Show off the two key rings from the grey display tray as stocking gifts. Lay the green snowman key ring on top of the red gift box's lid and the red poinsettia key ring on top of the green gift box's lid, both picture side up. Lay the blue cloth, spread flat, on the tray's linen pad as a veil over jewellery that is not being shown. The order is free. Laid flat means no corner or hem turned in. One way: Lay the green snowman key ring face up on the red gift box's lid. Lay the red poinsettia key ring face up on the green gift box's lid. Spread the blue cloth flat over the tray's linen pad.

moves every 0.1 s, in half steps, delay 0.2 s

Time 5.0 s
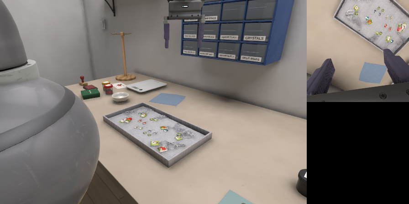C523 R521519410500600500400500507094e476406363

hold
R500502500
R500510500e500512500
R500524500e500524500
R499538499e500540500
R499550499e500550500
R499562499e503558503
R500564500e503560503
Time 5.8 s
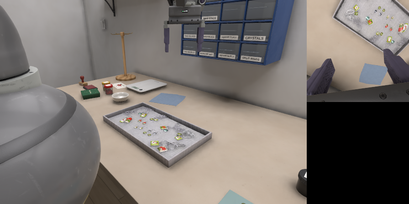C523 R521523410500600500400500507094e476410363

R500564500e503560503
R500560500e501558501
R500554500e500556500
R500554500e500556500
R500556500e500556500
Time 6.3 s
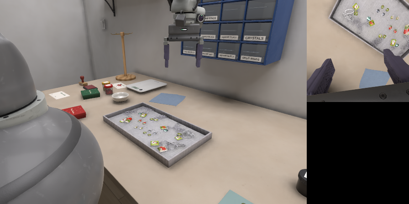C523 R521535410500600500400500507094e476421363

R500554500e500556500
R500556500e500556500
R500554500e500556500
R500556500e500556500
R500554500e500556500
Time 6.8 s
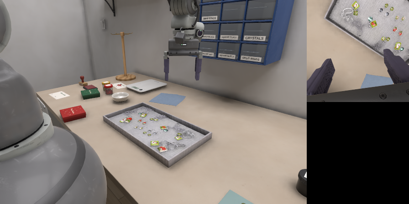C523 R521547410500600500400500507094e476432363

R499554499e499554499
R499554499e499554499
R499554499e500556500
R500556500e500556500
R500554500e500556500
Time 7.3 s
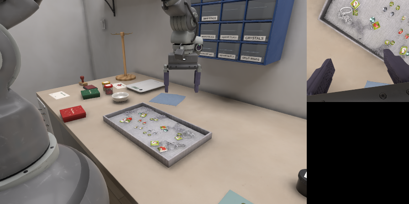C523 R521558410500600500400500507094e476444363

R500548500e497552497
R500536500e496544496
Re496528496
R500510500
hold
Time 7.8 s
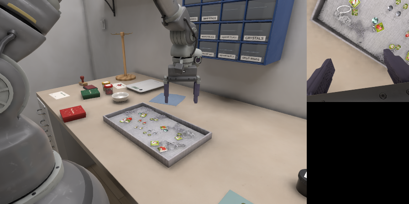C523 R521567410500600500400500507094e476454363

hold
hold
hold
R489504485504518496494
R480510472509536492486
R471514459512554486500
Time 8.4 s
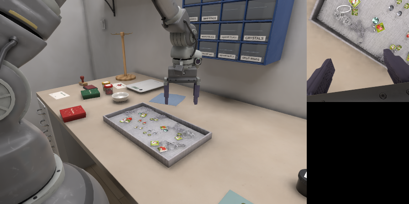C523 R521568410500600500400500507094e476456363

R466514453514562485479
R464516449515566484500
R463516447515568484493
R465516446515568484500
R465516446515568484492
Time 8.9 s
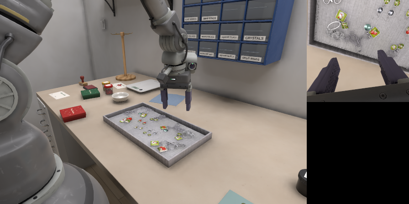C523 R516571403509599506408506539073e469450360

R465516446515568484500
R465516446515568484493
R465516446515568484500
R463516444514568485492
R465516443512568484500
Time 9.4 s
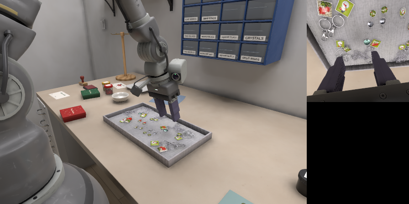C523 R509574392524597510438508578051e457446361

R465516443512568484494
R467514446512564484500
R470512452512556486500
R479508465508538490500
hold
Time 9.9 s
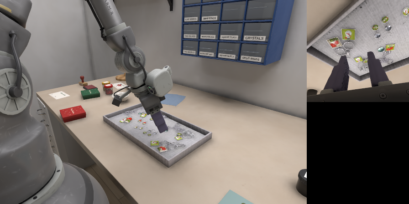C523 R502577381538592504481503598037e444447368

R496504493500508497500
hold
hold
hold
R494512503500502500496
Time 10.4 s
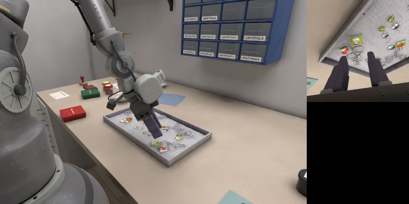C523 R499579377542591501498500600037e439449370

R487526504
R487538504
R493540501500502500500
R497536500
R500530500
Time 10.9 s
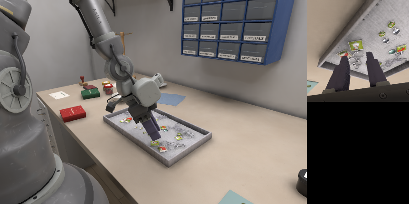C523 R498582377543590500499500600033e440451373

R500522500
R500516500
hold
hold
hold
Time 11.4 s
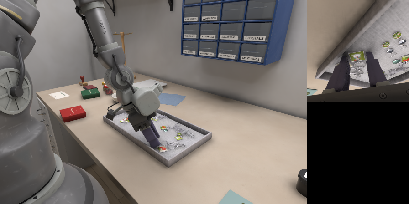C523 R498588377543590500499500600033e445455377

R500502500500500500482
hold
hold
hold
hold
hold
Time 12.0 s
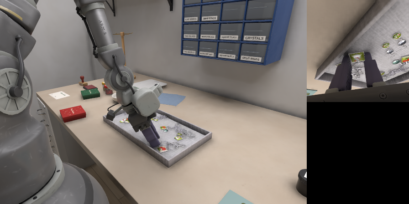C523 R498588377543590500500500600026e445455377

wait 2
R500478500
R500450500500502500500
R496410501500504500500
R487384506500506500500
R465380524500508500500
R438390542500508500500
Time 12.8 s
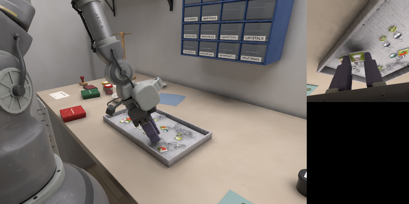C523 R498582377543590500500500600026e439451373

R412420561500510500500
R393450575
R383476582500508500500
R378492586500508500500
R378500586500508500500
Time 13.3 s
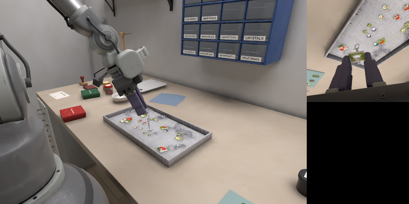C523 R486563385542591498506500600026e405450365

R378502586500508500500
R377504584500508500500
R375504586500508500500
R375504586501508501500
R375506586501508501500
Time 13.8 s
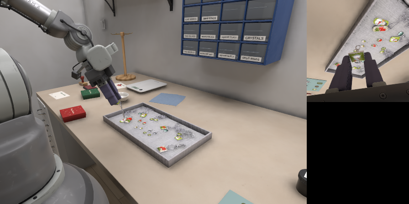C523 R462562402542590495511500599026e381463362

R377512584501508501500
R377516584500508500500
R378524583499508501500
R384528580
R402530567501506501500e479560522
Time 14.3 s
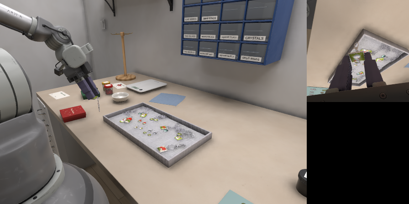C523 R437563419542590493517500599026e369475360

R424526553e485548516
R452518533e491532511
hold
hold
hold
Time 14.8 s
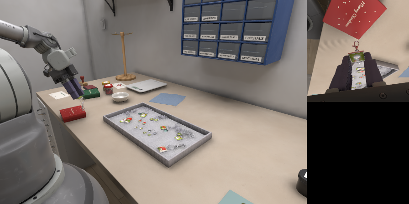C523 R419568432542590491521500598026e364486363

hold
R494506503500502500500
R484512506
R470514508
R457512512
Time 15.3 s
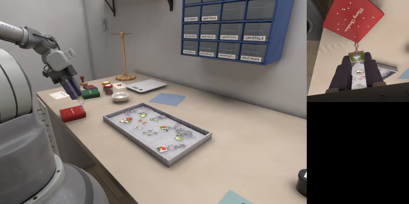C523 R418569433542591492521500598026e364486364

R448512512
R448516512
R451524509
R457534509
R466542507
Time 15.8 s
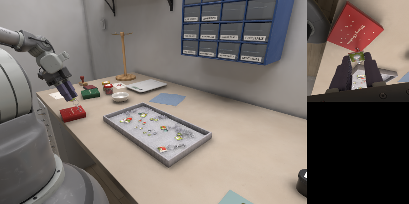C523 R410571435542590491522500598026e362490364

R474548507
R484548503
R493542501
R497532500
R500526500500500503512
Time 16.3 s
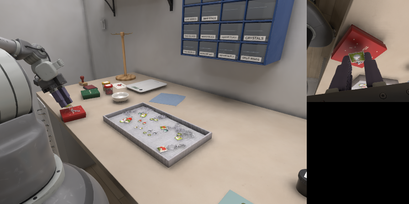C523 R403579436542590491522500598026e361496365

hold
hold
R501504499500500500500
hold
hold
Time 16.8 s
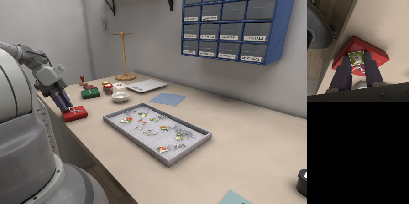C523 R402584437541591491522500598029e361498366

hold
hold
R500476500500498500500e499488493
R501450499500494503500e501470486
R510414493500490503500e504444475
R525394483500486506500e510422467
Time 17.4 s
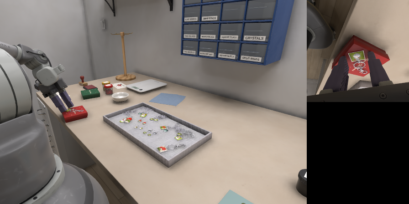C523 R403583437541591491521500598038e361498366

R556408463500484506500
R586434444500484506500
R608466429498484504500
R617484421498484504500
R622494420500482503500
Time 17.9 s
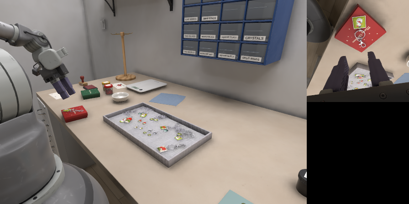C523 R412566431538592495511500599038e363483360

R622498417500482503500
R623500416500484503500e555432499
R623500416498484504500e566432505
R623500419498484504500
R623500419498484504500
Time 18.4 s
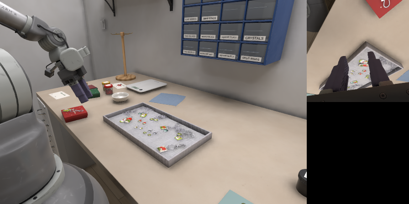C523 R436565415535594500500500600038e372467356

R623500419500482503500
R625500417500482503500
R623500416500482503500
R622500417498484504500
R622500417498484504500
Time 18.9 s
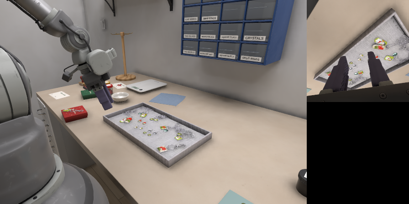C523 R460565399532595504487501599038e391453359

R623504419500484503500
R616512422500484503500
R608520429500486503500
R595532435500486503500
R584540443500488503500
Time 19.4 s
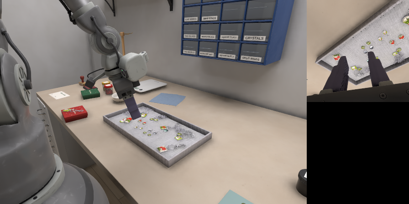C523 R484567383528596506476501597038e422441358

R575548449500488503500
R565548455500490503500
R554548465500492503500
R537536475501494501500
hold
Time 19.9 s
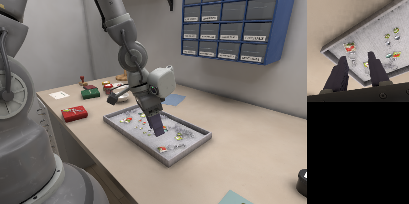C523 R500576373525596508467501594038e452441354

R507508493
hold
hold
hold
R501512499500500500496
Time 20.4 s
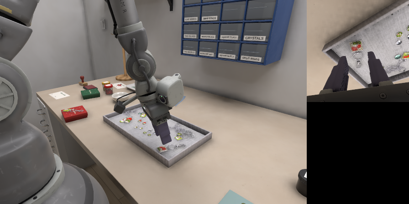C523 R503579370524597509465500594038e463443351

R501524499
R501536499
R500538500
R500536500
R500530500
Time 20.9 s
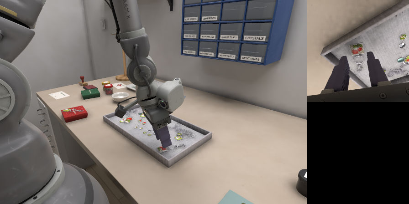C523 R504583370525597509465500594034e467445352

R500522500e534516496
R500514500e524512494
hold
hold
hold
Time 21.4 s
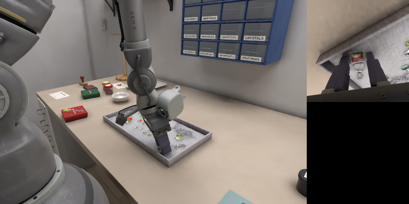C523 R504588370525597509465500594034e475449352

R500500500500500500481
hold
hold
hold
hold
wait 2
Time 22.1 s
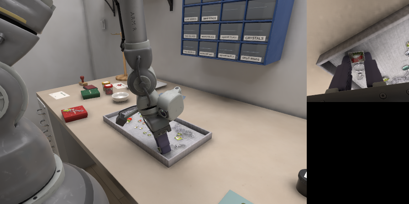C523 R504589370524597509465500594026e476449352

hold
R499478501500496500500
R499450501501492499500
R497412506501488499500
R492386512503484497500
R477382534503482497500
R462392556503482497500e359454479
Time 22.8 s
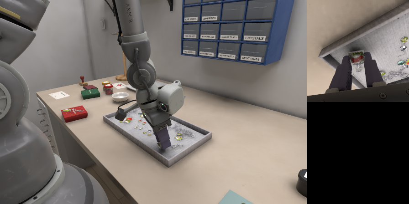C523 R504582370525596510462500593026e469445350

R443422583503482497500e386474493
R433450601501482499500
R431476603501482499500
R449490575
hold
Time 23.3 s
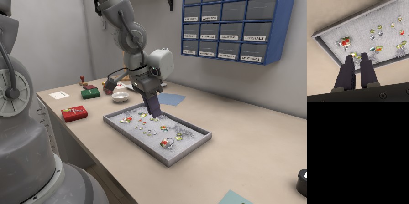C523 R496563382524596516451498587015e443436347

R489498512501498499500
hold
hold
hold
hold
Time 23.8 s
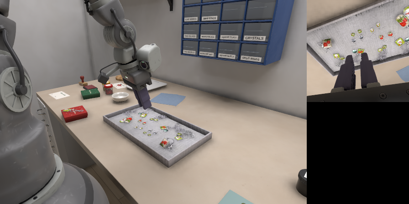C523 R490562391524595517446498584015e438437350

R512506486501500499512
R527514473502500496520
R546526453502502493500
R560536438503502492524
R561548434503502492500
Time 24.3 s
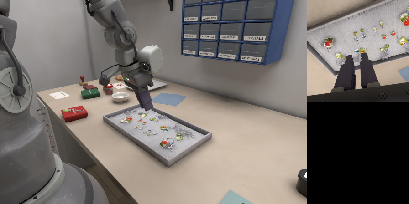C523 R492563389526595518446498584015e440437349

R560558435503502492500
R548560449503502492500
R534556464505502493500
R521540478
R509522489503500497500
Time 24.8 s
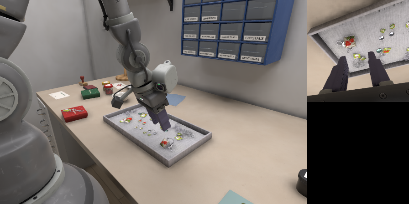C523 R503574377531593519447500585039e459440347

hold
hold
hold
R500502500500500500497
R500514500502500496500
R500526500503502494500
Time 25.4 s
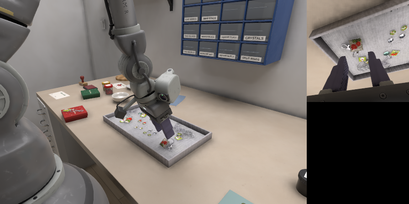C523 R505578375533592521447500585039e468443346

R499536499503502494500
R499540499
R500536500
R500532500
R500524500
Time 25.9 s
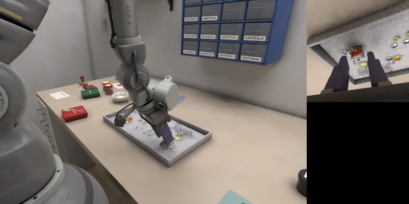C523 R505583375536591522448500585036e473446349

R499516499
R500508500
hold
hold
R500500500500500500479
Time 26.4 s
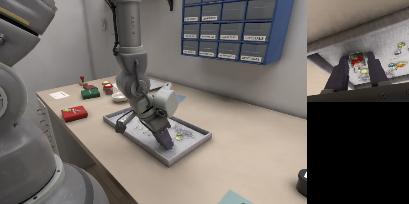C523 R505587375536591522448500585036e477450352

hold
hold
hold
hold
hold
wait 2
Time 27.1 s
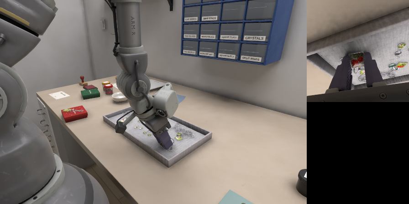C523 R505588375536591522448500585026e477451352

R499476499497500503500
R499450499495500507500
R496414498491500514500
R491390505489498518500
R474382528491496519500
R455390554492494515500e359454484
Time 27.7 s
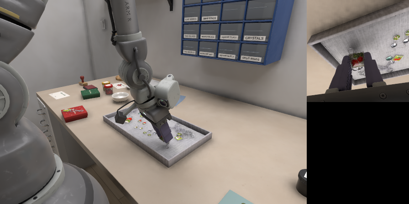C523 R505579375532593519448501585026e471445349

R438420583497490508500e385476504
R427452604500488503500
R420478615503484497500
R416492619504482496500
R415498620506482495500
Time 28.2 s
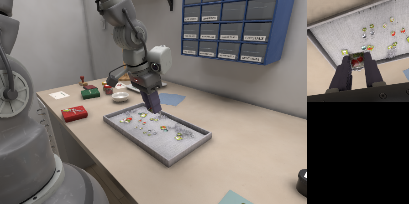C523 R495562388524596517443499582026e446436346

R414500623506482497500
R414500623506482497500
R414500623506482497500
R415500620507482496500
R415500620507482496500
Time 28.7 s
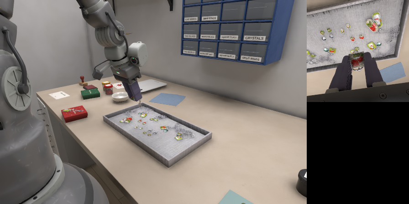C523 R479562412524594523434499575026e434440356

R415500620507482496500
R416500622507482496500
R416500622507482496500
R416500622506482497500
R416500622506482497500
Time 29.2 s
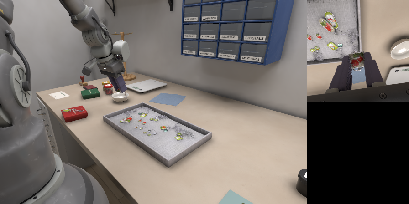C523 R462562436524593529425498566026e423446366

R416500622506482497500
R416500622507482496500
R415500620507480496500
R415500620507480496500
R417500620507482496500
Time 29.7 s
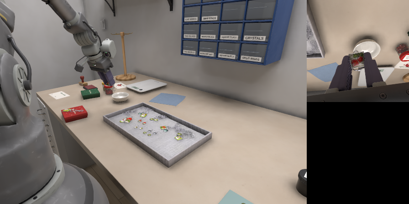C523 R445562461522591535417498556026e414455375

R417502620507482496500
R417506620507482496500
R417514620507482496500
R419524619507482496500
R422536616507482496500
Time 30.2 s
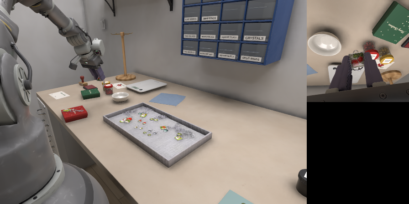C523 R427563485520589541411499545026e407469386

R425542611507482496500
R439542593506484497500
R455536570504488499500
R474524543
hold
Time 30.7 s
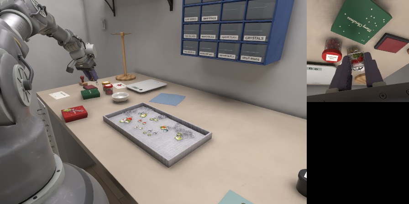C523 R412570506517587546406501535026e405493397

hold
hold
hold
hold
R501510486496500501500
R497520473490502504500
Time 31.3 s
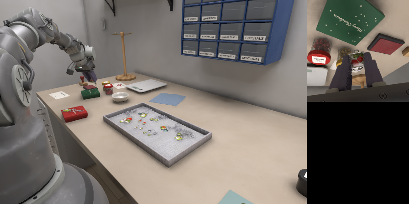C523 R410572510516587547405500533026e407502401

R491522457481502506500
R487516450477502507500
R484514447474500510500
R483518448474500510500
R484522455474500510500
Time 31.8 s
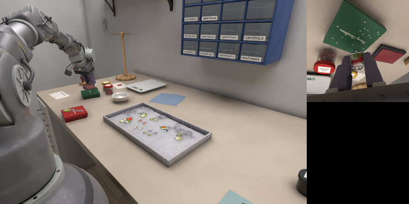C523 R408576504514591539406500533026e407500400

R486528461475500509500
R489530470475500509500
R493530477477500507500
R494526484480500507500
R498520489484500506500
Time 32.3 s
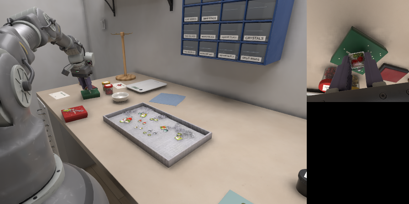C523 R405581496508597522406500533026e409501401

R499514493
R499514496494500503512
hold
R500502500
hold
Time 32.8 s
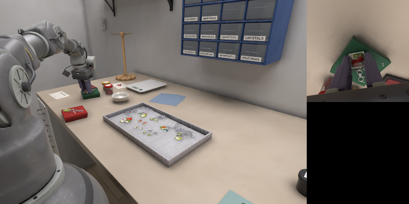C523 R405584494505599513406500533026e412510404

hold
hold
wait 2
R501474499497496500500
R503446497497490500500
R516410497497484500500
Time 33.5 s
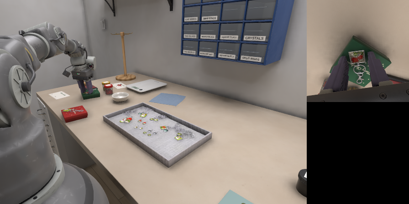C523 R405585494505599513406500533038e413511404

R536392492496480501497
R573408485494476500500
R606438477494474500500
R633470471494474500500
R645486469494474500500
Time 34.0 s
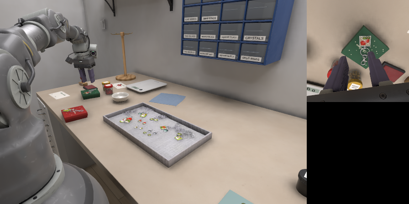C523 R412568493503599511402501521037e416502403

R649494471494474500500
R649498471494474500500
R649498471494474500500e574482495
R650500469493474501497e575496497
R650500469494474500500
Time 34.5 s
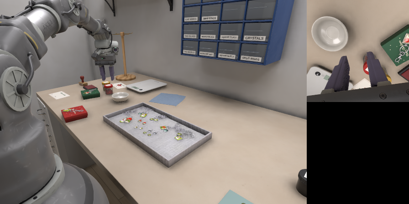C523 R441566487501600508400501503035e429489401

R650502469494474500500
R649510471494474500500
R646522471494474500500
R640542473494474500500
R630556474494476500500
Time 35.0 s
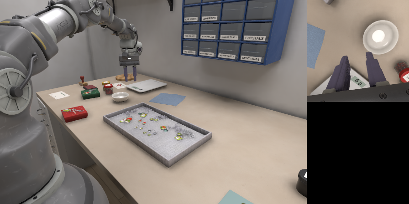C523 R470566482500600504401501485032e445490400

R606562477494480500500
R577556484496484498500
R546536491
R523518496
R509506498500498500500
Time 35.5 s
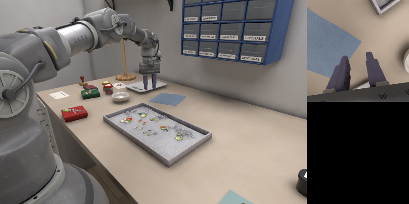C523 R493577477500600500405500470032e460502400

hold
hold
hold
R505518490500500500495
R509538483
R511554482
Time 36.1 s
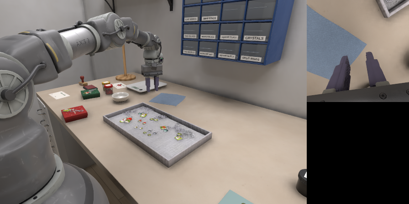C523 R495579477500600500405500469032e462505400

R508558490
R504550496
R501542499
R500530500
R499522499
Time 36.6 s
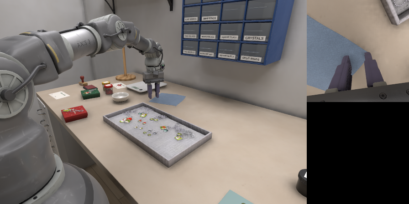C523 R496588475500600500405500469027e463507400

hold
R499506499
R500506500500500500495
hold
hold
hold
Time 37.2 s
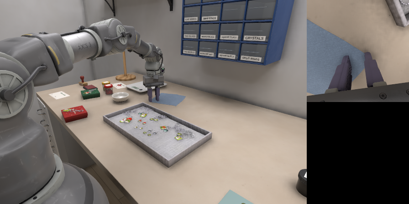C523 R496591475500600500405500469027e463509401

hold
hold
R499506499500500500496
hold
hold
hold
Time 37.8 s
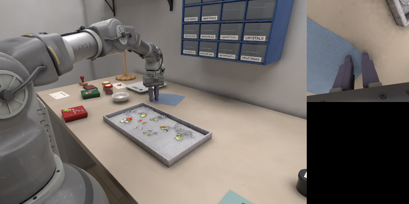C523 R496591475500600500405500469019e463509401

hold
R500506500499500499495
hold
hold
R500508500500500500500
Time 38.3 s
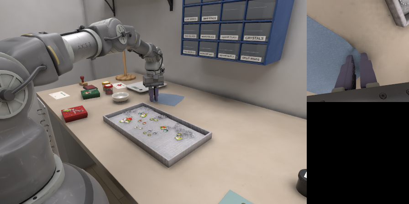C523 R496591475500600500405500469014e463509401

hold
R500506500500500500496
hold
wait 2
R501506499500500500497
R501506499500500500497
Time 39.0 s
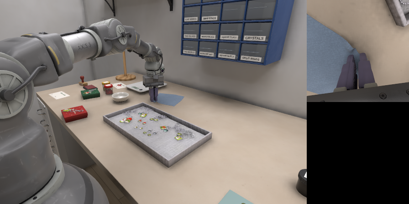C523 R496591475500600500405500469010e463509401

hold
hold
R499506499500500500495
hold
hold
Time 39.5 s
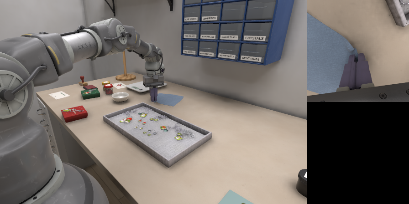C523 R496591475500600500405500469000e463509401

hold
hold
hold
R500508500
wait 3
R499504499500500500514
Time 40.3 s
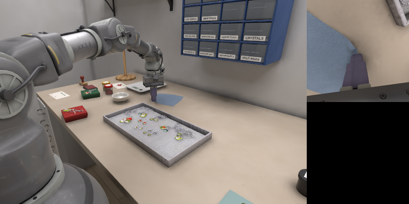C523 R496591475500600500405500468000e463509401

R499502499500500500527
hold
hold
hold
hold
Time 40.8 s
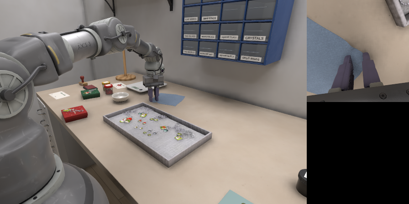C523 R496591475500600500405500468027e463508401

R500500500
R500496500
R500486500
R500472500
R500454500
R500444500
R499444499
R499452499
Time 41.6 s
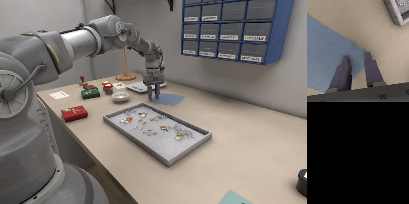C523 R496588475500600500405500468027e463506400

R499468499
hold
hold
hold
hold
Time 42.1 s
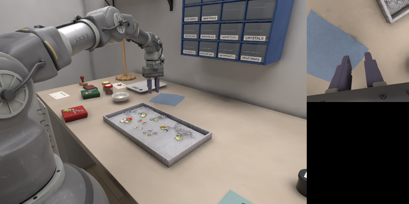C523 R496580475500600500405500468027e462501399

R501516501500500500503
R501532501
R501548501
R500554500
R500550500
R500540500
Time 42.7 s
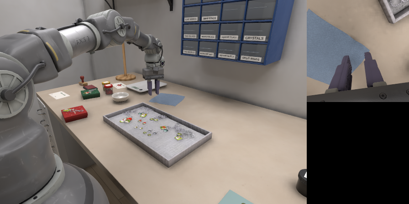C523 R496583475500600500405500468027e463504400

R500530500
R500520500
R500512500
hold
hold
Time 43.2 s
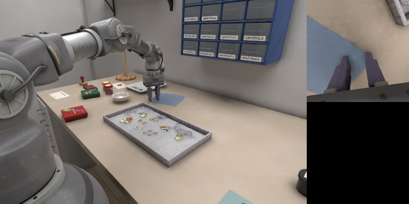C523 R496591475500600500405500468030e463509401

R500506500500500500494
hold
R500508500
hold
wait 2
R500508500499500499496
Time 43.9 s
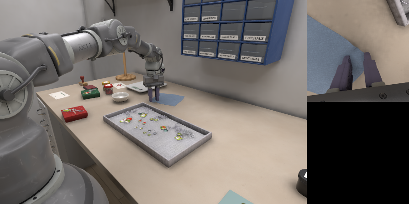C523 R496591475500600500405500468024e464510401

hold
hold
R501506499
R501506499500500500495
hold
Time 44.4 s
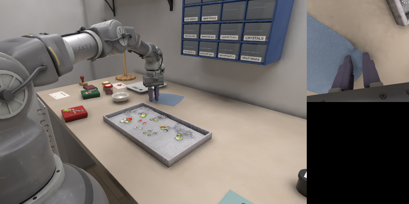C523 R496591475500600500405500468021e463510401

hold
R500508500
R500508500500500500494
hold
hold
hold
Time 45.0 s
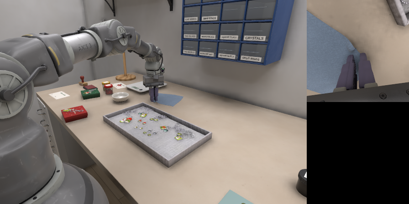C523 R496591475500600500405500468011e464510401

R501506499500500500496
hold
R501508499500500500504
hold
R499508499499502499495
hold
R499506499
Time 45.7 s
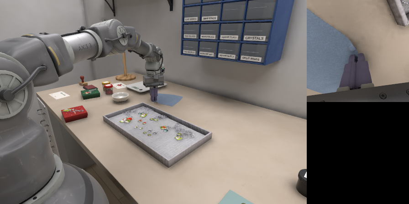C523 R496591475500600500405500468004e464510401

hold
hold
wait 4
R500508500
hold
hold
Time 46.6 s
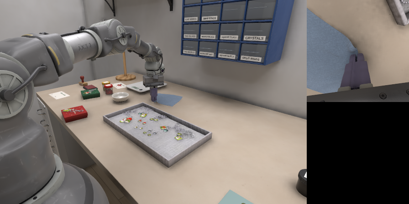C523 R496591475501600500405501469002e463510401

hold
R503492500
R507472502
R517444504502498496500
R525418507503498489500
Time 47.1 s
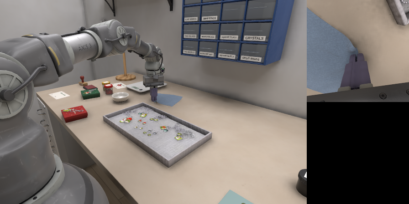C523 R497591475500600500405500469002e463510401

R533400510505500485500
R539386513505500482500
R538376512505500485500
R532372509504500486500
R517370504504500486500
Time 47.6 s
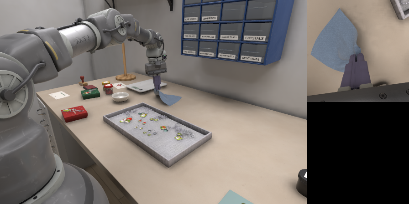C523 R502574477508600503405509469002e463503400

R500370497503500489500
R478372482503500492500
R461382465502502496500
R442410436500508500500e433354447
R428442409498514504500e426350432
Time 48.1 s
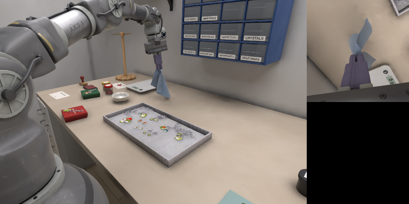C523 R504548477516599505406517469002e461491397

R421470388498518507500e425356420
R419486377498518510500e432372413
R416496374498518510500
R416500374497518511500
R416500374497520511500
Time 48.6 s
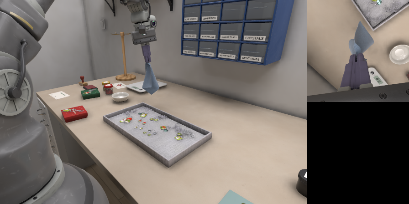C523 R489539458513599505403514478002e447462383

R416500374495520510500
R416500374495520510500
R414502375495520510500
R416502377498520510500
R419502377498520510500
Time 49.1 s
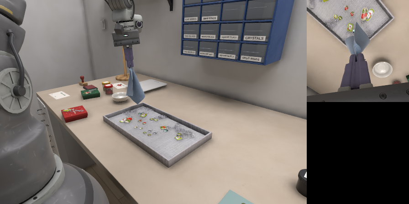C523 R473539433507600502401507491002e438445364

R424502383498518510500
R436508393497516508500
R465522416495512507500
R497538440497508506500
R530548465497504508500
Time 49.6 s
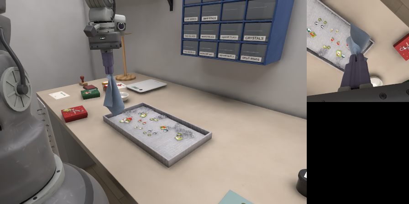C523 R458539410502600501400502504002e434435344

R553552481499502514500
R573550491502500520500
R588550493502500526500
R598552495503500530500
R602556494504500534500
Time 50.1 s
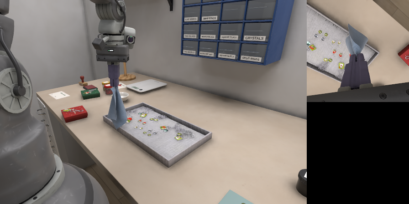C523 R465549404493600500400493506002e437435346

R605566494505500536500
R604572493504500537500
R599580494504500537500
R597584494504502537500
R591584493504502534500
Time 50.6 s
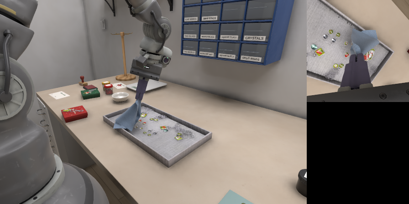C523 R486561403469595501405469505002e455445361

R588582493504502531500
R578576494503500527500
R570568494502500523500
R557554494502500517500
R544540495
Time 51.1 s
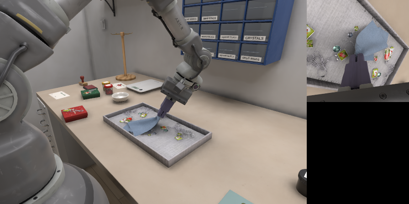C523 R503578402448585503415448505002e480465370

R530526497
R517514498e511520506
hold
R503502500500500500500
hold
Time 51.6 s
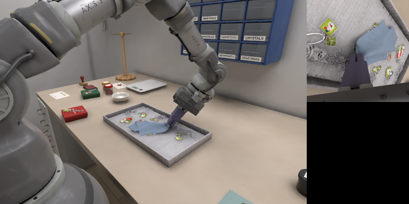C523 R511584401443582503418443505002e490477371

hold
hold
R500498500500500500524
hold
hold
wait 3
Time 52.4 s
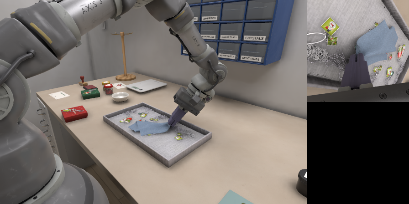C523 R511585401443582503418443505003e490478372

hold
R504494499
R510486499
R510472499
R500464500
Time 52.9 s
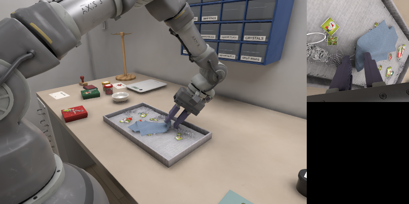C523 R511584401443582503418443505026e490478372

R482462500
R466468501
R469480501
hold
hold
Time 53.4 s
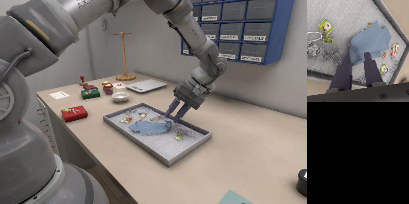C523 R510578401443582503418443505026e488473370

hold
hold
R499498501498502486500
R496498504496504469500
R494496505492506456500
R494496505493506450497
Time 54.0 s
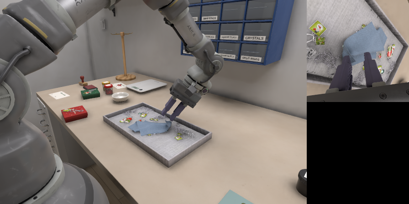C523 R508577401444583503417444505026e486471370

R495496507491506449500
R495496507493506447500
R493496507493506447500
R493498507493506447500
R495498507491506449500
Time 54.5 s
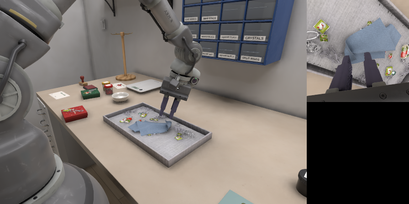C523 R507577402474596500404474511026e471460372

R495500507490506447500
R495500507490506447500e386504541
R493502507490506447500e377516546
R493502507493506447497e369530551
R495502507493506447500
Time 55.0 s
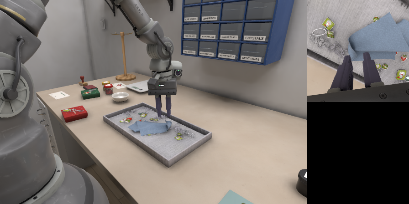C523 R506577404509599495402510516023e452456376

R495502507493504447500
R495502507490506447500
R495502507490506447500
R495504507491506449500
R501512504495504462500
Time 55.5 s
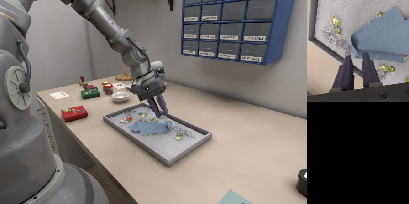C523 R505578405543590489412544518020e426465387

R508520500
R516528497
R517528495
R513520496
hold
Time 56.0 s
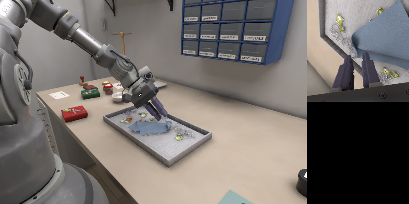C523 R505581406562577485425564519020e407481393

R503504497
hold
hold
hold
R509502498
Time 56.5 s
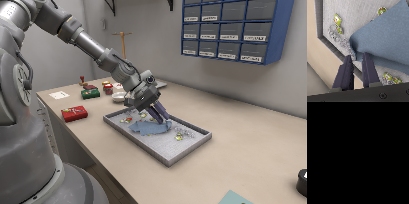C523 R507583405562577485426564519020e409483395

R516504497500500500495
R522506494
R522506494
hold
R509502498
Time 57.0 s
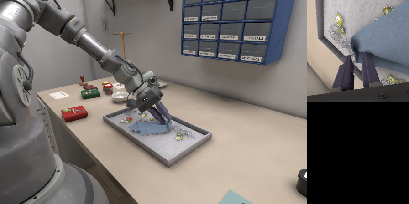C523 R509584405562577485426564519020e411484395

hold
R500498500500500500493
R500498500500500500493
R500498500500500500495
hold
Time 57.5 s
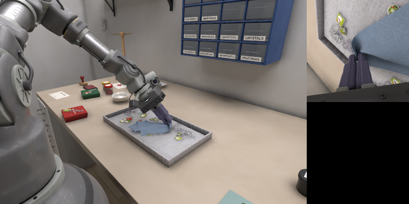C523 R511584404562577485426564519005e413484396

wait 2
R496490501500500503500
R491480502501500507500
R484466503503500516500
R477454504506500524500
R466442507508500533500
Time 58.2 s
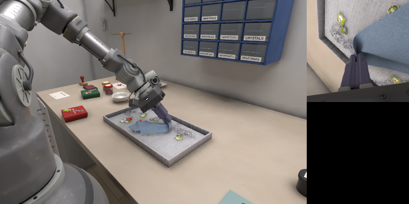C523 R510583404561577485425563519002e413482395

R456430510509500537500
R444420513511500542500
R436414515512500543500
R430410518510500544500
R428408519510500544500e534420413
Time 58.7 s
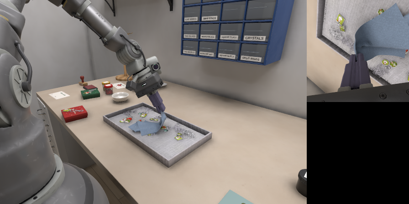C523 R503572406544589489414546521002e422462384

R428408519509500543500
R431410516509500540500
R436414515508500536500
R443418514507500532500
R451424512506500524500
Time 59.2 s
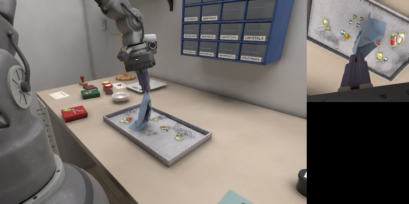C523 R489554410517598496404518523002e428446367

R461434508503500519500
R471446507502500511500
R483460505
R491476502
R496488501
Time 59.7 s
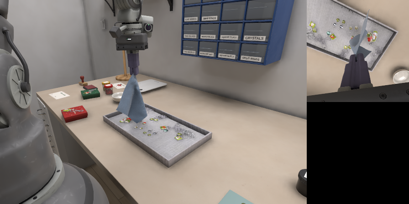C523 R480540412501600500403501524002e431440356

hold
hold
hold
hold
hold
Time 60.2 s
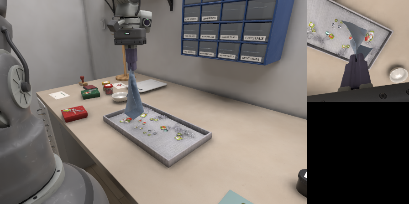C523 R479537412500600500403500524002e431439354

hold
hold
hold
hold
hold
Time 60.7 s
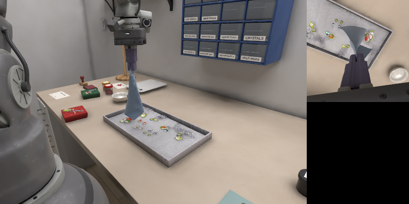C523 R479537412500600500403500524002e431439354

hold
hold
hold
hold
hold
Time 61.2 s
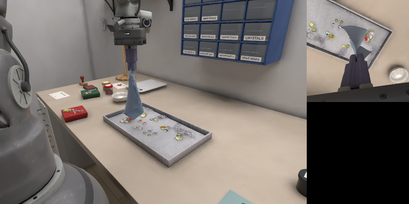C523 R479537412500600500403500524002e431439354

hold
hold
hold
hold
hold
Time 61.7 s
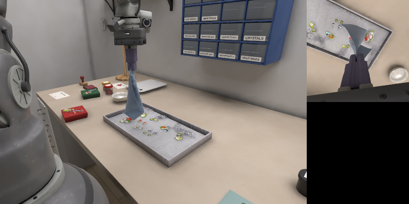C523 R479537412500600500403500524002e431439354

hold
hold
hold
hold
hold
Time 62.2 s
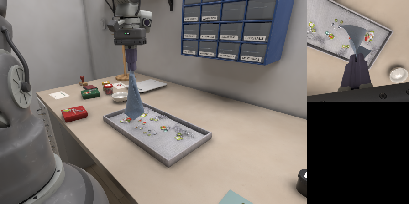C523 R479537412500600500403500524002e431439354

hold
R512494492500502500500
R525490486500506500500
R542482475500510500500
R557478465500514500500
R576478453500518500500
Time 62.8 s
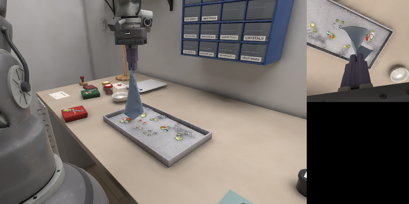C523 R480536411500600500403500525002e431439354

R591480442500522500500e526500498
R604484433500526500500
R611490426500528500500
R617496421500528500500
R619500420499528499500
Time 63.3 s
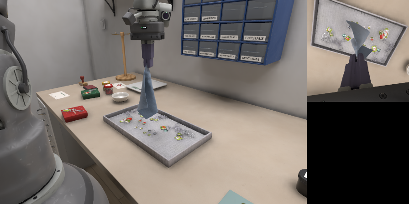C523 R495532402500600500407500537002e436438353

R619500420499528499500
R619500420499528499500
R619500420500528500500
R619500420500528500500e572532526
R619500420500528497500e577534525
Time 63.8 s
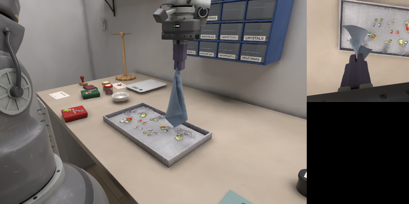C523 R518532387500600500416500554002e447441356

R619502420500528497500e581538521
R620502421500528497500
R620506424500530500500
R620512432499528499500
R618518442499526499500
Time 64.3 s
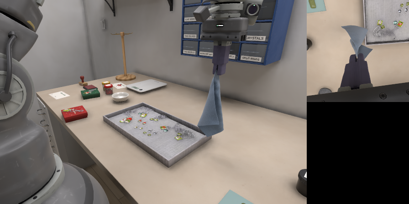C523 R542532371500600500428500569002e463448361

R607524457500524497500
R594526469501520499500
R573524480501516499500
R557524489501512499500
R540534499505510493500
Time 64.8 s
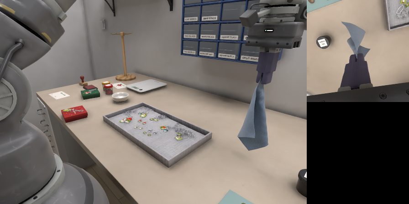C523 R565535360499600500442500581002e482460361

R528548510506508489500e511520512
R524552521509508483500e502516517
R527548530508508482500
R534536534509512481500
R536526537509514481500
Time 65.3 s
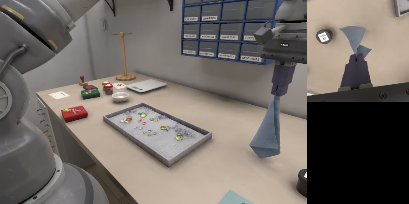C523 R574543360504600503447500585002e489466361

R539516540511516482500
R540510542509516481500
R543508542509518481500
R545510543509520481500
R546518545509522481500
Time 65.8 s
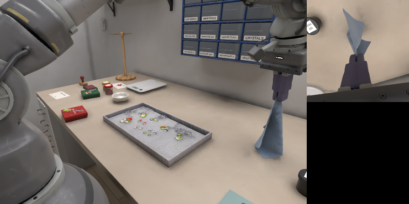C523 R581549367517598508456500590002e490469364

R546530548508522479500
R543552550507524481500
R540572556504526480500
R534590561504530486500
R526596568502534490500
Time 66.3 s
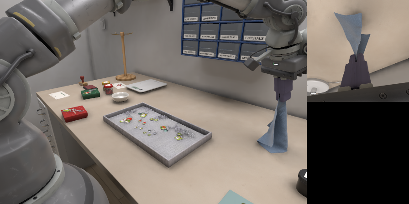C523 R590553376531595510469500595002e491475368

R518592570502540496500
R508582574500548497500
R496568576499554499500
R486556574499558499500
R478546574500562500500
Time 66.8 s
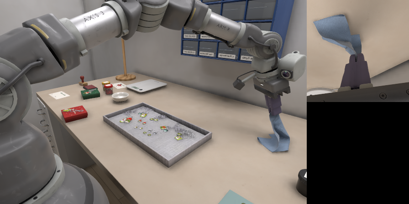C523 R595571390538592503494500600002e493492378

R472540571501562499500
R467536568500560500500
R463532563500556500500
R457526557500550500500
R453522553500544500500
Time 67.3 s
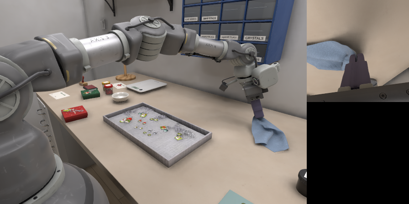C523 R592581404536592487534500594002e492511384

R451518547500534500500
R451518541501522501500
R450516537
R450514534
R449510533500496500500e445492544
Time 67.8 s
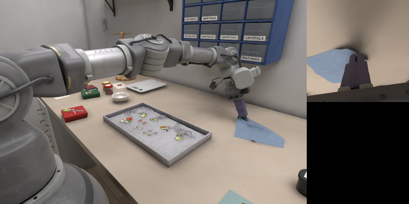C523 R583585415531592477559500581002e493521384

R450508531500492500500e440494544
R450504531500488500500e438490542
R452502533500484500500e439484537
R452500533500480500500
R450500534499474499500
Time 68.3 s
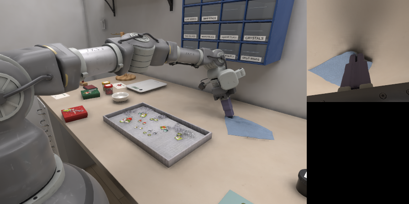C523 R573588422531592478558500582002e483519392

R453498537499470499500
R454496542500466500500
R460496542500460500500
R465496539500454500500
R473492533500448500500
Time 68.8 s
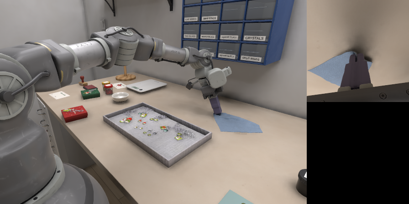C523 R563588429535592484542500591002e471515398

R482492525500446500500
R491492517500458500500
hold
hold
R500498500
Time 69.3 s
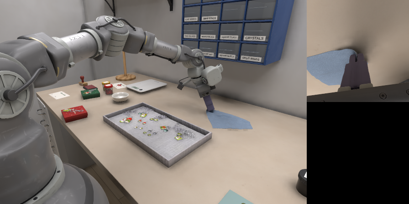C523 R558587435538592496510500599002e464507400

hold
hold
R500488494499482501500
R501476489497466506500e502460490
R500462479497452506500
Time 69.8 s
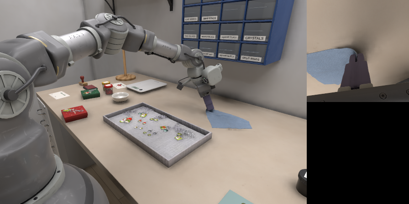C523 R558586436538592498506500600002e464506400

R501452472497448506500
R503442465496448504500
R506432456496448501500
R501422448497446503500
R497416440499446501500
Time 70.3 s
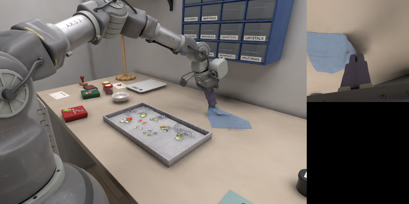C523 R559578431535593507474502597002e465495397

R489412437501446501500
R485414441504448499500e502392428
R486414451507456496500
R492416461512466492500
R501416472515480489500
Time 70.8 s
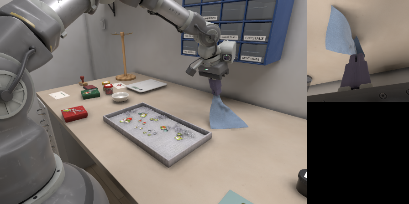C523 R557562420530593520441502581002e467473385

R512418478515490487500
R521420484518500484500
R527422491519504480500
R534422496520510477500
R535426500520512477500
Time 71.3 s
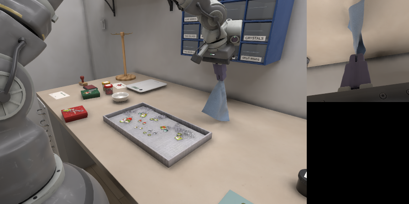C523 R559545415535588533433500574002e466458372

R518444502515508481500
R493462501509502489500
R463476498503496494500
R441482497501494499500
R422484495500490500500
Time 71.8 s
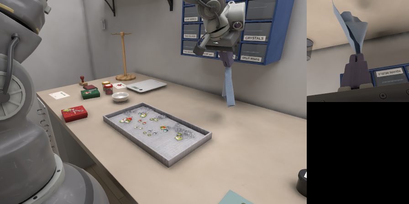C523 R562533415548579540436500577002e463451365

R407486495500488500500
R390490494499486501500e440456449
R374494492499484501500e435454440
R363496492499482501500e436456432
R357498491500482503500e440458425
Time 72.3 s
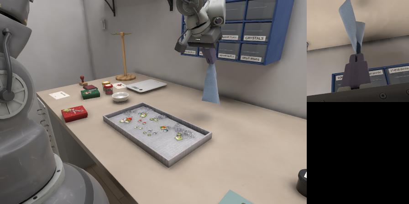C523 R545531414545578543431500572002e454443357

R355500491500482503500e445462421
R353502492500482503500e448466418
R355502491499482501500e452472417
R360502491500482500500e459478421
R388502493500486500500e472484436
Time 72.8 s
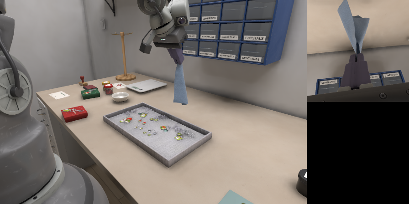C523 R517530412540578548423500564002e442435342

R421502496500490503500
R449500497500492503500
R462500499499494501500
R466498498500494500500
R466498498
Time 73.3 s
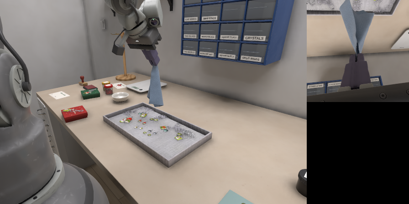C523 R498531411535578551418500557002e436431330

R465498497500496500500
R465498497500496500500e516498467
R460502498499494501500e526498463
R452502498499494501500e531498456
R441500497500492500500e525500456
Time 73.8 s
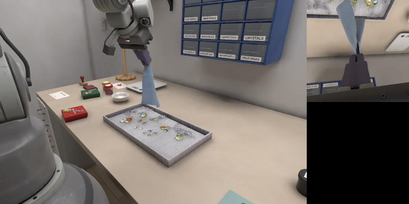C523 R491530410534578552416500554002e436431325

R435498497501492499500e516500458
R428496495501492499500
R411500494501490499500
R394506493500486500500
R388510493500486500500
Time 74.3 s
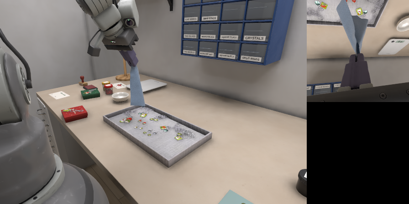C523 R479531410531579553413500550002e441430317

R394512493501486501500
R408514494500488503500
R422514495500490503500
R441512497499492501500
R458508498500494500500
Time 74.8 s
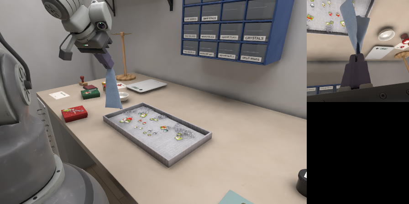C523 R459532408527578556409500542002e440430312

R475506499
hold
hold
hold
hold
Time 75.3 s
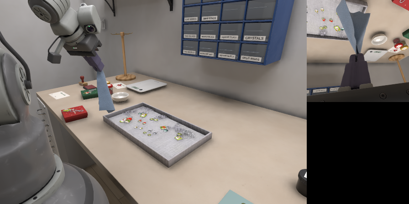C523 R452534408525578557408500540002e440430313

hold
hold
hold
hold
hold
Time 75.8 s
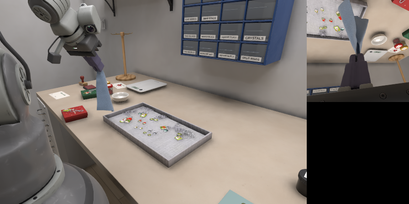C523 R452534408525578557408500540002e440430313

hold
hold
hold
hold
hold
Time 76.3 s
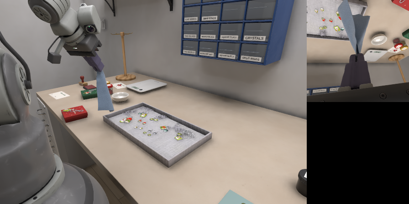C523 R452534408525578557408500540002e440430313

hold
hold
hold
hold
hold
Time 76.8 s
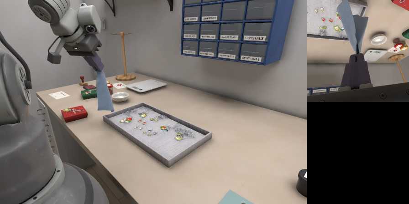C523 R452534408525578557408500540002e440430313

hold
hold
hold
hold
hold
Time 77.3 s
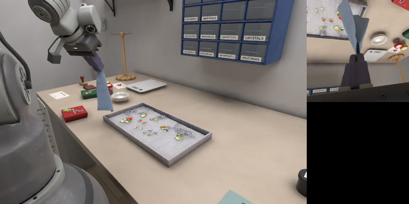C523 R452534408525578557408500540002e440430313

hold
hold
hold
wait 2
R506494492496492501500
R514490479491484502500e537506464
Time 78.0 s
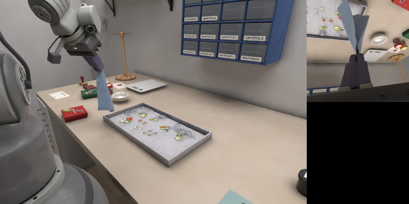C523 R452534408525578557408500540002e440430313

R524486467490476504500
R533488456488472505500
R538490455486472505500
R538494458486474505500
R537498461484478503500
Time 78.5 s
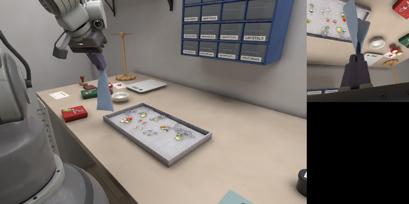C523 R456532403516582555404500528002e447432305

R539500465486482502500
R541500465486484502500
R544502468486488502500
R545510470486490502500
R547522471486492502500
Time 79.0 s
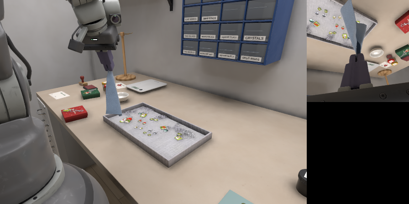C523 R464531395507587549401500514002e466439294

R551538473487494501500
R555552475487498501500e530512513
R558562475487502501500
R561562475487506501500
R565556474487512504500
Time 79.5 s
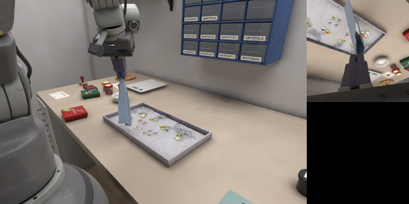C523 R474538390504591541400499510002e475444291

R570548470486518505500
R574542468485524508500
R577538469485528508500
R577536471487530509500e533520510
R578536476487530512500
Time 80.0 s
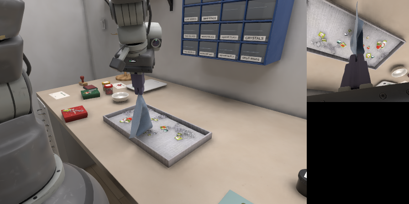C523 R488549384503595532402497520002e481446295

R577540484487528512500
R578542494488524514500
R576544501489520515500
R575546505491514519500
R568548509492508524500
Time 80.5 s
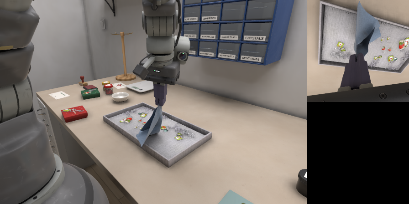C523 R503556381500597523408491539002e490452298

R559550512493504525500
R543550515494500529500
R530548516496498531500
R520548517497496532500
R516546518498496534500
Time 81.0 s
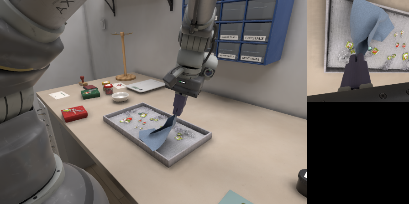C523 R515566383484597517413478544002e505467300

R518546514498494534500
R522546510501494534500
R530546503501492534500
R538546498504490534500
R546546494505486533500e530588530
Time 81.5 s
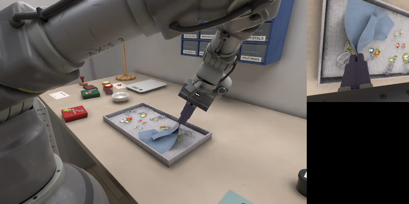C523 R520576386461591515419458541002e517486304

R550542493507486532500e522580534
R537530493506490522500e515554532
R523516496504494513500
R509506498
hold
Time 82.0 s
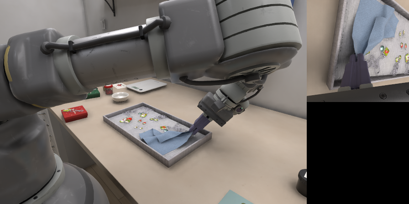C523 R528584385441580514427441533002e523504309

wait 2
R500496500500500500513
R500494500
hold
R500494500
R504490499
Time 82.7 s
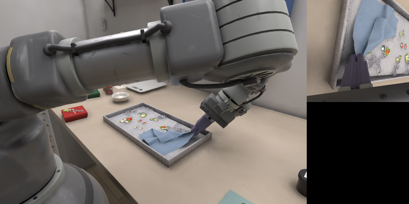C523 R529584385440579513427440532002e523505310

R511482498
R517470495500500494500
R519460497499502487503
R510450496493514480500
R497444497486528475504
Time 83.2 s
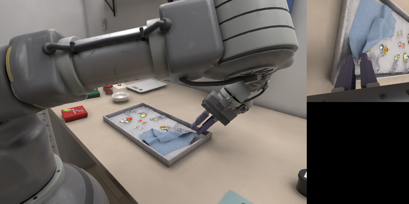C523 R530581384441579514427440532015e523504310

R475450499480538472500
R455462498478544469503
R439480495478548469500
R431492492476548468504
R428498492476548468500
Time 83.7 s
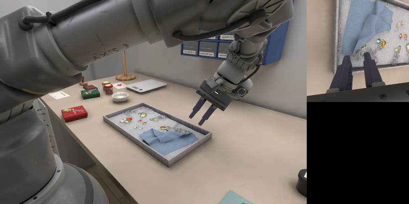C523 R529572384458589515425456550025e517486307

R427502491476548468503
R427502491478548469500
R428502489478548469500
R435500491480544472500e421420571
R445498493483536475500e436444560
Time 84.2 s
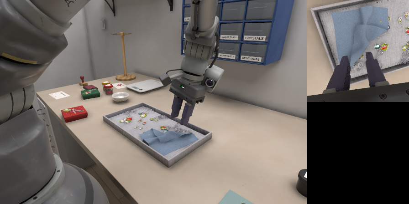C523 R515571383483598509440483578032e503463313

R465498494488524484500
R482498495495512491503
R493500498
hold
hold
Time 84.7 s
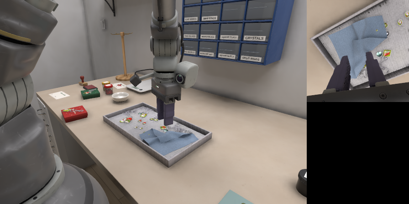C523 R505571381500600501458499591032e492452323

R500500500
hold
hold
R497514500499506501500e514512504
R493528501499512501500e527522506
R491548502499516501500e538536512
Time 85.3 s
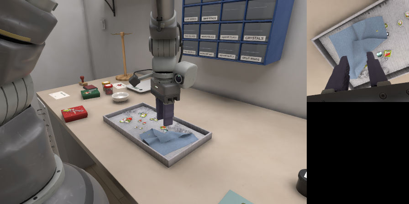C523 R505572381500600501459500591035e491452324

R490558504500518500500e543544515
R491562502500514500500e545548514
R493556501500510500500e544546506
R494544500e537540502
R497532500e528532499
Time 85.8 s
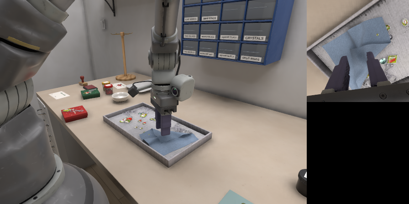C523 R503582381500600500468500595035e498458326

R499518501501502499500e517520498
hold
hold
R500500500500500500495
Re504506496
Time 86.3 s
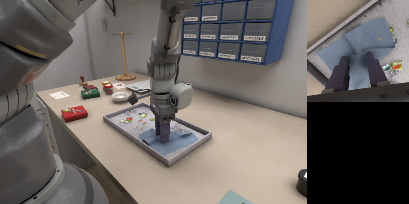C523 R503587382500600500470500595035e504464326

hold
R500500500e507508493
Re506506495
hold
hold
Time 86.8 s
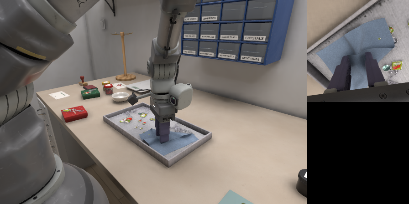C523 R503587382500600500470500595030e504465325

hold
R499500499500500500494
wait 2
R500500500
R500500500500500500492
hold
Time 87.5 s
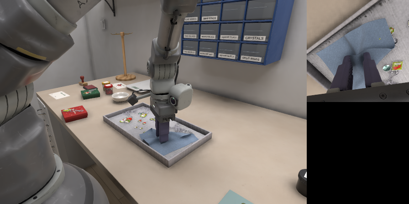C523 R503587381500600500470500595024e505466325

hold
hold
R500500500500500500496
hold
hold
R500498500
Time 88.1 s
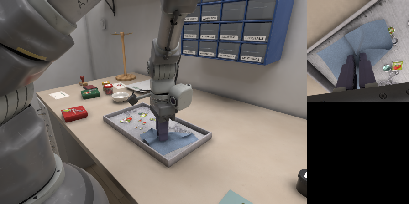C523 R503587382500600500470500595012e505466325

hold
hold
hold
R500494500
R500490500
R500488500
R500490500
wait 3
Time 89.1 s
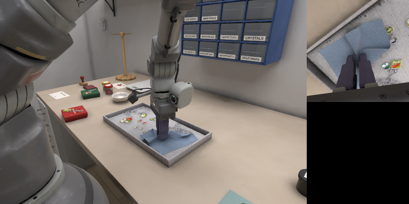C523 R503586382500600500470500595012e504465324

R499498499500500500494
R499498499500500500494
R500500500500500500494
R500500500
hold
hold
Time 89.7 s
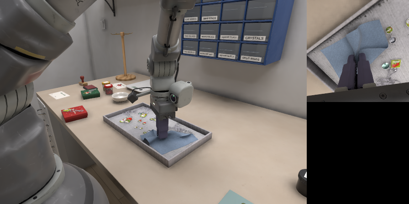C523 R503585382500600500470500595008e504464324

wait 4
R500500500500500500503
hold
R500498500
R499496501
R499492501
R500488503
R500486503
R500484503
R500486503
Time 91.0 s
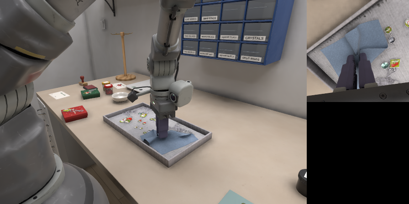C523 R503584382500600500470500595011e504464324

R501488501
R501492501
hold
hold
hold
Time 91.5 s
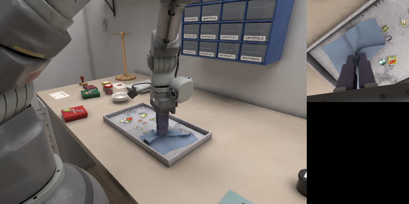C523 R503582382500600500470500595011e503463323

R500500500500500500495
R500500500500500500495
R499500499500500500495
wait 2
R500498500
hold
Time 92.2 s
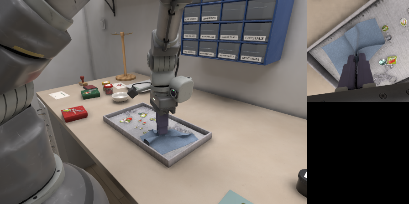C523 R503582382500600500470500595007e503463323

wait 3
R501492501500512497500
R504484504500522497500
R505478506500530497500
R505476509500532497500
R505480512500530497500
R505482514500528497500
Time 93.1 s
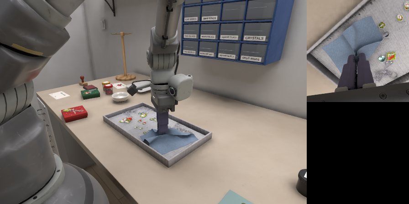C523 R503580383501600500479500598007e501461323

R505486517494526500500
R504490523489526502500
R506494530480524507500
R507496534471522510500
R505496536464518514500
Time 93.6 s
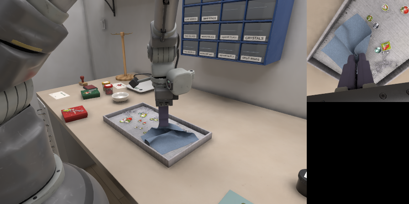C523 R504576386502600498499502600008e499459326

R504496537458518516500e533570578
R504500534455516516500e536582578
R506502530457514515500e531586577
R506506527461512511500e526582568
R506510524468512507500e521576556
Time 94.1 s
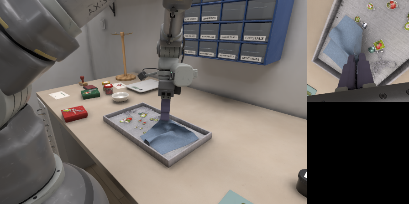C523 R506576393491596474511527596007e505470339

R507512523479512503500e513560545
R507514520484512501500e507548537
R506514519490512501500
R505516517493512501500
R506516516494512503500
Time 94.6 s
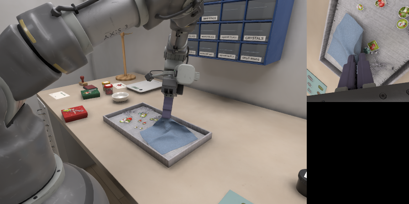C523 R507577398483588456517547587007e509484350

R505516514496512504500
R505516512497514506500
R504518510500514508500
R505520509501516510500
R504520507501514510500
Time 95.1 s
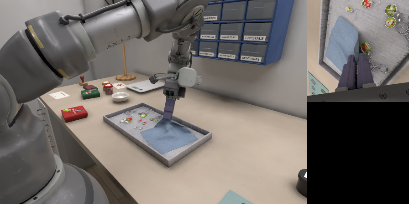C523 R508581401477586454523551583007e509490355

R503514506501510507500
hold
hold
hold
hold
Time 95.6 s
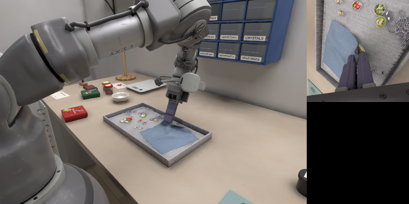C523 R509584403469584456527552581007e511496355

R500500503500502497500
R500500506497502494500
R498500510495502494500
R499500511493502495500
R498500510495502494500
R501500507495502494519
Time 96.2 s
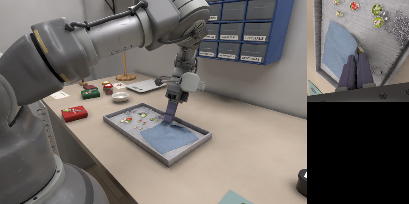C523 R509584403470584456529552580007e511496356

hold
hold
hold
hold
hold
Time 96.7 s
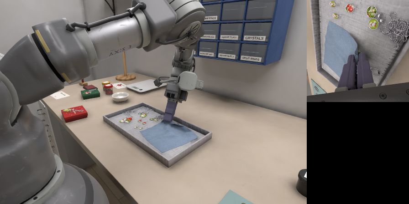C523 R509584405472584453532554578011e509496359

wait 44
R500498500
R503492506
R505484512
R506472513499506496500
R506464513496510493500
R501464504495516491500
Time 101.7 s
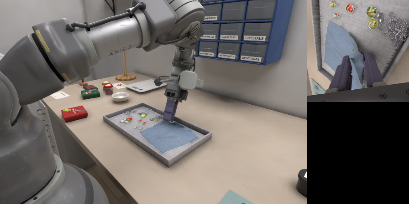C523 R509583405472584453532554578026e509496359

R497468497493516490500
R495478494496514493500
hold
hold
hold
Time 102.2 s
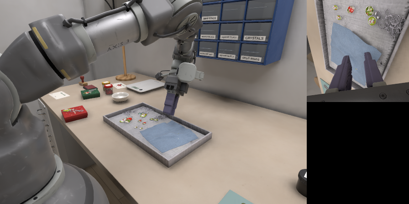C523 R510577406472584453541554573026e507492359

hold
R504480502506496497509
R508458506514492495527
R514424509526486490500
R518400514535480488540
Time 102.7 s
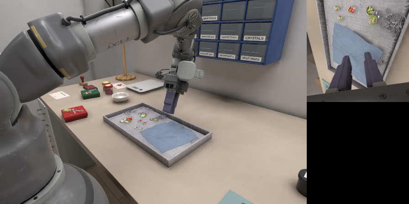C523 R510575406473585454543553573026e507491359

R519384515539478486522
R520380517540478488512
R518396514536480489500
R512420511527484491500
R507452507
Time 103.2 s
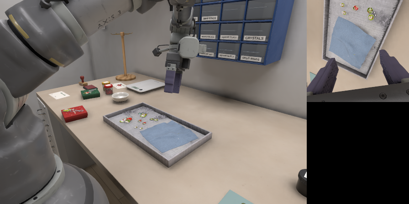C523 R513555409485595473535530589079e505475348

R503476503509496498500
hold
hold
R500498500500500500500
hold
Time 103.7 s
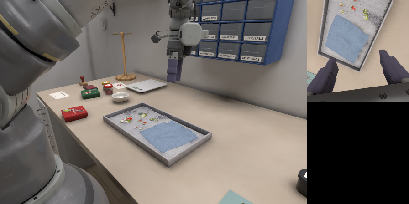C523 R515547410489598482531520593079e502468341

hold
hold
hold
hold
hold
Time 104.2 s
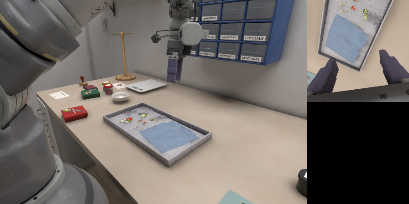C523 R515547410489598482531520593079e502468341

hold
hold
hold
hold
hold
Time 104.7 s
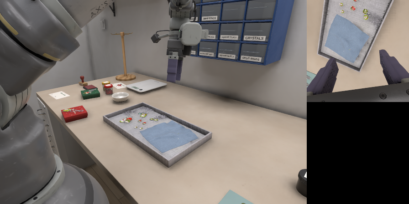C523 R515547410489598482531520593079e502468341

done
